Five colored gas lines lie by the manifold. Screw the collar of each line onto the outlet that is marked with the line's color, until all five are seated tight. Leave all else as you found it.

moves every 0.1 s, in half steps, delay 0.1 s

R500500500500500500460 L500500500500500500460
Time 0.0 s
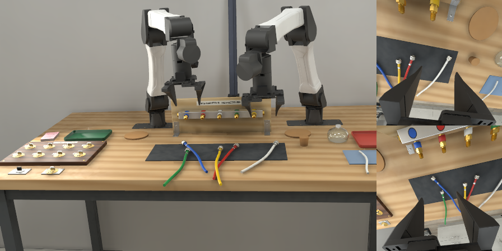C517 R495591602501600500599499486075 L553601590499600500599501485075

R509508494500502498460 L507486505502502498460
R526520480503502496460 L516466511507506495467
R545538468505504495478 L539452511505508497500
R566552453509504496500 L570450505502512500500
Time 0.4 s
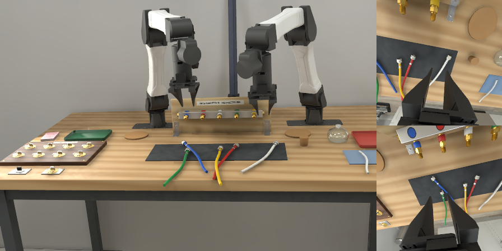C517 R496592601501600501599499486035 L553598590499600500599501484031

R575562449513504496500 L602464501499512504500
R576566451517504497500 L619478494497512507500
R576570455518504499500 L627494493497512507500
R574572455520502500500 L630500492495510505500
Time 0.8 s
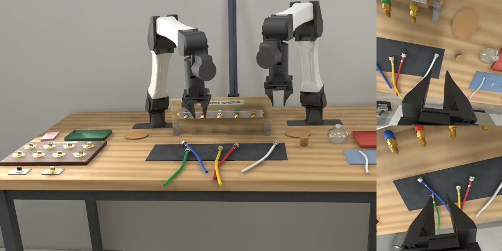C517 R506602594501600508599500487031 L568593590498600499599502483031

R567568456516502499500 L620502492495508505500
R558560460513502498500 L605502495497506504500
R544546472509502498500 L580500497497504504500
R532532482 L556500496499500504500
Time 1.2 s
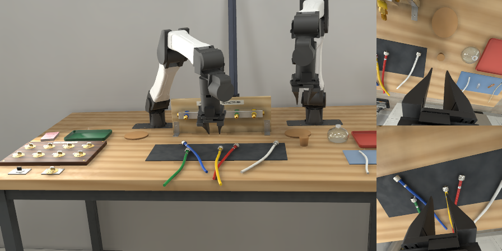C517 R516612586501599514599501487031 L587593589497600498599503484031

R520520491504502499500 L531500498
hold
hold
L498498500498502502500
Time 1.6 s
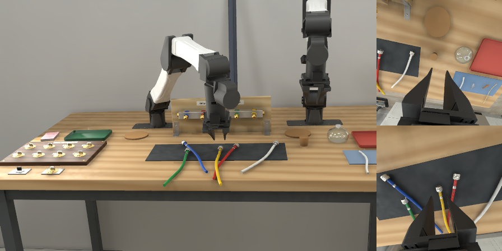C517 R519616584502599515599500487031 L593593589497600498599503485031

hold
hold
hold
R504504503
R506518499498500500500
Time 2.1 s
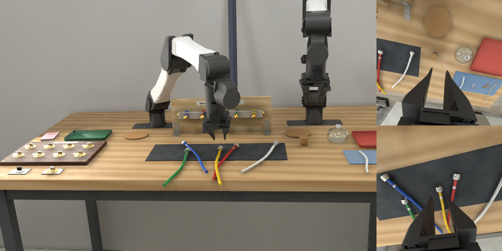C517 R519616584502599515599500487031 L593593589496600498599503485031

R509532496496500499500
R511544496
R511546494
R509542496494502499500
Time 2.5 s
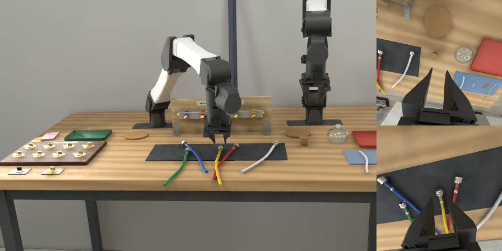C517 R520620585501599516599501488031 L593593589496600498599503485031

R507536497496502499500
R504526499498502500500
R502516500
R502510500
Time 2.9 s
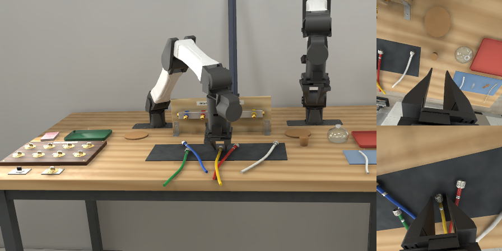C517 R520625586501599516599501487031 L593593589496600498599503485031

hold
hold
R502504498500502502469
hold
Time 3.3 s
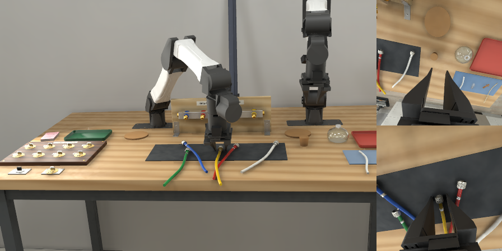C517 R520625586501599516599501487031 L593593589496600498599503485031

hold
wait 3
R508478501500500490500
R520454504500500478500
R548434507497500463500
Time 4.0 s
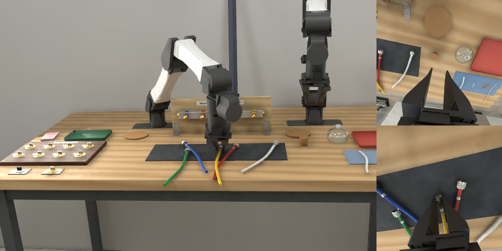C517 R520625586501599516599501487016 L593593589496600498599503485031

R577428512491502450500
R596436528490502443500
R609446539487502439500
R618452544486504434500
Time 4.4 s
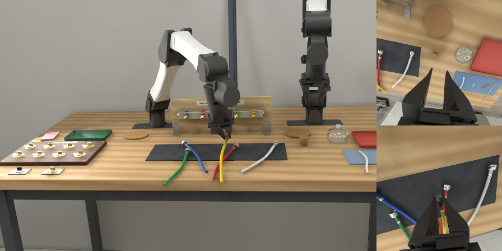C517 R527616589520597513597482487016 L593593589496600498599503485031

R620454545486504432500
R618454544486504432500
R614456544486502434500
R597464545488502443500
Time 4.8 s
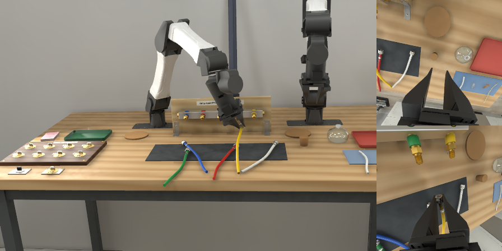C517 R541611599545589509589456488016 L593593589496600498599503485031

R579474543491502451500
R554486539494502464500
R531494530497502475500
R515498519499502484500
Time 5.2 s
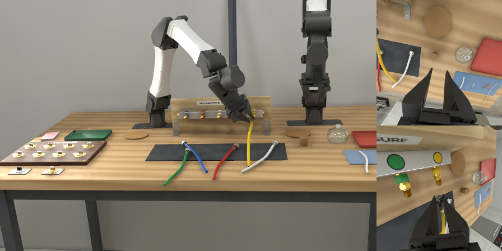C517 R550609608561579508579440489016 L593593589496600498599503485031

R508498512500500490500
hold
hold
hold
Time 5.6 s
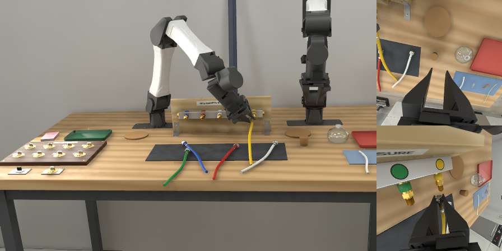C517 R550610611563577508577438489016 L593593589496600498599503485031

R504492501
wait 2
R510492500497502495500
R516490501495504495500
R516490503
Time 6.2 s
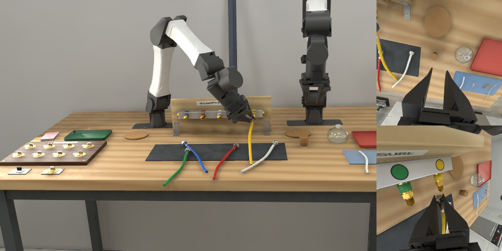C517 R550610611564577507577437489016 L593593589496600498599503485031

R514494501
R508496499
R506498501
R505496505
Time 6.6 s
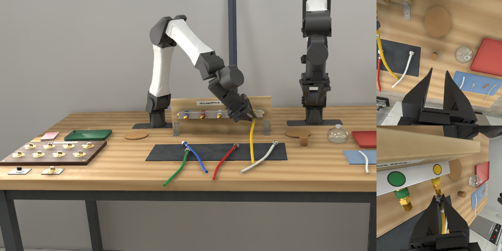C517 R552610612565576506576436489016 L593593589496600498599503485031

R506494509
R506494509
R504496511498502502500
R487508518503502515500
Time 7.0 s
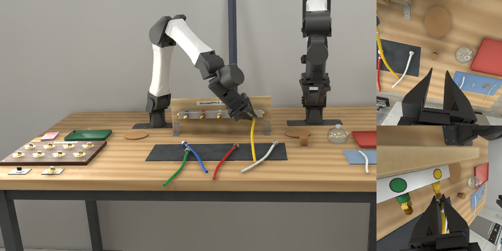C517 R552609614565576506576436490016 L593593589496600498599503485031

R473516527509502530500
R464518532514502545500
R459516535518500558500
R457514535522502567500
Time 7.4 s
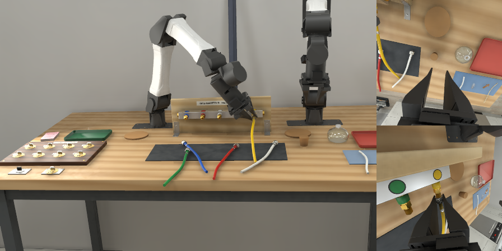C517 R552610614558581504581442490016 L593593589496600498599503485031

R455512534525502572500
R453510536525502572500
R453506534523502571500
R460504529520502567500
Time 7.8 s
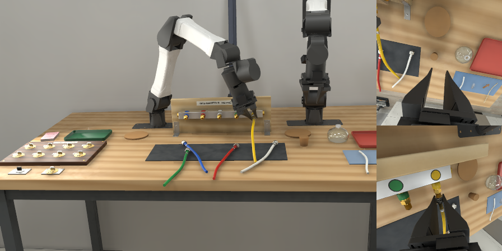C517 R551610614536593507593465488016 L593593589496600498599503485031

R467502522518502558500
R478502510513502539500
R486502499508500522500
R490502498506500511500
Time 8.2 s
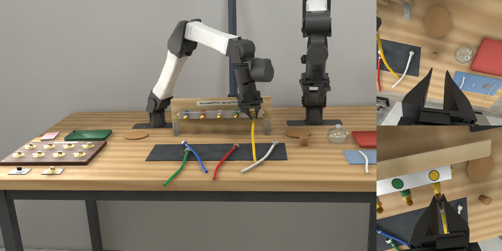C517 R551609614515598511598486488016 L593593589496600498599503485031

hold
hold
hold
R498504500500498500510
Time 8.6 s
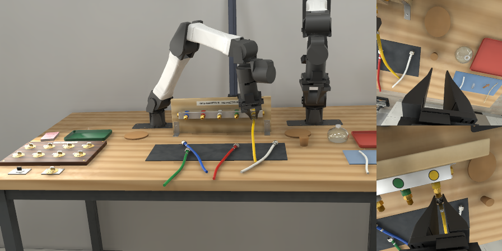C517 R550609614513598513599488487016 L593593589496600498599503485031

R504502499501498496505
R514498503505496485500
R522492504507494473500
R523490506511494465500
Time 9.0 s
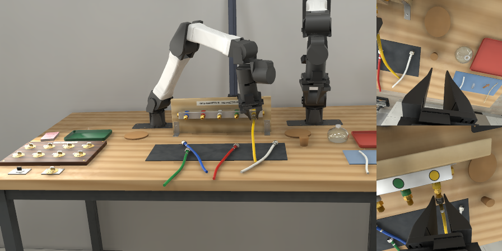C517 R550610614514598514598487487021 L593593589496600498599503485031

R517488505509492465500
R498496502503494472500
R480508498499496482500
R484528497498500489500
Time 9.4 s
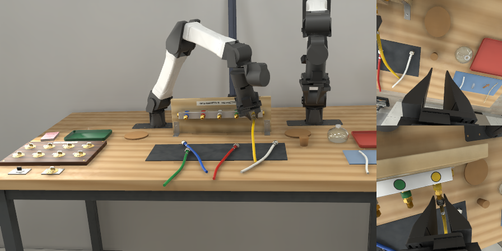C517 R551610615526595519596476487021 L593593589496600498599503485031

R493550497498502498500
R491570502501502508500
R492574511505502517500
R512550512508500522500
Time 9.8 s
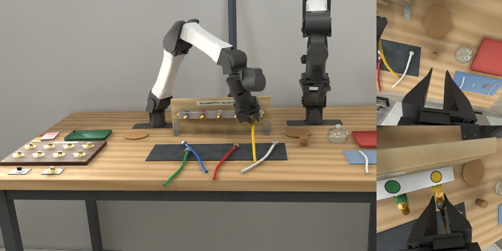C517 R552615615533592519594469486022 L593593589496600498599503485031

R530518512509500526500
R527478507506498521500
R511448508502498513500
R507428503500498498500
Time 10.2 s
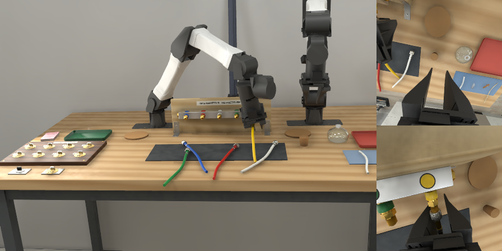C517 R555618616521595521597481488022 L593593589496600498599503485031

R511426496497500485500
R490448490492500476500
R470480488491500472500
R475520491492502476500
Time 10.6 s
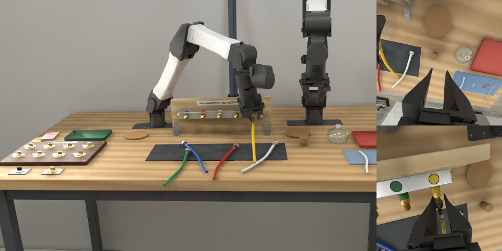C517 R552610616522596520597480488021 L593593589496600498599503485031

R491550494496502487500
R494568499499502504500
R493572507503502515500
R512548510508502522500
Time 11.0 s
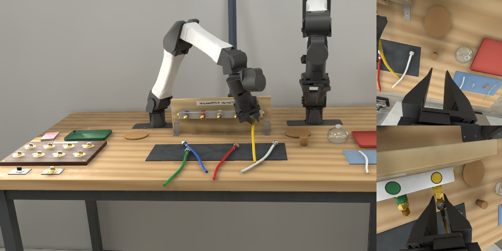C517 R552615615533592519594469486021 L593593589496600498599503485031

R531518510507500526500
R527480507506498521500
R513450508502496513500
R510430502500498498500
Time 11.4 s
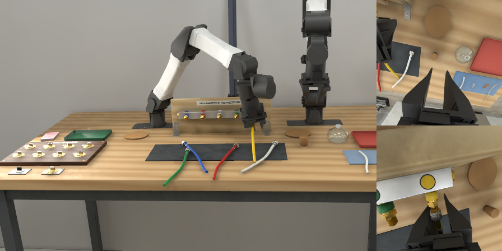C517 R555618616521595521597481488022 L593593589496600498599503485031

R511428494497500485500
R492448488492500476500
R470480486489502472500
R475518491492502476500
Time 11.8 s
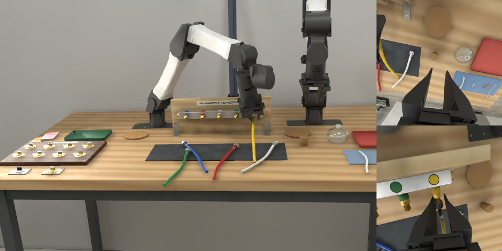C517 R552610616522596520597480488021 L593593589496600498599503485031

R489552492496504487500
R492570499500502502500
R492572509503502515500
R512550510506500523500
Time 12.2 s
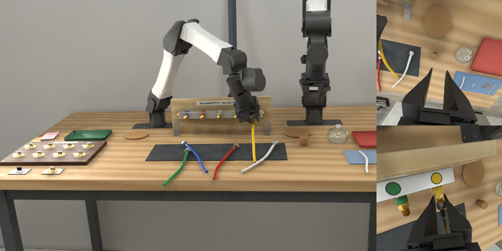C517 R552615616533592519594469486022 L593593589496600498599503485031

R530518512507500528500
R525480509506498521500
R508450510504498513500
R505430505501498496500
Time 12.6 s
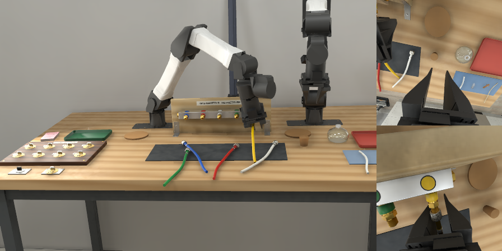C517 R555618616521595521597481488022 L593593589496600498599503485031

R509426496497498485500
R489448492492500478500
R469480490491500474500
R475518493494502479500
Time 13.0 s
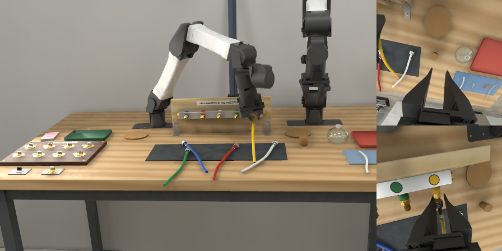C517 R552610616522595519597479489021 L593593589496600498599503485031

R489550494498504489500
R492570501501502504500
R490574508505502515500
R510550510508502522500
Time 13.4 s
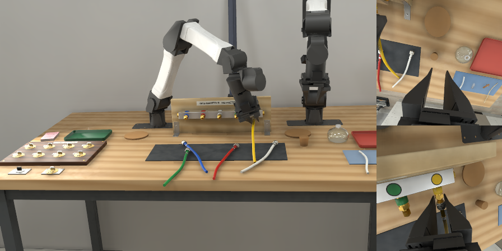C517 R552615616533593519594470486022 L593593589496600498599503485031

R531518510507500526500
R525480507506498521500
R509450506502496513500
R506430503500498498500
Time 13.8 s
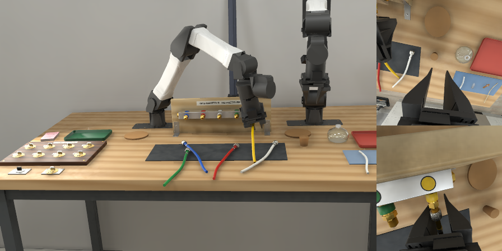C517 R555618616522595521597481488022 L593593589496600498599503485031

R507426495497498485500
R489448492492500478500
R470480488491500474500
R475518493494502479500
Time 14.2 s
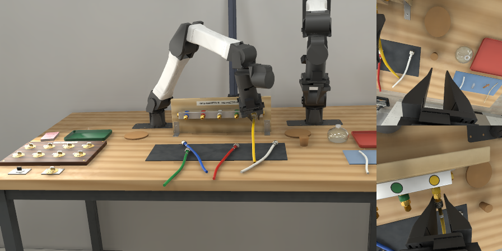C517 R552610616522595520597480489021 L593593589496600498599503485031

R489550492496504489500
R490568498499502504500
R491572506503502515500
R513552508506502521500
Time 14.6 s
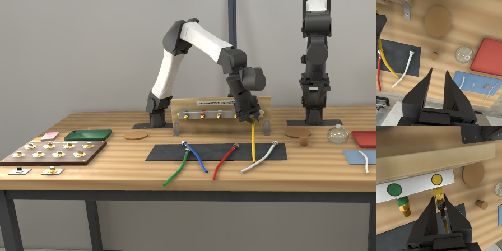C517 R552614616533592519594469486022 L593593589496600498599503485031

R533522510507500526500
R529482507506498521500
R513450508502498513500
R507430505500498498500
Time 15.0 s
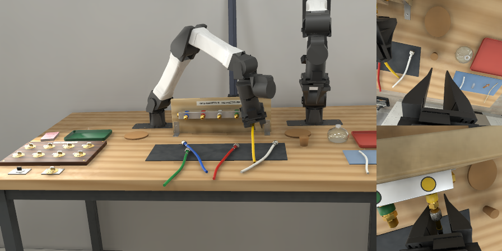C517 R555618616521595521597481488022 L593593589496600498599503485031

R512426500498500487500
R503446496497502483500
R493472495497502481500
R495490495
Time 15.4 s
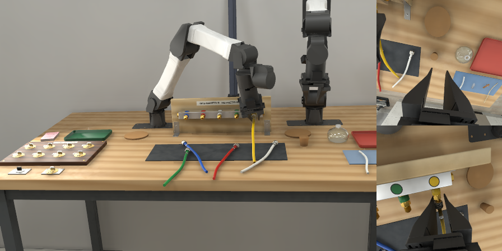C517 R552610617520596520598482489021 L593593589496600498599503485031

R499500496498500487500
hold
hold
R491498496496498491500
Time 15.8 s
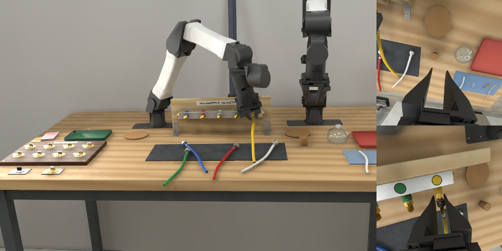C517 R551610617525595520597478488021 L593593589496600498599503485031

R478502498496498489500
R482522497496500491500
R491546496496500497500
R489566502501502508500
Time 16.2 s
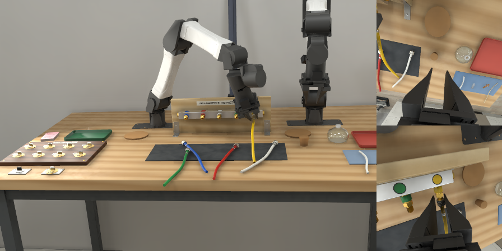C517 R551611616531593519595471487022 L593593589496600498599503485031

R488572508505502515500
R508552510508502522500
R527520509509500526500
R523480506506496523500
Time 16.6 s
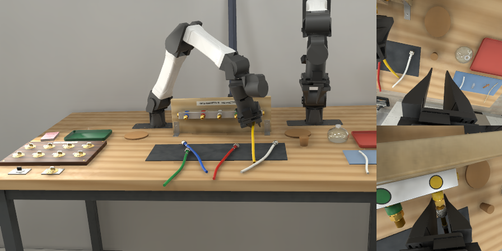C517 R553619617530593521595472486021 L593593589496600498599503485031

R509450506502496513500
R504430503498498500500
R507428495494498487500
R488450490492500478500
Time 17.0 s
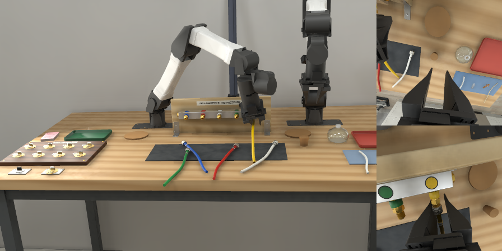C517 R553614617519596521598483489022 L593593589496600498599503485031

R468480488490500476500
R468522496497504483500
R483548505503504496500
R511542508508502514500
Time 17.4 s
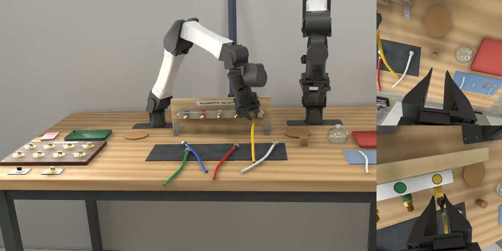C517 R551611616531593519595472486022 L593593589496600498599503485031

R533518510510500522500
R536480501503498515500
R532446494496496499500
R537440485491498472500
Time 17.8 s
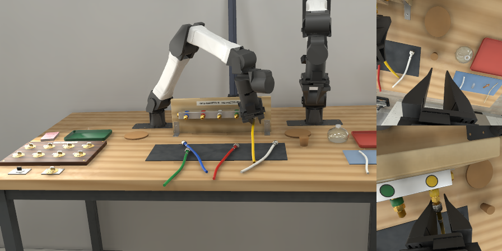C517 R553614616521595521597481489022 L593593589496600498599503485031

R549452475487500449500
R548462474486500432500
R542476479486498424500
R525488486488498431500
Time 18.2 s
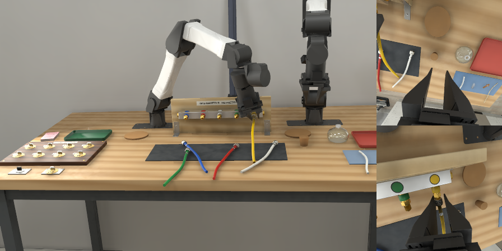C517 R553610616531593519595471488021 L593593589496600498599503485031

R505496495492498446479
R493500503496500467500
R484502507500500488500
R472506517506500513500
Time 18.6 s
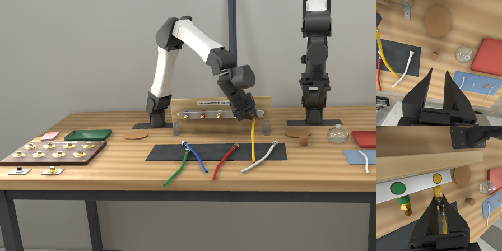C517 R552610616552584516585449488016 L593593589496600498599503485031

R461508523511500537500
R454508526514500554500
R452504528519502564500
R450502529519502571500
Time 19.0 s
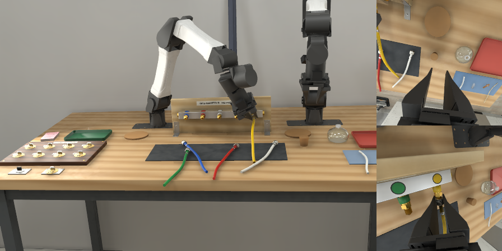C517 R552610616545588516589457488016 L593593589496600498599503485031

R452500528519502575500
R468500518515502570500
R484502507511502561515
R489502504508502546500
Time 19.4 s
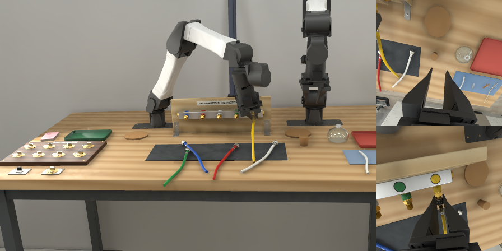C517 R551610616520596521598482488016 L593593589496600498599503485031

hold
hold
hold
hold
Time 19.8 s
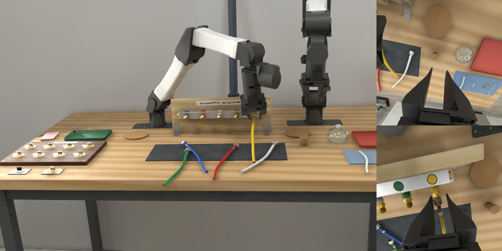C517 R551610616507597522599496487031 L593593589496600498599503485031

hold
hold
hold
R495482495496500499500
R490462486491500494500
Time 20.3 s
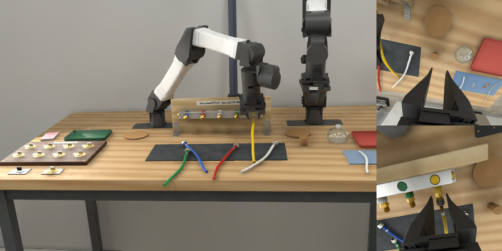C517 R550610617505597523599498487031 L593593589496600498599503485031

R475452461487508494500
R457454435487518495500
R439484411489528504500
R428514403494532511500
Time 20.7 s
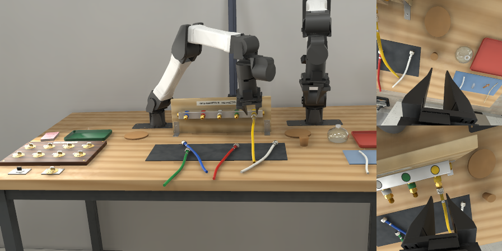C517 R547604611510598517598493482031 L593593589496600498599503485031

R428540405499532516500
R431556410501532518500
R444560420499528514500
R458556431498524510500
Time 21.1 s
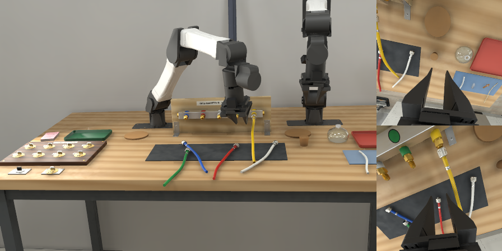C517 R537609596507599515594499466031 L593593589496600498599503485031

R471544450497518506500
R482532464497512504500
R491520480
hold
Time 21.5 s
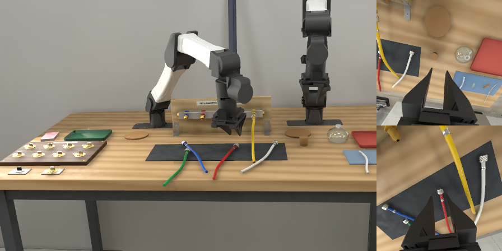C517 R532615589505599515591502458031 L593593589496600498599503485031

hold
hold
hold
R507518493496500497500
R514532488495500495500
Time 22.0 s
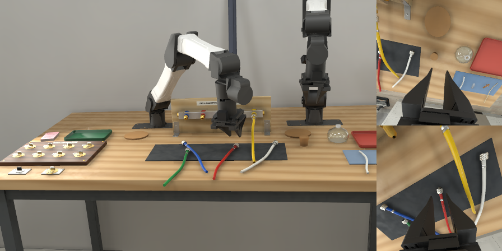C517 R532616589505599514591502458031 L593593589496600498599503485031

R516546489
R516552489
R513550494496502497500
R509542498498502498500
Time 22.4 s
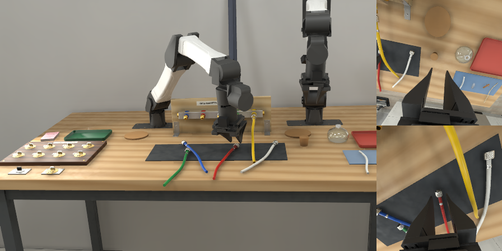C517 R533621589505599514591501458031 L593593589496600498599503485031

R506532499500502500500
R504524501502502500500
R504516503
hold
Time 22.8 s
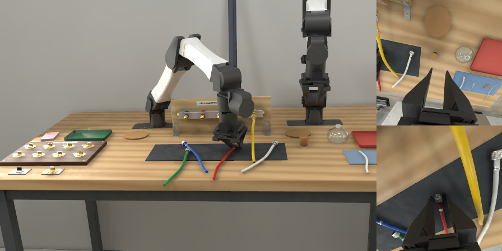C517 R533626589505599514591501458031 L593593589496600498599503485031

R502508502502502500469
hold
R504508501
hold
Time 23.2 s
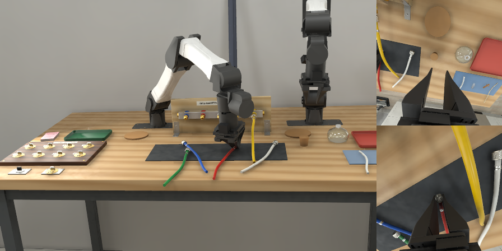C517 R533626589505599515591502458016 L593593589496600498599503485031

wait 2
R508484499498496489500
R512460500496490479500
R508438501488484467500
R501426506482478456500
R482434521479476449500
R463448534478474445500
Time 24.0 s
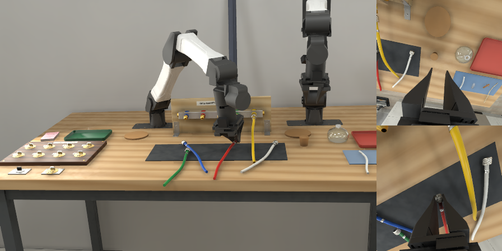C517 R532619590514598512592491461016 L593593589496600498599503485031

R453460544480472445500
R448466551480472445500
R445468555479470447500
R442470560479472447500
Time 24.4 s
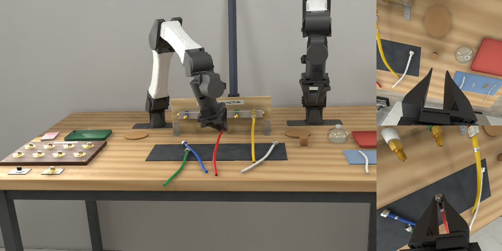C517 R523613598534594508591470470016 L593593589496600498599503485031

R444470563481472448500
R448474561481474450500
R458478553482478456500
R469484545483482462500
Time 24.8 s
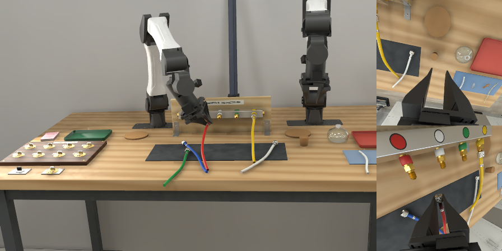C517 R512610608552585506584450480016 L593593589496600497599503485031

R484492534485486471500
R494500523
R501502514493492484500
R502502509
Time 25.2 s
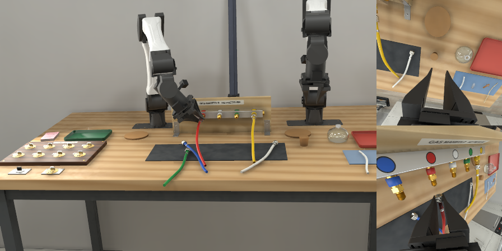C517 R507609614563577505577438487016 L593593589496600497599503485031

hold
hold
hold
hold
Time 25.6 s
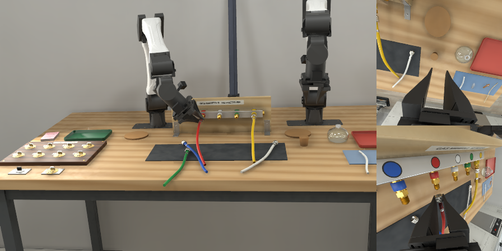C517 R507610616565576506576436489016 L593593589496600497599503485031

hold
R503498505498500500500
R504502511498502502500
R503502515
R503502515
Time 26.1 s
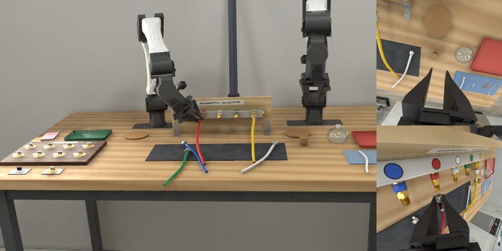C517 R507610617565575506576435490016 L593593589496600497599503485031

R502502511
R502502511
R502502511
R500502512499502504500
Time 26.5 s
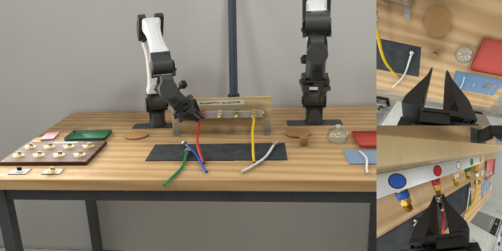C517 R507610619565576505576435490016 L593593589496600497599503485031

R491508517505504517500
R484512519510504532500
R478512522516504548500
R476512522518504558500
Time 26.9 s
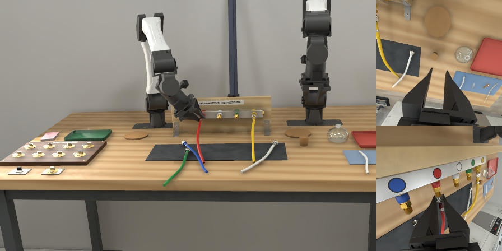C517 R508610620561579504579439490016 L593593589496600497599503485031

R474510522519504563500
R472508521519504564500
R472508521517504562500
R472506521517504562500
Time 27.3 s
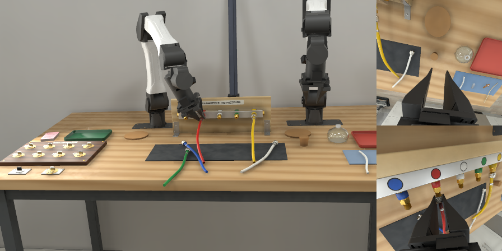C517 R507610620540591507591460488016 L593593589496600497599503485031

R476504518516504558500
R481504515512502553500
R485504505509500538500
R488504498506500521500
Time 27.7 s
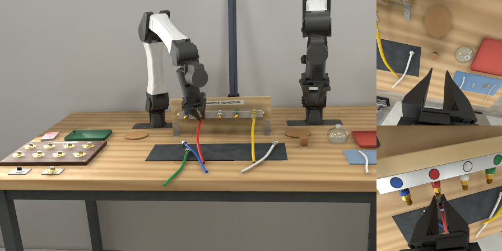C517 R506610620518598510598483488016 L593593589496600497599503485031

R491504496
R493504495503498505500
R494504497
hold
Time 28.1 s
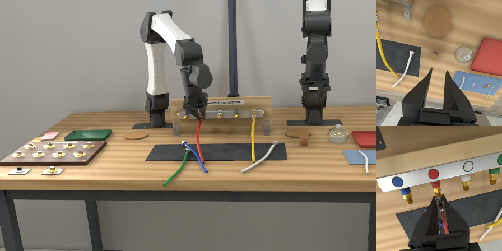C517 R506610620513598513599489487016 L593593589496600497599503485031

hold
R496504499500498500510
R500502502501496496505
R507498507505496487500
R514496513511494476500
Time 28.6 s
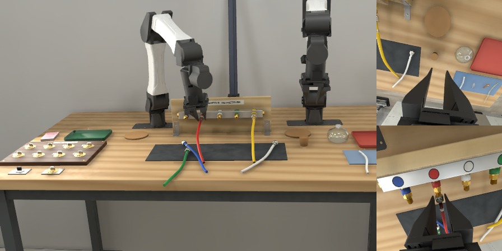C517 R506610620513598514599489488021 L593593589496600497599503485031

R515494515514494470500
R510496514514494470500
R489504504506494477500
R473514493497496485500
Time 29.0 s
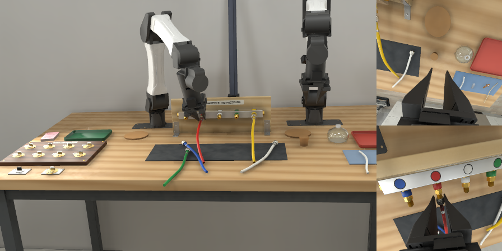C517 R506610622521596519597481487021 L593593589496600497599503485031

R476534485491500492500
R485556483489500502500
R490572490494500511500
R494574499499502516500
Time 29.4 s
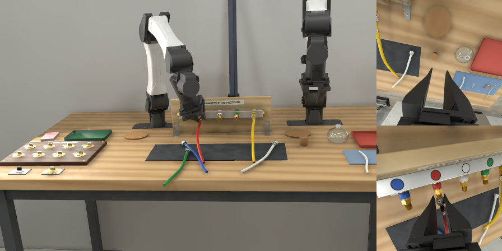C517 R506612621534592520594469485022 L593593589496600497599503485031

R519546510507500520500
R539512518510498522500
R535474519511496518500
R515444515506496511500
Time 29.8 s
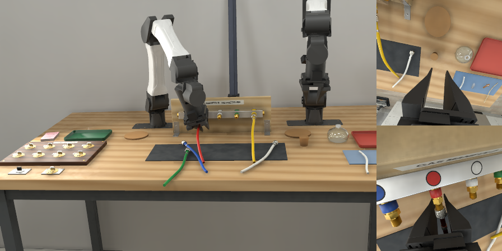C517 R510619622529593522595474486021 L593593589496600497599503485031

R506426511506500499500
R503424505502502490500
R476452496495502485500
R454490487489502482500
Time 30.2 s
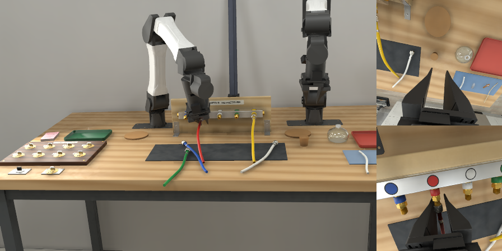C517 R508613623518596523598483490022 L593593589496600497599503485031

R460528484489504484500
R481558484491504492500
R488576488493500505500
R494578497499500514500
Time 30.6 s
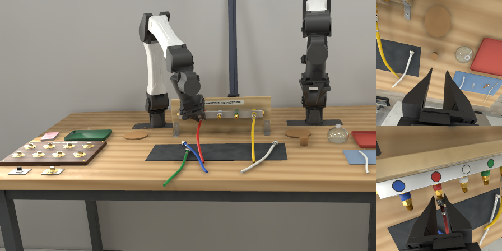C517 R506612622533593520594470484022 L593593589496600497599503485031

R517550507507498520500
R540514514510496522500
R535474519509494518500
R515444515506496511500
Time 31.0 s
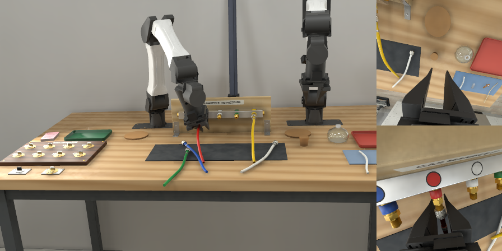C517 R510620622529593522595474486021 L593593589496600497599503485031

R506424513506500499500
R501422504502502490500
R477450494495502485500
R454490485489502482500
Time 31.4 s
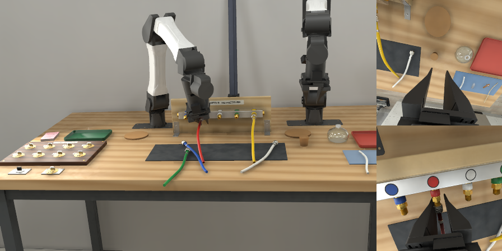C517 R508613623519596523598483490022 L593593589496600497599503485031

R460528484488504486500
R482558487491504492500
R488578490493502505500
R494580499499500514500
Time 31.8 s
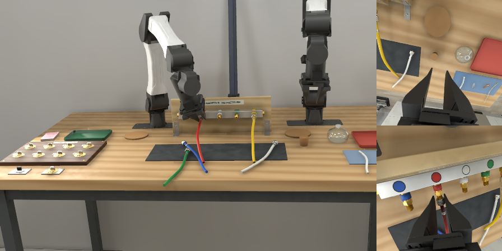C517 R506611622532592520594470484022 L593593589496600497599503485031

R519552506505500519500
R542514514510496522500
R536474515509494520500
R516444513506496511500
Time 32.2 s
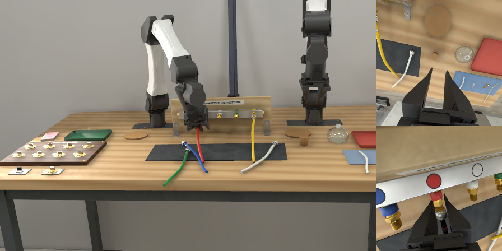C517 R510620623529593522595474486021 L593593589496600497599503485031

R506426511506500499500
R504424503500502488500
R477454494495502483500
R452492487489502482500
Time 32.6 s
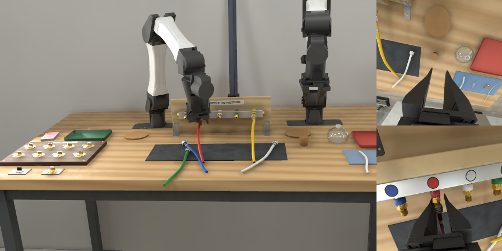C517 R509613624518596523598484490021 L593593589496600497599503485031

R460530484488502486500
R481558484489502492500
R486576487493500507500
R491576496499500516500
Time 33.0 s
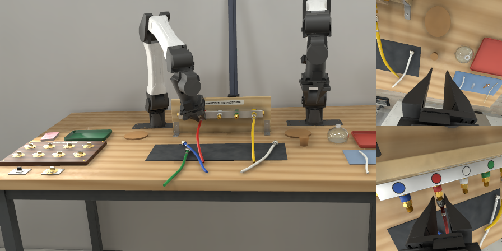C517 R507612623533592520594470484022 L593593589496600497599503485031

R516548503504500521500
R539512511510498522500
R532472514509494518500
R514444515506496511500
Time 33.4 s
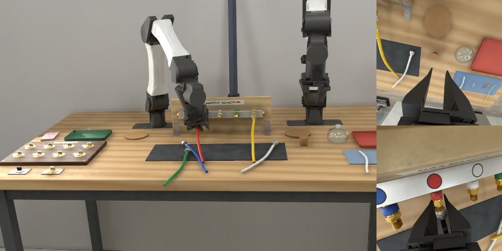C517 R510620623529593522595474486021 L593593589496600497599503485031

R504428513504500499500
R501426504500500490500
R475456493495500485500
R450492485489502484500
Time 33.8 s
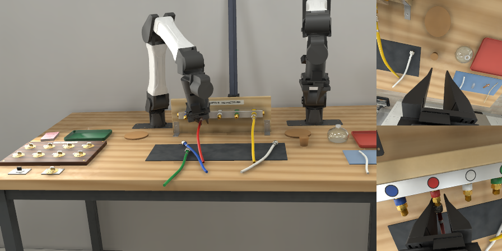C517 R509613624519596522598483490021 L593593589496600497599503485031

R459532482488502486500
R479560484491504494500
R486578489495500507500
R492580499499500516500
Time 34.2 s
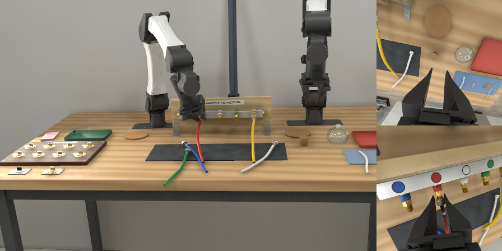C517 R507612622533592520594469484022 L593593589496600497599503485031

R517550507504498521500
R542512516510496524500
R536474517510494520500
R516444513508496512500
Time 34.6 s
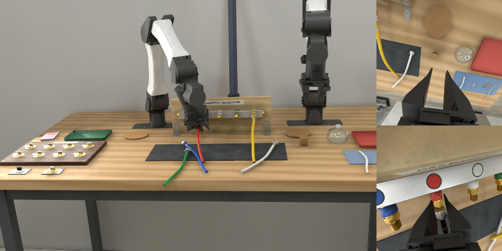C517 R510620623529593522595473486021 L593593589496600497599503485031

R506428511506500499500
R504424501500502488500
R477452492493502484500
R454490485487502481500
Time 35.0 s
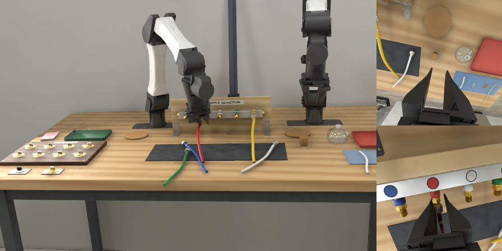C517 R509613624518596523598484490021 L593593589496600497599503485031

R461528482488504486500
R483556485491504492500
R488572488493500505500
R494574497497500514500
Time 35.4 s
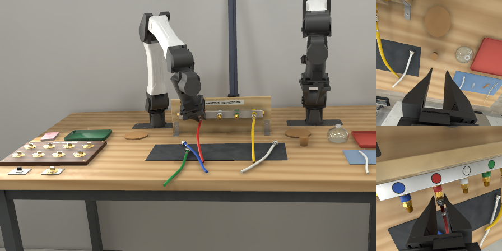C517 R507612623532592520594471484022 L593593589496600497599503485031

R518550503503500519500
R540514514508498522500
R534476516509494518500
R514446515506496511500
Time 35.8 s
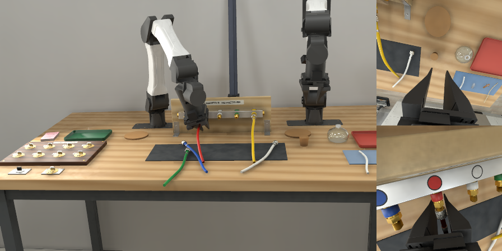C517 R510620624529593522595474486021 L593593589496600497599503485031

R504428511506500499500
R506424501502502490500
R497450493499504486500
R488480486495504485500
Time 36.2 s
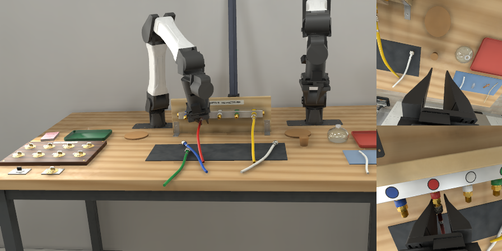C517 R509613624519595523598483490021 L593593589496600497599503485031

R488498488495504485500
hold
hold
hold
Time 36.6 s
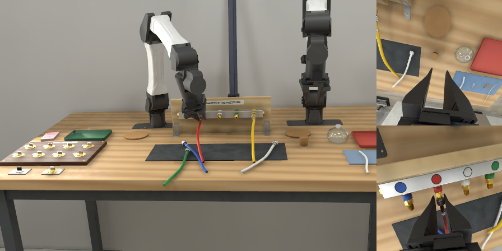C517 R507610623525594522597478486021 L593593589496600497599503485031

R503500494497498493500
R503498496498498489479
R500498498499500494500
R491500502500500502500
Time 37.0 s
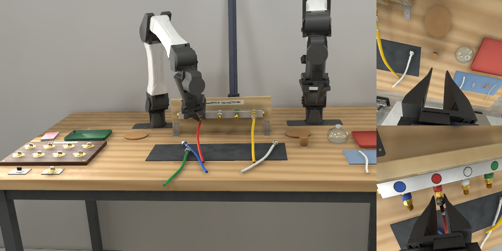C517 R507610623527594521596475487017 L593593589496600497599503485031

R482500507503500519500
R473500511506502536500
R469500513509502552500
R467498512511502563500
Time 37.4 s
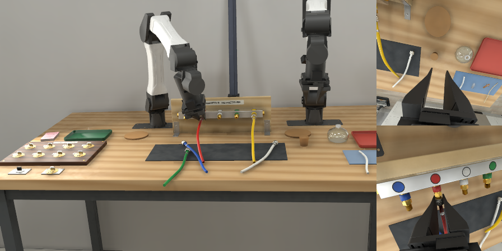C517 R507610623526594521596477487016 L593593589496600497599503485031

R465496514512502569500
R465494512512502569500
R476496508510500565500
R486500501507500558515
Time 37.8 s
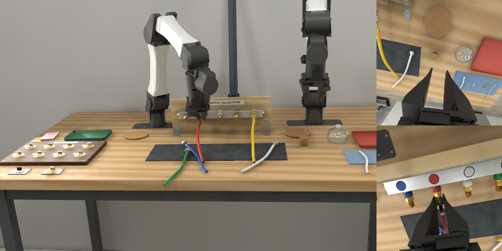C517 R506610623502597525599502488016 L593593589496600497599503485031

R490500500
R490500500501502529500
hold
hold
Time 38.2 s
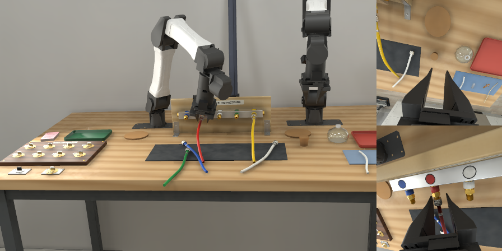C517 R506611623481594527597523489031 L593593589496600497599503485031

hold
hold
hold
hold
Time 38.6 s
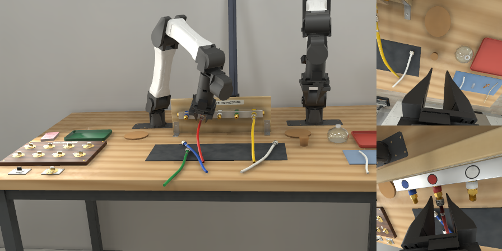C517 R505610623477594527596526489031 L593593589496600497599503485031

R496480497496498499500 L481514490
R491462492489496494500 L462528485500502502500
R463450479486490487500 L434548482502508502500
R431452467485486485500 L416562480504512503500
R403468453483484483500 L403568484506516501500
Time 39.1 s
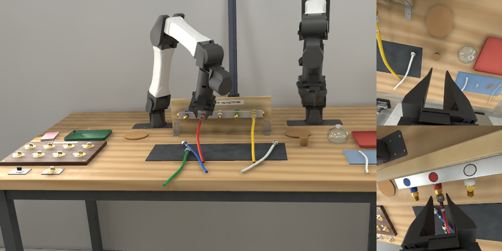C517 R504607622481596522597522488031 L589596588496600499598503482031

R386482444479482484500 L399572487508518501500
R384490444475484479500 L399570493510520500500
R388492447472486474500 L403568496510520500500
R398494457476488477500 L415560498511518498500
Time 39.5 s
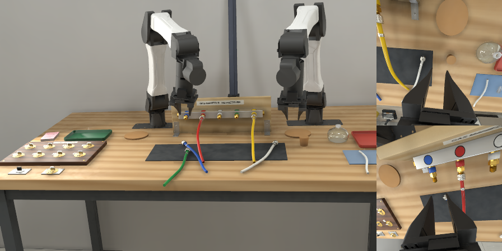C517 R489602615489598514598513487031 L575606587498600505596503471031

R414496468479490480500 L429550501509516498500
R439498478486492485500 L449536501506512499500
R459498488 L465524502506508499500
R479500492493494493500 L480514500
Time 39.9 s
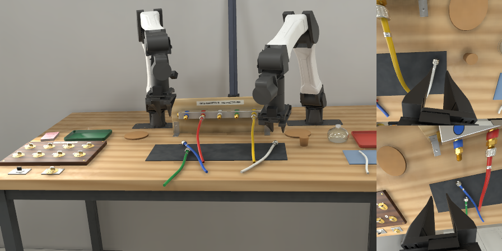C517 R474601610498600504599503486031 L564615588501599510592503462031

R493500497
hold
hold
R503500496498498498500
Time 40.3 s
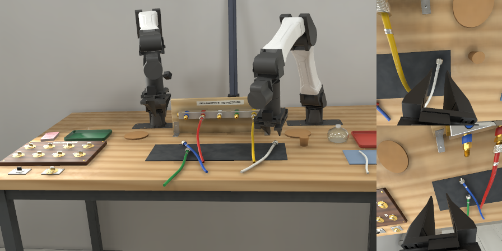C517 R471601610500600502599500487031 L562617587501599511592503460031

hold
hold
L494516497491498502500
L491530492483498503500
L493544497481498503500
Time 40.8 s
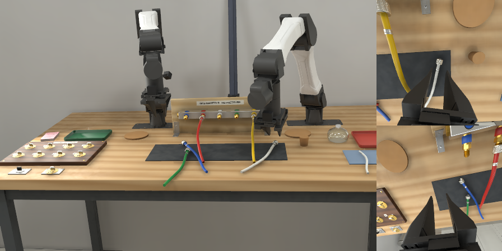C517 R471601610500600502599500488031 L562617588502599511592503460031

L492548499483498503500
L496546499489498502500
L502540502496498499500
L503528505498498498500
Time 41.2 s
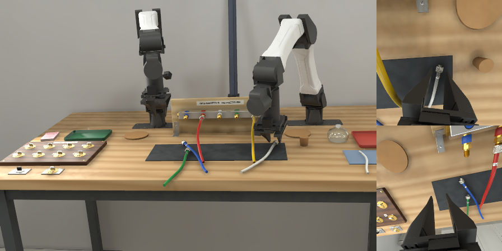C517 R471601610500600502599500488031 L562624590502600507592501460031

L505520507501500496500
hold
L504510503
hold
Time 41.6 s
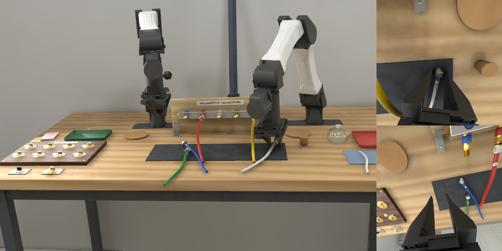C517 R471601610500600502599500488031 L563627591503600508591501460031

L502508500500498498469
hold
hold
L502506500
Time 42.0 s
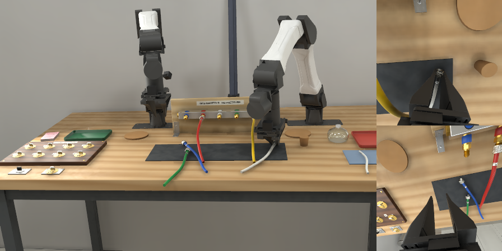C517 R471601610500600502599500488031 L563627591503600508592501460016

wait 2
L515478519508494491500
L524448535515490486500
L513414549519484485500
L494388556519478487500
L461388558514476490500
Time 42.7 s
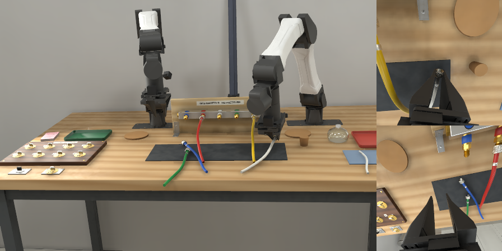C517 R471601610500600502599500488031 L563620593505599511593500463016

L433398557509474494500
L407424552505474497500
L391454549502472498500
L381484551502472500500
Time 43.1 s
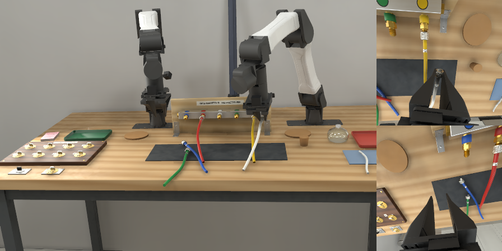C517 R471601610500600502599500488031 L552606598504599511595500470016

L374504554502472500500
L374516556502472498500
L373520558502474498500
L384522554502476500500
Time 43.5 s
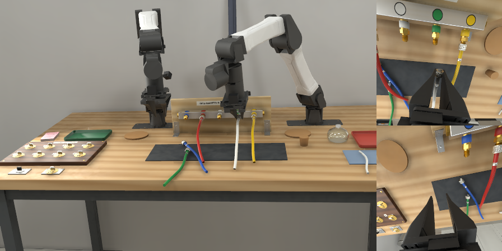C517 R471601610500600502599500488031 L532606605502599511598500478016

L401522551502480502500
L429518542502484502500
L455514532499488504500
L480508523
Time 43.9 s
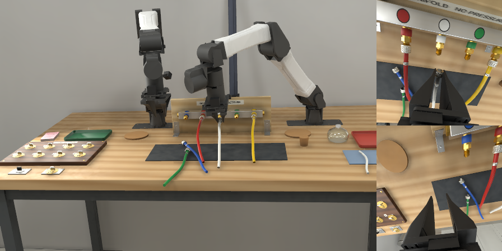C517 R471601610500600502599500488031 L518609612500599511599501484016

L495506515502496502500
L499500508
L497496504502498502500
hold
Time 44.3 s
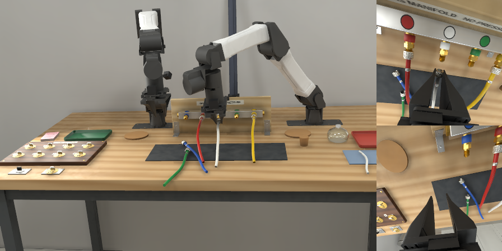C517 R471601610500600502599500488031 L517611615500599511599501486016

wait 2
L497494507498498502500
L496494511495498503500
L497492518
L497492518495498505500
L495494515
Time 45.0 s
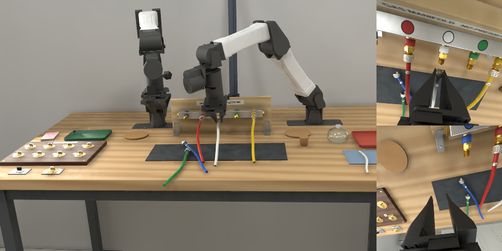C517 R471601610500600502599500488031 L518610617500599510599501486016

L496494509
L497496507
L497496506
L498496510
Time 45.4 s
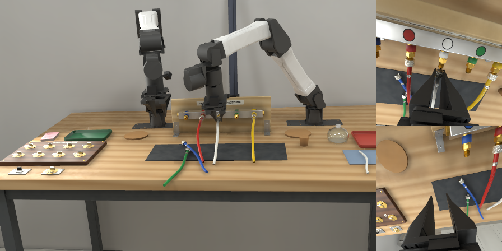C517 R471601610500600502599500488031 L517610619499600510599502486016

L500496512
L499496514
L496496511499500504500
L475492505501502518500
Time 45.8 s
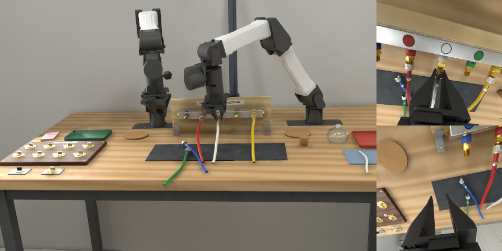C517 R471601610500600502599500488031 L518609621499600509599503486016

L453488501502504533500
L447482500505506550500
L445478502509508563500
L447474502511510573500
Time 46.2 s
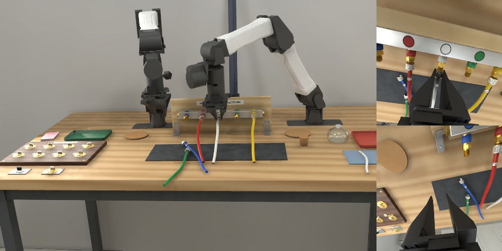C517 R471601610500600502599500488031 L517609621491599508598510485016

L449470503510512579500
L451468503509512581500
L455466504510514579500
L468470506511512571500
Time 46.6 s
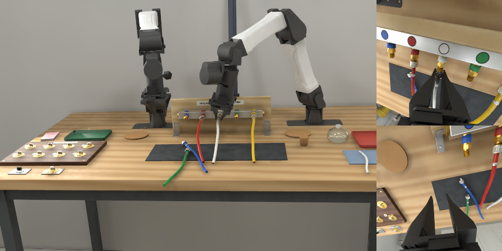C517 R471601610500600502599500488031 L517608621466593512592536485016

L482478507511512559500
L495488503509508538500
L504498499509506516500
L504500499506504503500
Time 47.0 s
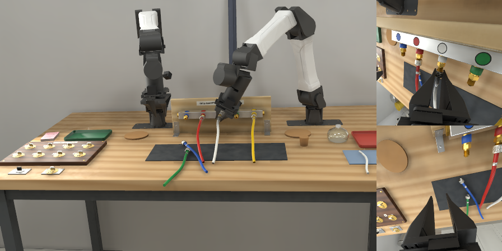C517 R471601610500600502599500488031 L517608621447583517582556486016

L504500501
hold
hold
L515504505503502494510
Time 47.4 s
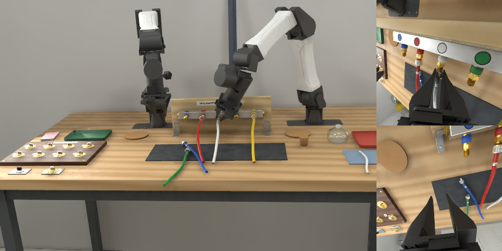C517 R471601610500600502599500488031 L517608620446582518582556486016

L527508509505500487505
L538514513505500471500
L546516517506498456500
L547518519507498442500
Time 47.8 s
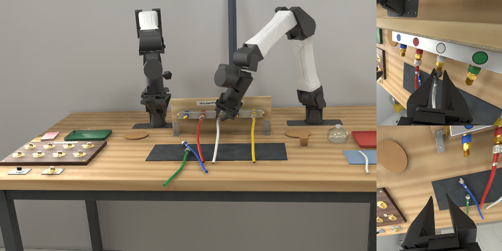C517 R471601610500600502599500488031 L518608621449584520583554486021

L548516517506496436500
L540514516505496438500
L526508513504498446500
L493500507500498465500
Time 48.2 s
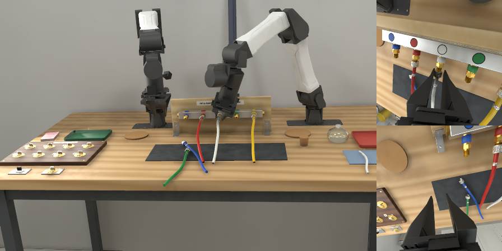C517 R471601610500600502599500488031 L518608622466592521592537487021

L455496500498498487500
L438512495495498503500
L428532491493498515500
L422548492494498523500
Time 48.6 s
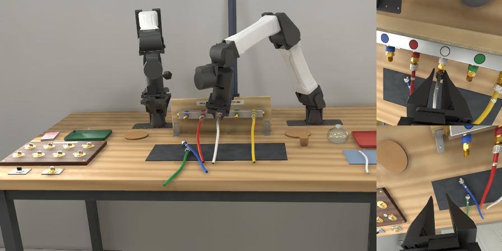C517 R472601610500600502599500488031 L517609623480596520596523485021

L428554491495500528500
L470550488497502526500
L519536487500502520500
L554500496506502509500
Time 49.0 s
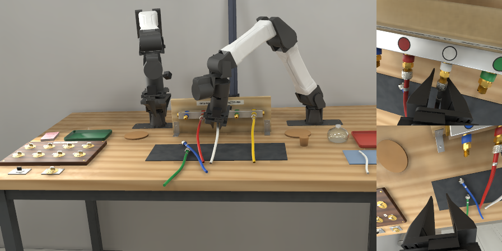C517 R471601610500600502599500488031 L514618622478596520596525485021

L574464508509502496500
L575444512508502487500
L569442513506500481500
L526452515502498480500
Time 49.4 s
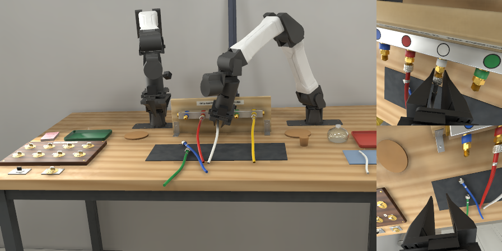C517 R471601610500600502599500488031 L517613622468592521593535488021

L477470514499498484500
L444500508496498491500
L428532495493498505500
L424550494493498515500
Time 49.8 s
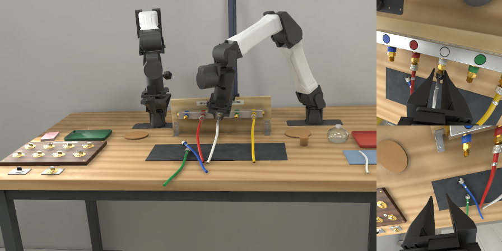C517 R472601609500600502599500488031 L517609623477595520595526485021

L430556493496500524500
L473550491498502522500
L522538490501502518500
L558504496505500507500
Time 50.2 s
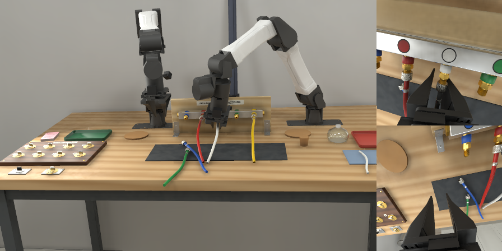C517 R472601609500600502599500488031 L515619623477595520595526485021

L576466508509502496500
L578446508507502485500
L571442511506500479500
L526452511502500478500
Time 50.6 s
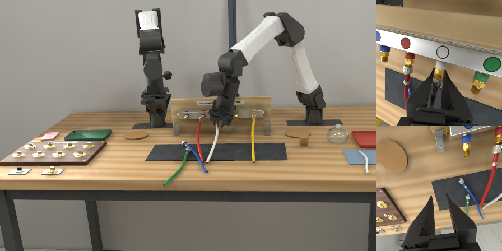C517 R472601609500600502599500488031 L517614622467592522593536488021

L478468510499498482500
L444500506496498491500
L426532494491498502500
L422550494493498515500
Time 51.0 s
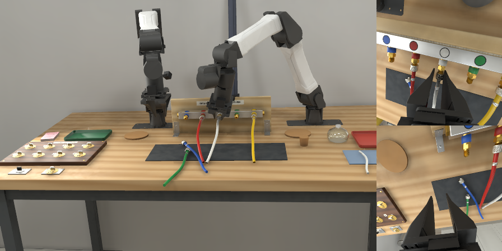C517 R472601609500600502599500488031 L517610623477595521595527485021

L428556493494500523500
L471548491498500524500
L522534490501502518500
L558498495505500507500
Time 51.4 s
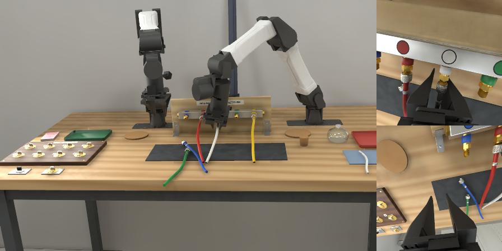C517 R472601609500600502599500488031 L514619624477595520595526484021

L578464506509502496500
L578446508507502485500
L570442509506500479500
L526452511502500478500
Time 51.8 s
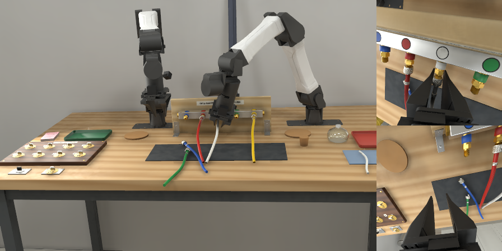C517 R472601609500600502599500488031 L517613623467592522593536488021

L479468512499498482500
L444500506496498491500
L425532496491498504500
L422548494493498515500
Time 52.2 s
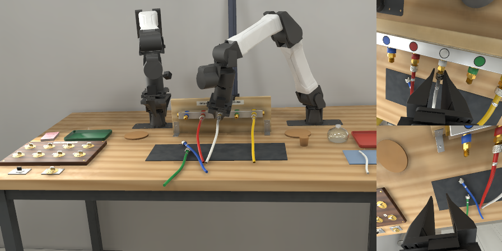C517 R472601609500600502599500488031 L517609624477595521595526485021

L426554492496500524500
L469548490498500522500
L518534489501502518500
L553500498504500509500
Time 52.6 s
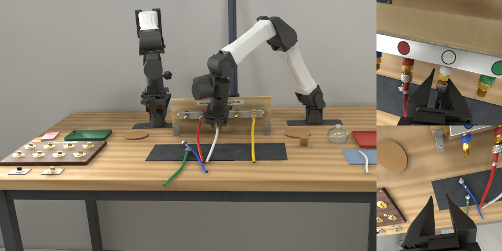C517 R472601609500600502599500488031 L515619624478595520595525485021

L574466508509502498500
L570444509506502489500
L564442506505502485500
L535458507501502482500
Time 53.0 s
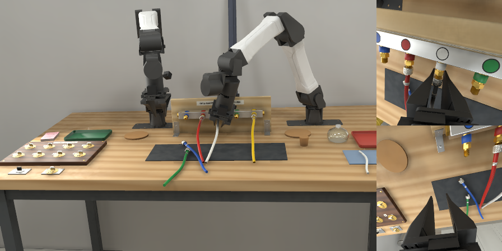C517 R472601609500600502599500488031 L517613623468592521593535487021

L505476507501502484500
L497492507
L495502505500500490500
L502504502499498492500
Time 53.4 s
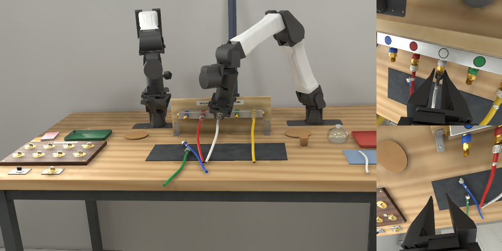C517 R472601609500600502599500488031 L517609623472593522594531486021

hold
L500502500
L481494503
L459490503498496500500
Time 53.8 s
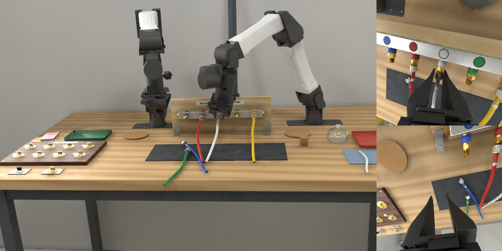C517 R472601609500600502599500488031 L517609624474594522594530486021

L443506500495496505500
L428524495495496517500
L423544496496496524500
L428552495497498528500
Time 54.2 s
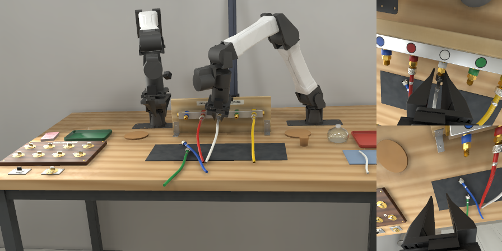C517 R472601609500600502599500488031 L516611624481596520596522485021

L471546493499500526500
L520530490502502521500
L556496494506502509500
L576462506509502496500
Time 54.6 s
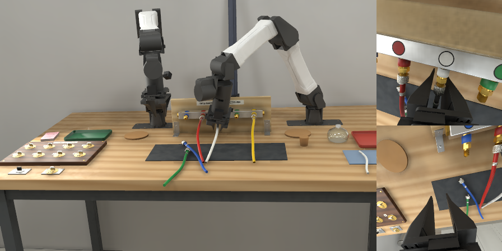C517 R471601609500600502599500488031 L516619624476595520595527486021

L578446508506502487500
L570444509506502481500
L526456511502500480500
L475468512499498484500
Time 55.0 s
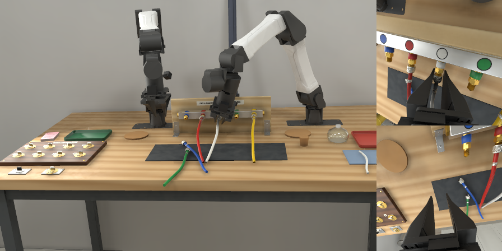C517 R472601609500600502599500488031 L518611623468592521593535488021

L442500507495500493500
L431536499493502505500
L473546493498502512500
L518536489500502512500
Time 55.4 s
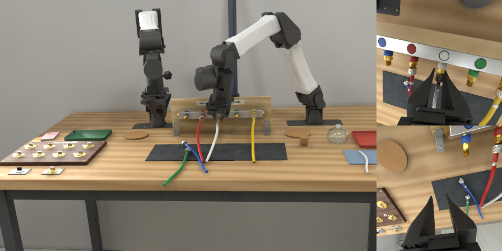C517 R472601609500600502599500488031 L516611625479596521596525485021

L550502491505500507500
L565466502507500497500
L538462501503500493500
L507474503500500490478
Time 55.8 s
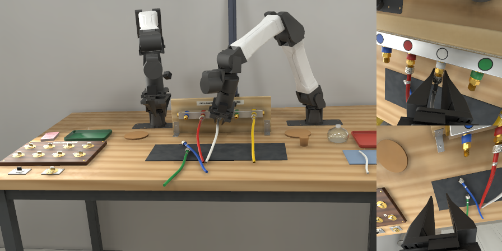C517 R471601609500600502599500488031 L518612623469593521593534487021

L487484502499502494500
L472490499499504506500
L460480497502506525500
L450470493502508543500
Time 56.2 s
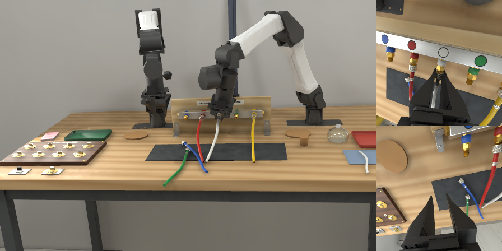C517 R472601609500600502599500488031 L517610623472594520594531486016

L450464495503510560500
L452460495505512572500
L454454497505514582500
L460454499505514582500
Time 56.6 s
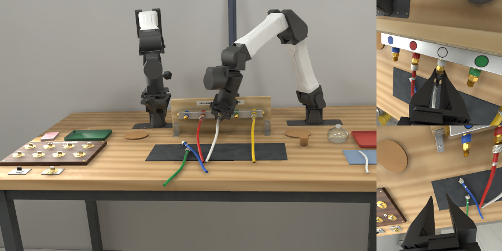C517 R472601609500600502599500488031 L517609622459589522589544486016

L479466504509510573500
L498482510511506559515
L502486509510504543500
L501490508
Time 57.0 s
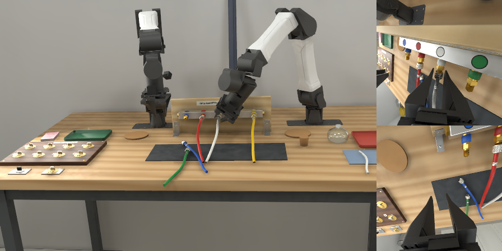C517 R472601609500600502599500488031 L518608623438574526574567488031

hold
hold
L492488501
hold
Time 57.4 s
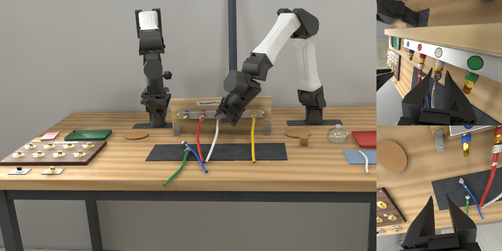C517 R472601609500600502599500488031 L518608623433568528568572488031

hold
hold
R510508492500490498500 L529486509506504491500
R521518486502482498500 L559478513508506479500
R535530478506470499500 L595472503505506464500
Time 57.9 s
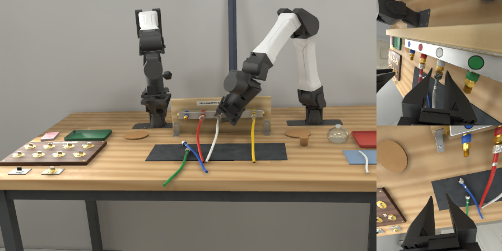C517 R472602609500600502599500489031 L518607623433568528568572488031

R546538474506462499500 L624474491497504451500
R552542471508456499500 L639482473488502443500
R556544472508454499500 L648488460480500441500
R556544474510452500500 L649492453478500441500
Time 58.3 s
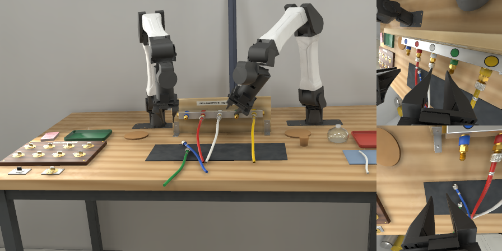C517 R479607607499600508600500507031 L531601619444579526579560487031

R553544475510454500500 L648492450476500443500
R547540478510458500500 L642488447476502445500
R540534481508464499500 L640484447476502445500
R529526485506474499500 L639480444475502447500
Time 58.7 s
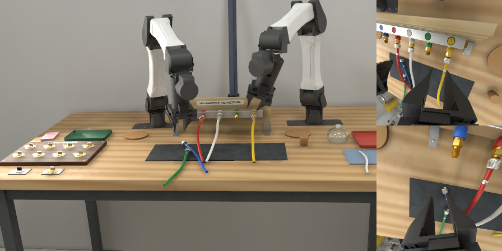C517 R487613604496599514596500528031 L549598610463592515591539484031

R520516490504482499500 L640480445477500447500
R511510494 L639478444477500449500
R507504497 L630478447479498451500
L611480451481498460500
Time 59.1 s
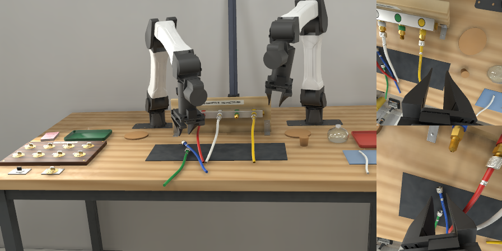C517 R490616602495599516593499536031 L567595601483599503597517484031

L587482459483498468500
L559486468488498479500
L535490478492500488500
L517494487495500495500
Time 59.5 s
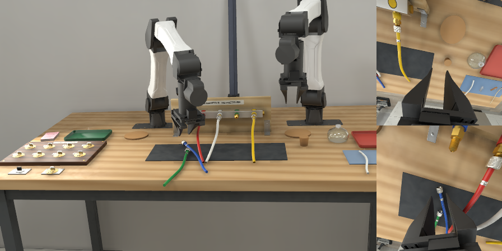C517 R490616602495599516593499536031 L578593595497600496599502486031

hold
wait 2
R501518492496500499500
R502534488494500501500
R501550492
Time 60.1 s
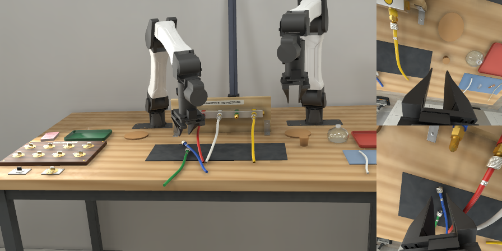C517 R490617602495599516593499536031 L579592594498600494599501486031

R501556494
R500550498
R498540500496502501500
R498528500498502502500
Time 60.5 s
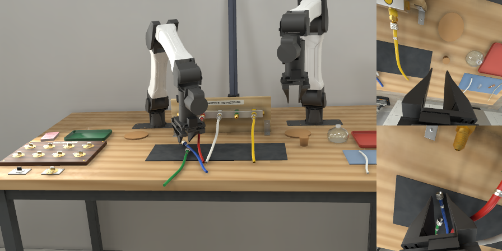C517 R490624604494599516593500537031 L579592594498600494599501486031

R498520500
R498512500
R500508500500500502500
R500508500500500502469
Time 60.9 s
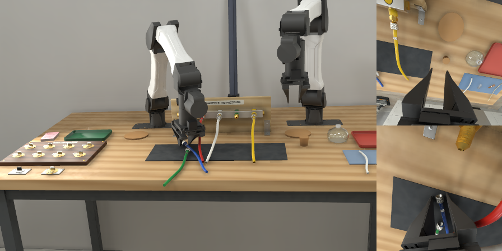C517 R490626604494599515593500536031 L579592594498600494599501486031

hold
hold
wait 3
R504480511505506493500
R512454523510512481500
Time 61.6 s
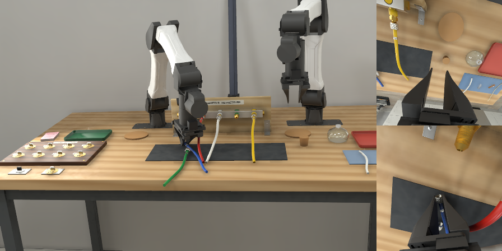C517 R490626604494599515593500536016 L579592594498600494599501486031

R518436526510520469500
R523428529510528459500
R524440527507532452500
R524452523505532450500
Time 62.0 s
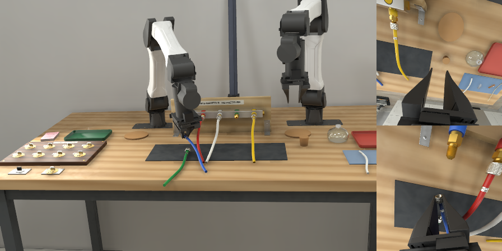C517 R491618606508598516595488528016 L579592594498600494599501486031

R524462523503532450500
R523466520503532450500
R523468520503532452500
R521470520501532451500
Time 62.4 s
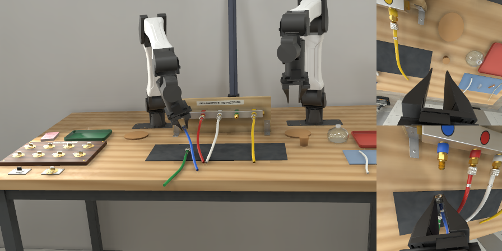C517 R491613609531594515594467513016 L579592594498600494599501486031

R520470522501532451500
R518472522501530453500
R516478521500528457500
R514484521501524464500
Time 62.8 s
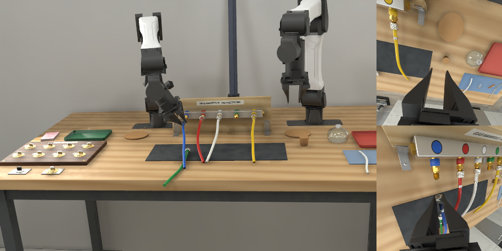C517 R492610614551586510586449498016 L579592594498600494599501486031

R510492520501520472500
R509498518502514480500
R506500511501510486500
R505500507
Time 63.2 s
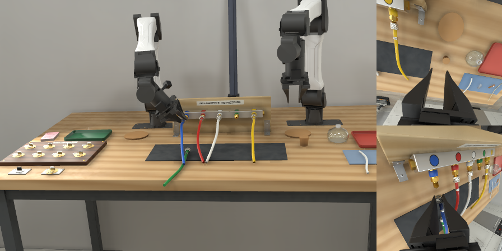C517 R492609618561579506579440489016 L579592594498600494599501486031

R504498503499504494500
hold
hold
R505496497
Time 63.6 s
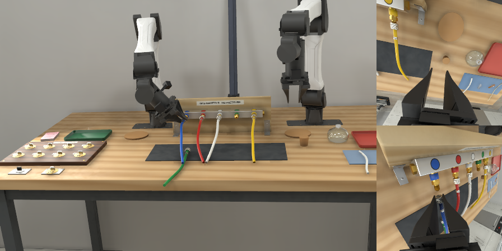C517 R492610619563578505578438487016 L579592594498600494599501486031

hold
hold
hold
R504498503498502500500
R503500507500502502500
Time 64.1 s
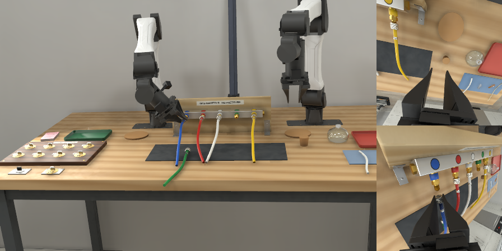C517 R492610619563578505578438487016 L579592594498600494599501486031

R504502511
R502502513
R501502514
R501500514
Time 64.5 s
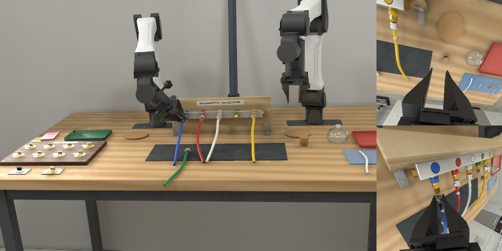C517 R493610620563578505578438487016 L579592594498600494599501486031

R501502514500500502500
R499502514499500504500
R493506515505502517500
R485506515510504532500
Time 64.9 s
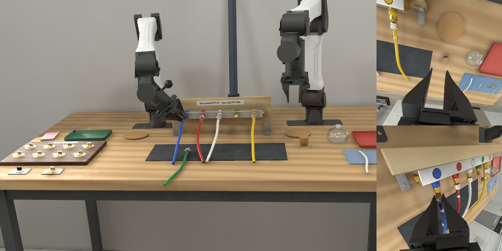C517 R493610623563578505578438488016 L579592594498600494599501486031

R481508515514506547500
R477508514514506556500
R477508514515506560500
R477506514515506562500
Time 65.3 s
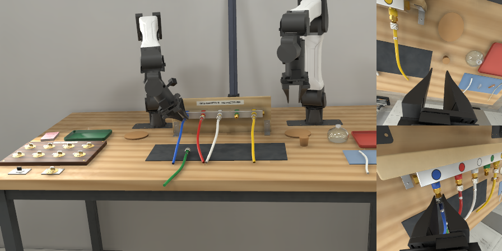C517 R493610623549587507587452487016 L579592594498600494599501486031

R475506514515506562500
R475504512515506562500
R480502510514506557500
R484502509512504553500
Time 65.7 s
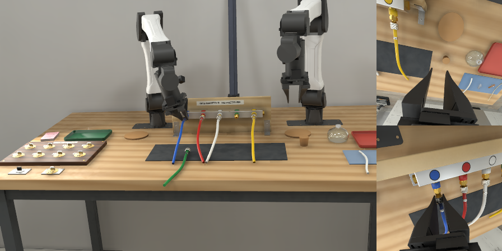C517 R492610623525596510596476487016 L579592594498600494599501486031

R487500502510502536500
R493502495507500520500
R493502493502500509500
hold
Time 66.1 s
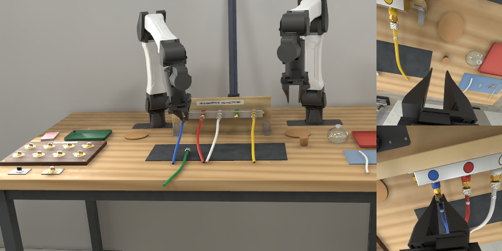C517 R491610623510599514599492487016 L579592594498600494599501486031

R497502495
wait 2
R496500497500498502510
R500500500502498498505
R505498507508496491500
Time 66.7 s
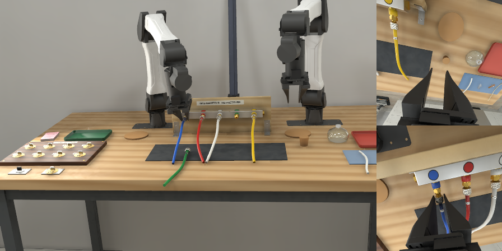C517 R491610623509599514599493487026 L579592594498600494599501486031

R509494516513496482500
R509494520517494477500
R502496521517492477500
R481502513509492483500
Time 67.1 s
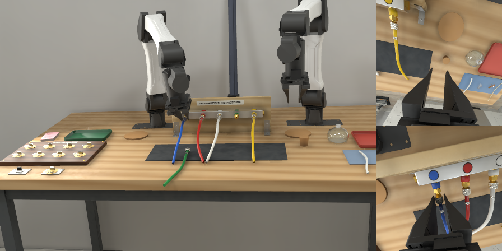C517 R492610624515597519598488487021 L579592594498600494599501486031

R465512502500494490500
R471534491494498497500
R481558484491500502500
R484576489494500511500
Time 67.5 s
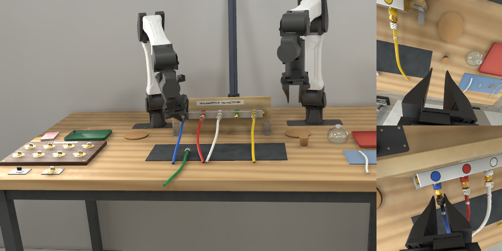C517 R491611624526594521596477484022 L579592594498600494599501486031

R491578496497500514500
R518550503503498519500
R543516510509496520500
R540476514509494516500
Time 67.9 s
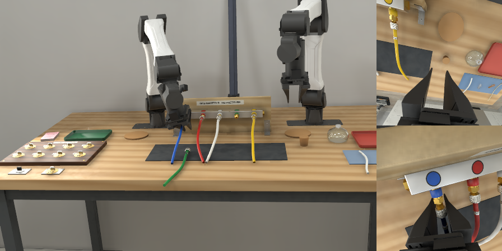C517 R494620625524594522597479485021 L579592594498600494599501486031

R520446512508496510500
R513428508504500499500
R507428503502502490500
R478454498495502485500
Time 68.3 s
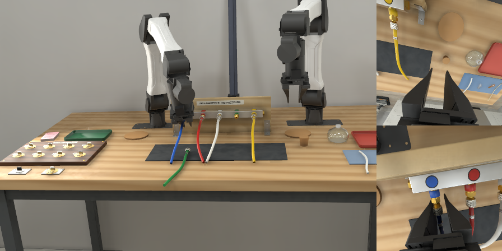C517 R494614625512596524599490491022 L579592594498600494599501486031

R449488492491504484500
R454528485490506486500
R475558481489504494500
R481576484491500506500
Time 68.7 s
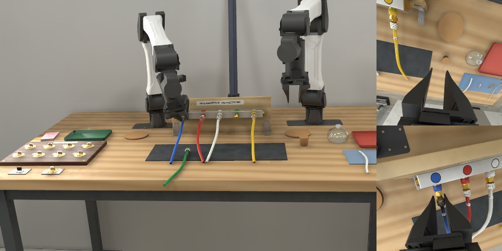C517 R491611625526594522596478483022 L579592594498600494599501486031

R489578494495498515500
R516550503503498519500
R541516510508494522500
R538476513509494518500
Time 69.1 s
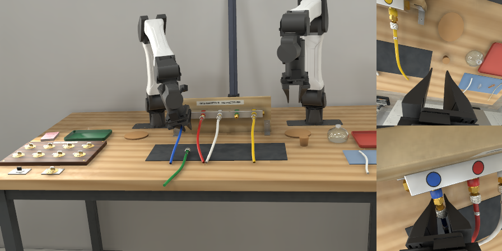C517 R494620625525594522596479484021 L579592594498600494599501486031

R520444514508494510500
R510424510506500499500
R507422505502502490500
R478448500497502485500
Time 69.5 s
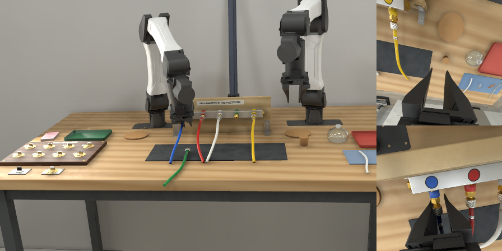C517 R494614626512596524599490491022 L579592594498600494599501486031

R450484493493504484500
R454526485490506486500
R475558481489504492500
R483576485491500506500
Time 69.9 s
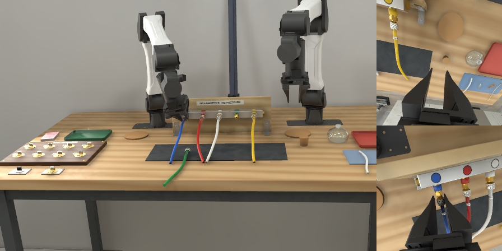C517 R491611625525594522596478483022 L579592594498600494599501486031

R489578494495498515500
R516550501500498520500
R543514508506496521500
R540476516509494518500
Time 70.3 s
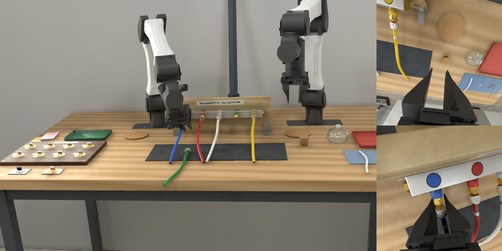C517 R494620625524594522597479485021 L579592594498600494599501486031

R520446514508494510500
R512430512506500499500
R507428503502502488500
R478454498497502485500
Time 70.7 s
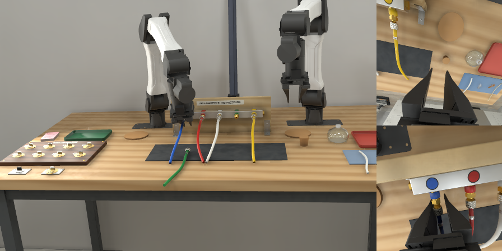C517 R494614626511596524599491491022 L579592594498600494599501486031

R449488492493504482500
R454528487488504486500
R473558483489502494500
R480576486491500506500
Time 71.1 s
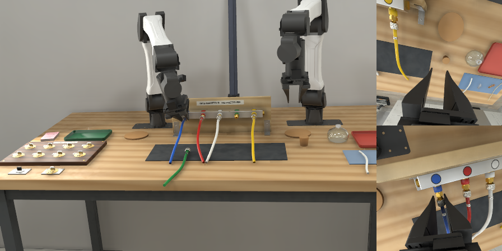C517 R491611625526594522596477483022 L579592594498600494599501486031

R487578494497498516500
R516552501502498521500
R541516508506494521500
R538476513509492520500
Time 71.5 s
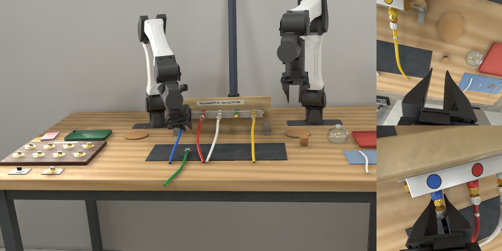C517 R494620626525594522596478484021 L579592594498600494599501486031

R520444514506496511500
R510426510506500499500
R506426503502502490500
R476454498497502485500
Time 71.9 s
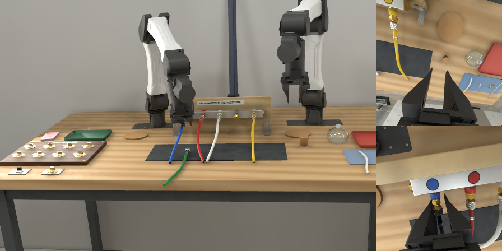C517 R494614626512596524599490492022 L579592594498600494599501486031

R446488494491504484500
R452528487488504486500
R471558480489504494500
R479576484493498507500
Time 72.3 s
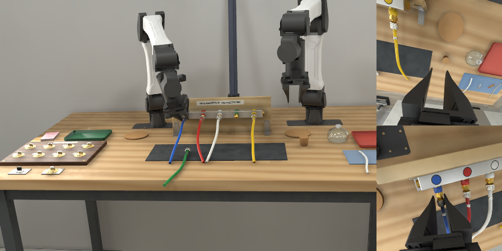C517 R491611626526594521596477483022 L579592594498600494599501486031

R485578491497498516500
R514552499502496521500
R542520506506494523500
R538480513509492520500
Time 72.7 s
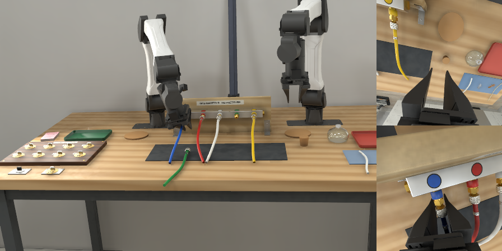C517 R494620626525594522596478484021 L579592594498600494599501486031

R522448514506496511500
R512428512506502501500
R511424506502506490500
R500450498498508487500
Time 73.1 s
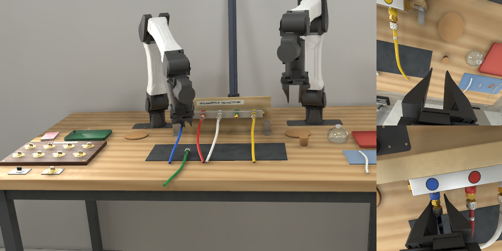C517 R494615626512596524599490492022 L579592594498600494599501486031

R490480490495508485500
R488498490
hold
hold
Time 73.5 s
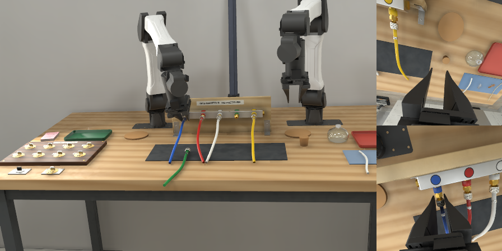C517 R492611626517596522598485487021 L579592594498600494599501486031

R499502494
R497502495
R478502498
R461508501496496497500
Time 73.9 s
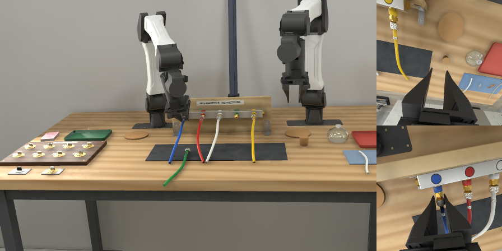C517 R492611625519596522598484487021 L579592594498600494599501486031

R465530493492498499500
R476554487491498504500
R481572490494498511500
R489574496499498518500
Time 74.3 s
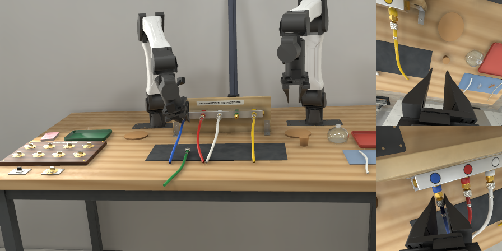C517 R492614625528594520595475483022 L579592594498600494599501486031

R516548503504498521500
R541514508508494522500
R538476513509494518500
R520446514508494510500
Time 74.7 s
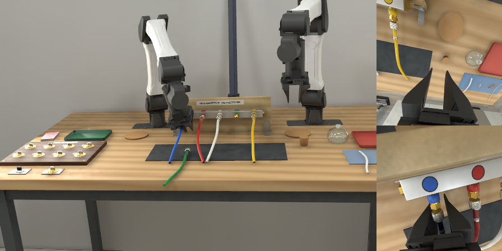C517 R495620625521595523598482488022 L579592594498600494599501486031

R510428512506500499500
R507424505502502490500
R478450498497502485500
R452486493493504484500
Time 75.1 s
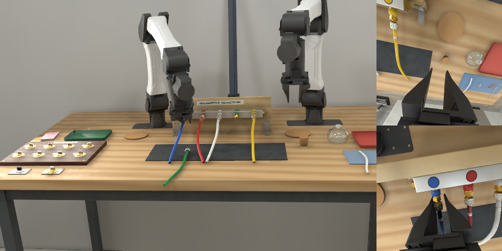C517 R493612626512596524599490491021 L579592594498600494599501486031

R457528490492508486500
R483556491495508493500
R521546496499502506500
R548518503505496515500
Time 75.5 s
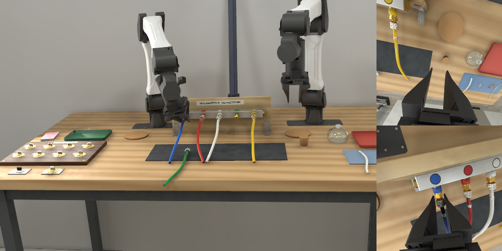C517 R492613625527594522596477483022 L579592594498600494599501486031

R544476506503494515500
R520448504502494509500
R500452500499504496500
R489474494496508487478
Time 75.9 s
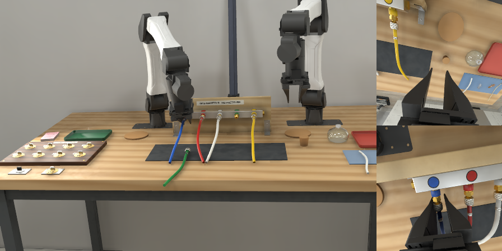C517 R493613626512597523599490492022 L579592594498600494599501486031

R485492495498508489500
R486502497500504498500
R481500503503502517500
R477498506506502536500
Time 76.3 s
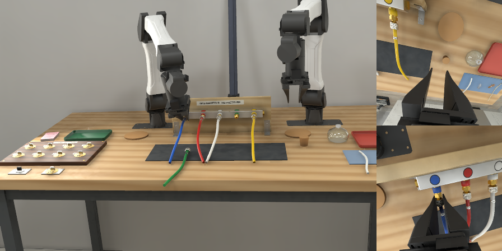C517 R492610626518596523598485487016 L579592594498600494599501486031

R474496507509502552500
R472494509509502563500
R472492509510502569500
R472490507510502569500
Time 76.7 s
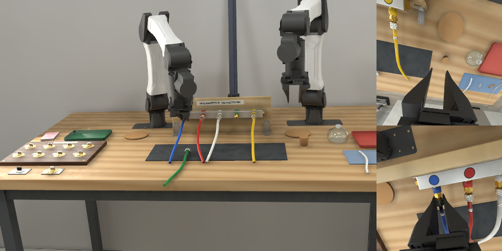C517 R491610626500597525599503488016 L579592594498600494599501486031

R481494505509500563500
R490496500507500552515
R492498499503500539500
hold
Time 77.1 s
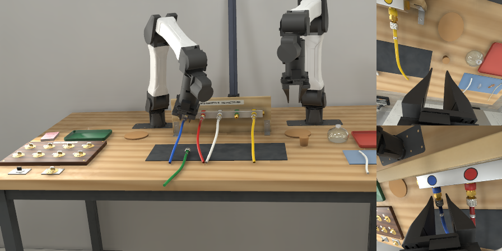C517 R491610625474592528595530490031 L579592594498600494599501486031

R491496502
hold
hold
hold
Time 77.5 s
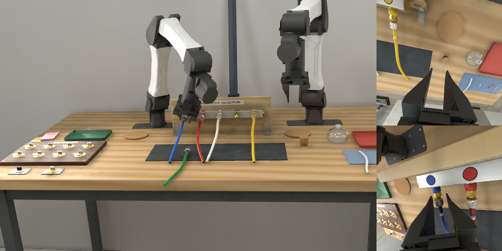C517 R490610625468590528593536490031 L579592594498600494599501486031

hold
R502476498493500495500
R506458487486498485500
R511452453484494475500
R513460417490490468500
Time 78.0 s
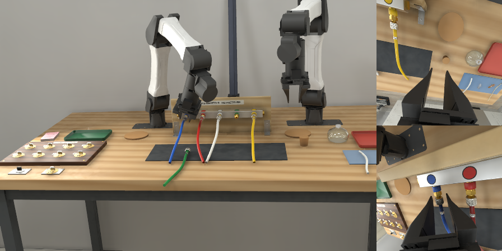C517 R491608625470592525593534488031 L579592594498600494599501486031

R513484386496490465500
R512506370501490464500
R511526362501490464500
R512538360496490465500
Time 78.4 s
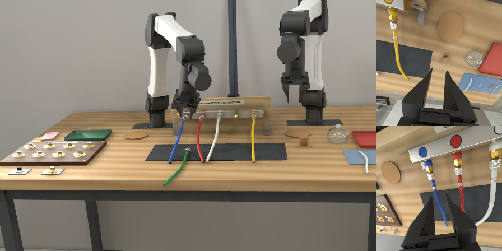C517 R492604610483597520597519487031 L579592594498600494599501486031

R509544374494492468500
R508546394491494474500
R504538425493496480500
R501528451
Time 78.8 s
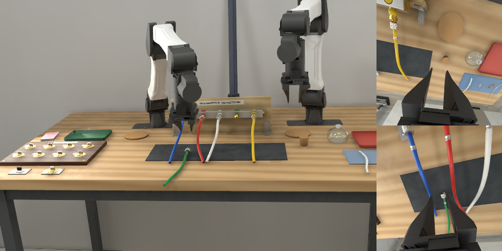C517 R493610590497598518599505488031 L579592594498600494599501486031

R501516472
hold
R503504494
hold
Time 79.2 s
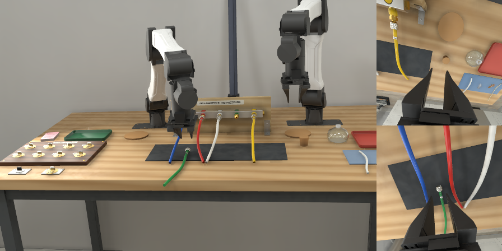C517 R493613584501599516599501489031 L579592594498600494599501486031

hold
R506522491494500497500
R509542485492500499500
R508560487
R508566489492502499500
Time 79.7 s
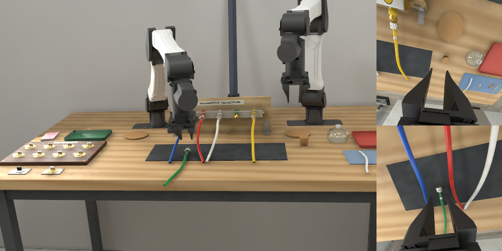C517 R493615584501599516599500489031 L579592594498600494599501486031

R505562495494502499500
R504552501498502500500
R502538502
R501528504500502500500
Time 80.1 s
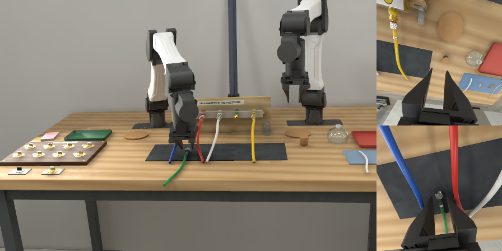C517 R493623585501599516599500489031 L579592594498600494599501486031

hold
R502510498500502500500
R502508498500502500469
hold
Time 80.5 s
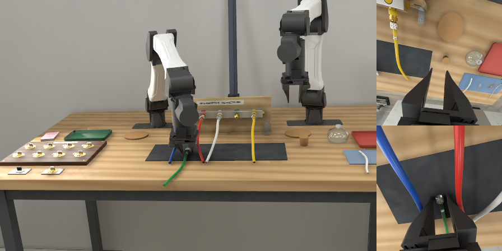C517 R493626586501599516599501489031 L579592594498600494599501486031

hold
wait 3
R504478509503500493500
R509448518507500485500
R523412517505502474500
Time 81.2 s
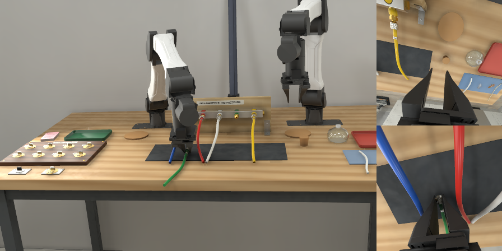C517 R493626586501599516599501489016 L579592594498600494599501486031

R544386514498502465500
R576396516492506458500
R607416524487508451500
R630438534486510446500
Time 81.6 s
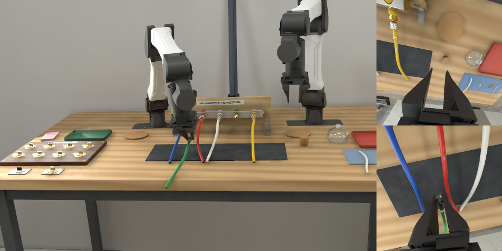C517 R497613586513598513599488489016 L579592594498600494599501486031

R643452541484510444500
R648456538482510442500
R648460534479510439500
R646472533479508439500
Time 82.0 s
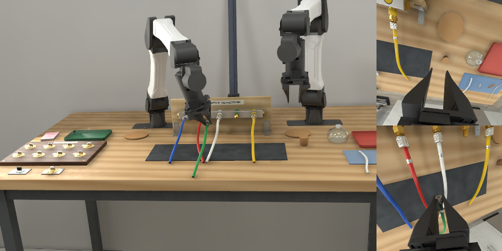C517 R514605594535593507593466488016 L579592594498600494599501486031

R640488534478506441500
R617506536483506448500
R593516538488504457500
R559518533494504468500
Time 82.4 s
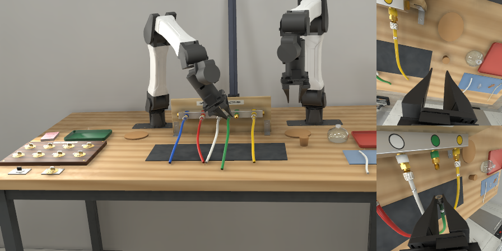C517 R532605604555583502583445490016 L579592594498600494599501486031

R531512528496504477500
R515506519499502486500
R506500513499502492500
hold
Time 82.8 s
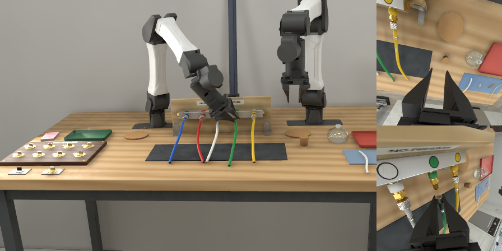C517 R537610611564577501577437489016 L579592594498600494599501486031

hold
hold
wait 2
R505496505
R506496511500502498500
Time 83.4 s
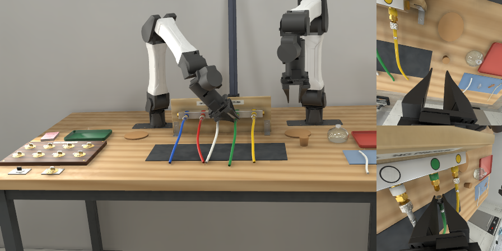C517 R537610612564577500576436489016 L579592594498600494599501486031

R507498516
R508498514
R506498511
R504498509
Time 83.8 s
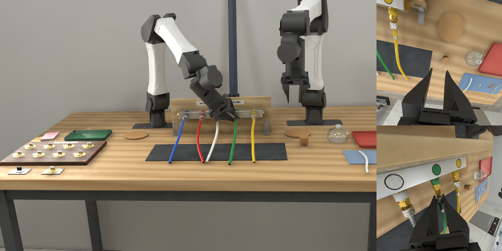C517 R537610614564576501576436488016 L579592594498600494599501486031

R504498509
R502498509498504502500
R489508514503504515500
R475516524511504530500
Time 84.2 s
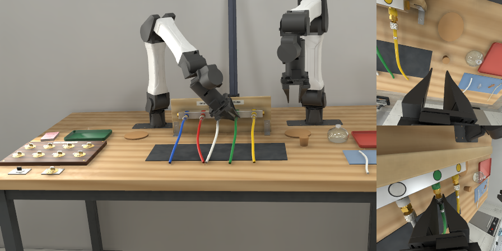C517 R538610616565576501576436489016 L579592594498600494599501486031

R469518527516504546500
R464518528520504559500
R464516530522504565500
R462514530522504569500
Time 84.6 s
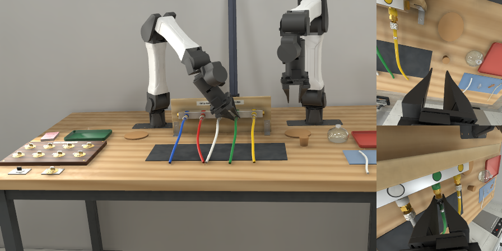C517 R537610616555583500583445488016 L579592594498600494599501486031

R460510529522504569500
R460508527520504569500
R467506522517504562500
R474504518514502556500
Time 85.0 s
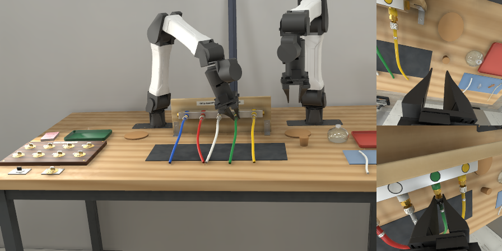C517 R537610617532595504594469487016 L579592594498600494599501486031

R483504505511502539500
R491504496508500522500
R493504493504500509500
hold
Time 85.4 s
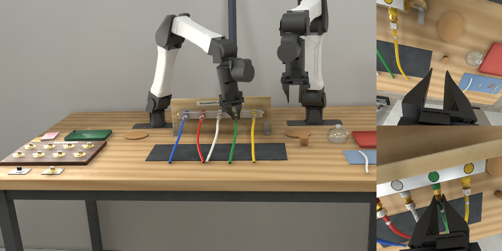C517 R536610616513599508598488487016 L579592594498600494599501486031

hold
hold
R500504498500498500510
R504502501503498496505
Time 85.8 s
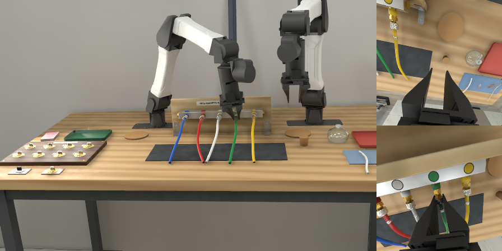C517 R536610616512599509598489487016 L579592594498600494599501486031

R511496504507494483500
R519492510513492472500
R519490510519490465500
R513490508517490464500
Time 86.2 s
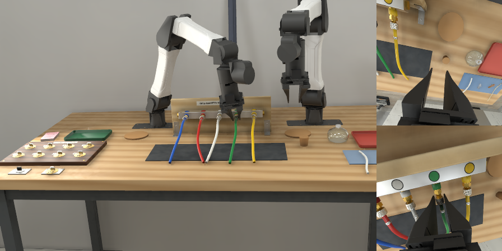C517 R536610616515598512598486487021 L579592594498600494599501486031

R491498502
R474510499501494482500
R481530494498498489500
R489552494496500497500
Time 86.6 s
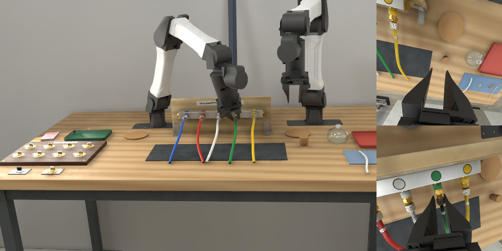C517 R536610617528594519596474487021 L579592594498600494599501486031

R492570501501502508500
R494576509503502517500
R516552513506500521500
R534520514509498526500
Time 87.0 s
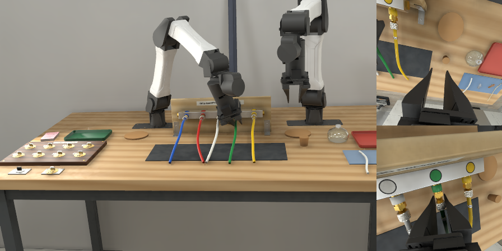C517 R537617617534592519594468485021 L579592594498600494599501486031

R528478511506496521500
R510448510504496513500
R503428507502498500500
R504426499498500487500
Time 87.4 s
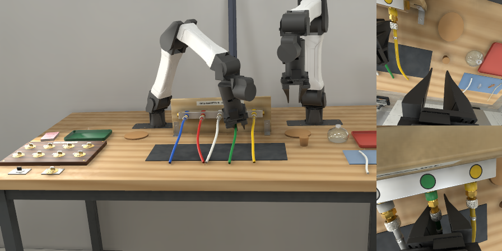C517 R540618618521596521598481489022 L579592594498600494599501486031

R483448493493500480500
R463480489490502476500
R471520491491502480500
R487550492496504489500
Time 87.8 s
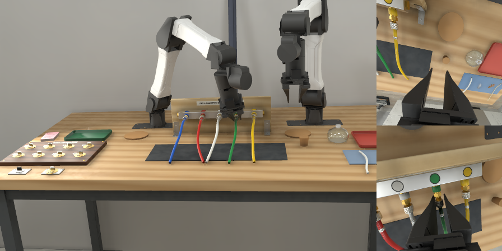C517 R536610618524595520597478488021 L579592594498600494599501486031

R493570497499502504500
R495572505504502513500
R515550509506500521500
R535518511507498526500
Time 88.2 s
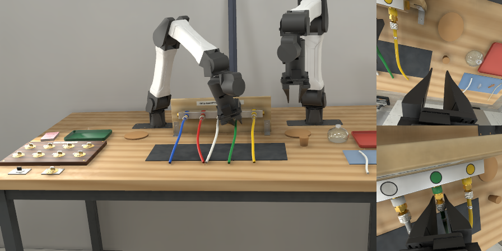C517 R537616617534592520594469485022 L579592594498600494599501486031

R529478507506498521500
R511448508504496513500
R505428505502500498500
R507424497499500486500
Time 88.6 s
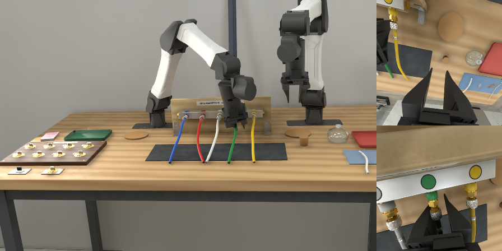C517 R539618618520596521598482489022 L579592594498600494599501486031

R485448491494500479500
R464482487490500476500
R470522488492502478500
R485552491494504487500
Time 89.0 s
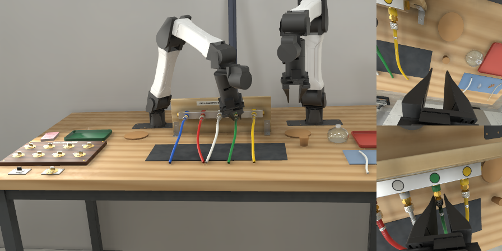C517 R536610618524595520597478488021 L579592594498600494599501486031

R491570494498502502500
R493572503501502514500
R513550508506500523500
R533516510507498528500
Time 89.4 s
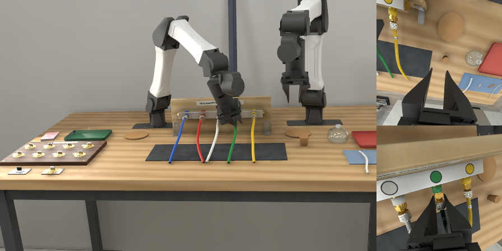C517 R537616617534592520594468485021 L579592594498600494599501486031

R527478507506496521500
R509448506504496513500
R506428503502498498500
R507426497498500487500
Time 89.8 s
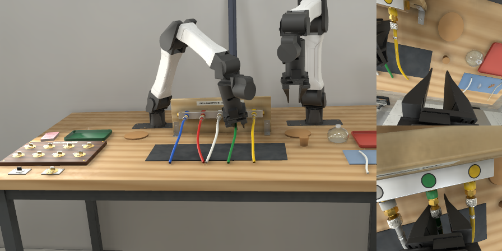C517 R539617618521595521598481489022 L579592594498600494599501486031

R485450491493500480500
R468482488490502476500
R473522491492504478500
R491550492494504487500
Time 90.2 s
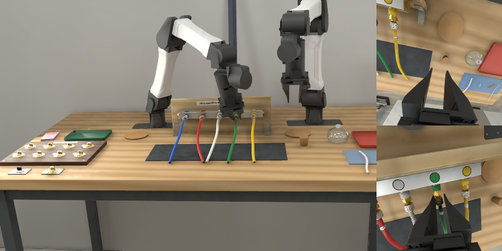C517 R536610617524595520597478488021 L579592594498600494599501486031

R494570497498502502500
R495574505501502514500
R515552509506500521500
R532520512507500526500
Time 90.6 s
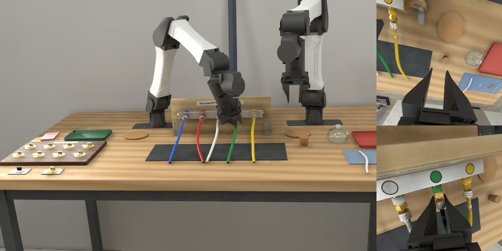C517 R537616617534592519594469486021 L579592594498600494599501486031

R527480509507498520500
R511450508504496511500
R503430505502498498500
R502428498498498487500
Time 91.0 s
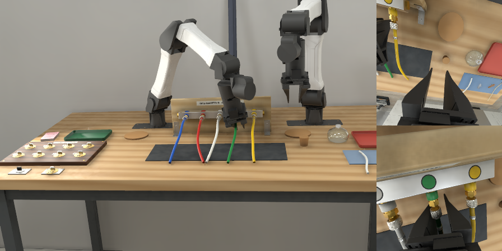C517 R540618618521595521597481489021 L579592594498600494599501486031

R483450493493500480500
R466484488490500478500
R471524491491502480500
R489552492496504489500
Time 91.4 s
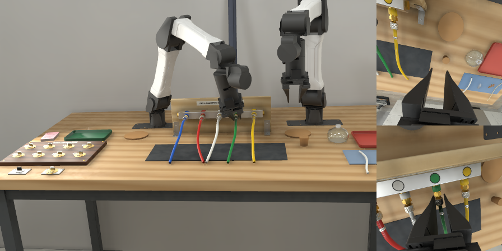C517 R536610618525595520597477488021 L579592594498600494599501486031

R490570498497502504500
R493574507501502514500
R510550512506500521500
R528518513509500526500
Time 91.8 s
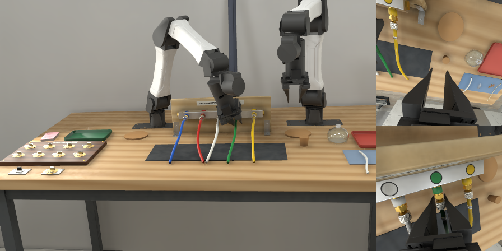C517 R537616618534592519594468486021 L579592594498600494599501486031

R522480510506496521500
R508448510504496513500
R501430504502498502500
R503428496498498489500
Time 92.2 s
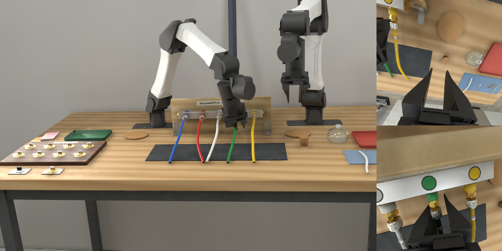C517 R540618619522595521597480489021 L579592594498600494599501486031

R483452493493500482500
R463484491490500478500
R471522493491502480500
R489552494496504489500
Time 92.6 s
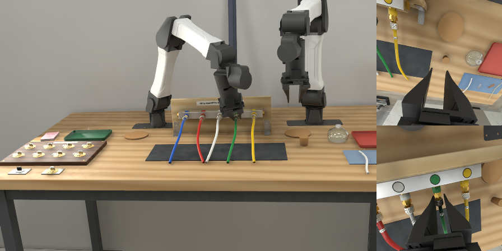C517 R536610618525595520597477488021 L579592594498600494599501486031

R492570499499502504500
R495574507503502515500
R514552513506500521500
R532518514507500526500
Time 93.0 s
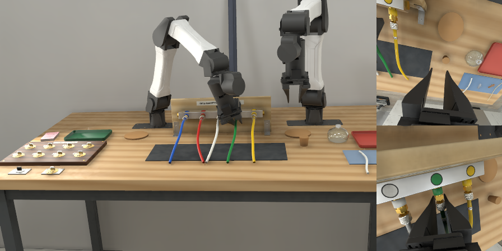C517 R538616618534592519594469486021 L579592594498600494599501486031

R525480509506498521500
R511450506504496513500
R502432502502500500500
R505426497500500490500
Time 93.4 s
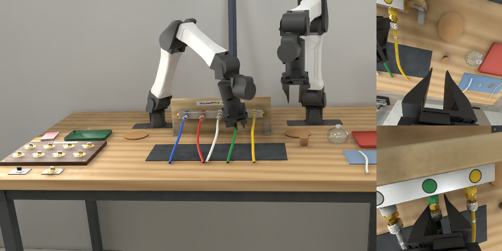C517 R540618619521595521598481489022 L579592594498600494599501486031

R497446493497502485500
R491470492497502483500
R493488495497502483500
hold
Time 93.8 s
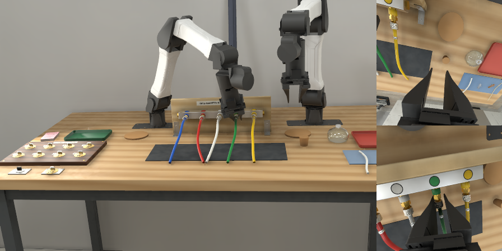C517 R537610619522595520597480488021 L579592594498600494599501486031

hold
hold
R518492489494498479500
R527490485492496466500
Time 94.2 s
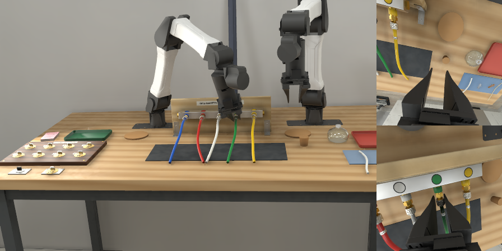C517 R536611618526595520596476488021 L579592594498600494599501486031

R520490490492498458500
R509494498494498458479
R497496504497500471500
R488498508500500488500
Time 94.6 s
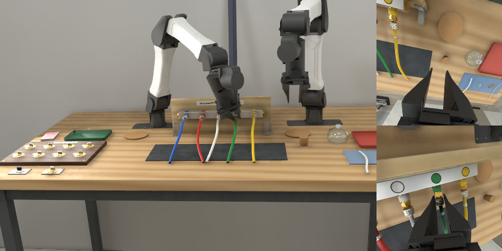C517 R537610618538591518592464487016 L579592594498600494599501486031

R475500514506500513500
R466502520510500534500
R461502523515502552500
R459500523517502562500
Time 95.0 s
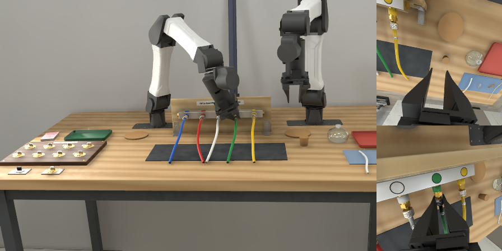C517 R537610618542589517591460488016 L579592594498600494599501486031

R457498523518502568500
R459496521517502572500
R473498513512500567500
R487500504509500559515
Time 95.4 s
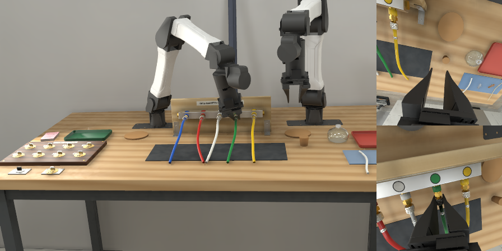C517 R536610618520596521598483487016 L579592594498600494599501486031

R490502500506502544500
R490502500503504529500
hold
R486498508
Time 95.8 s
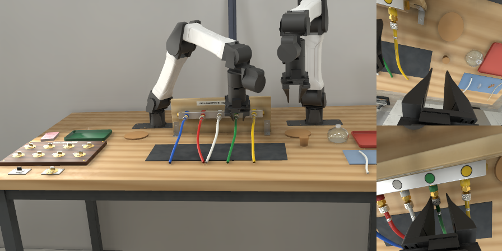C517 R537611618499597524599504488031 L579592594498600494599501486031

hold
hold
hold
hold
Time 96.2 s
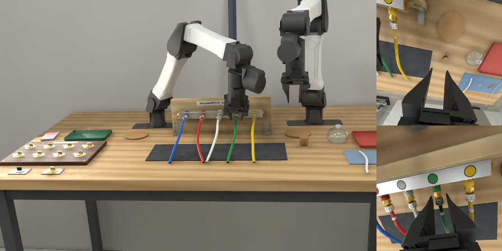C517 R535610619495597524599508487031 L579592594498600494599501486031

R494482497496500499500
R490462490491498496500
R478440476479496492500
R463424459469494490500
R447420445465494491500
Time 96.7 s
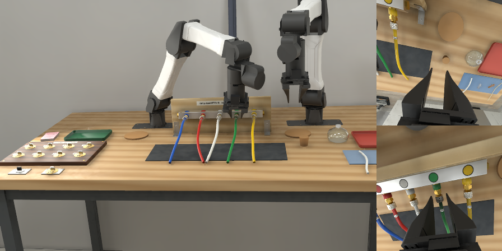C517 R535607617498598521599505487031 L579592594498600494599501486031

R440422438462494495500
R444430443466494498500
R450442452472496499500
R462458466480498500500
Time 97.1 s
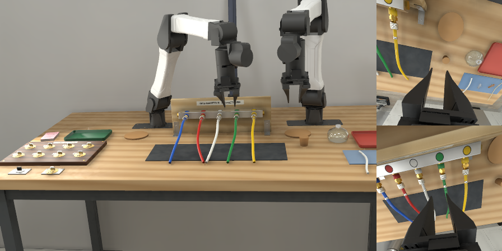C517 R529595609504600503599497487031 L579592594498600494599501486031

R473470479488498500500
R484482489
hold
hold
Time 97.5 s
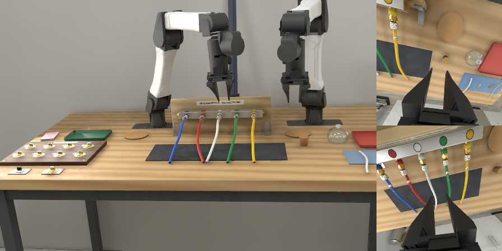C517 R524590604505600495599495487031 L579592594498600494599501486031

hold
hold
hold
hold
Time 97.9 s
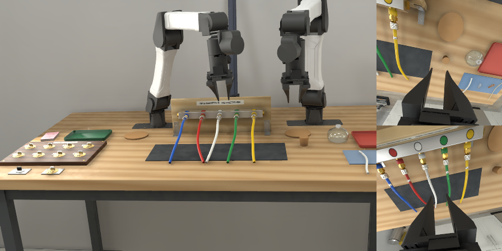C517 R524589604505600495599495488031 L579592594498600494599501486031

hold
hold
hold
hold
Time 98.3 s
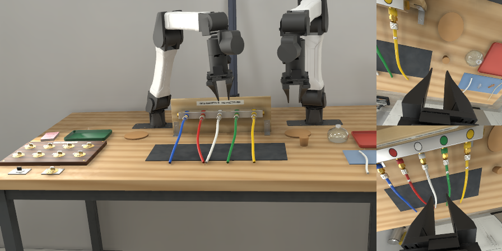C517 R524589604505600495599495488031 L579592594498600494599501486031

done
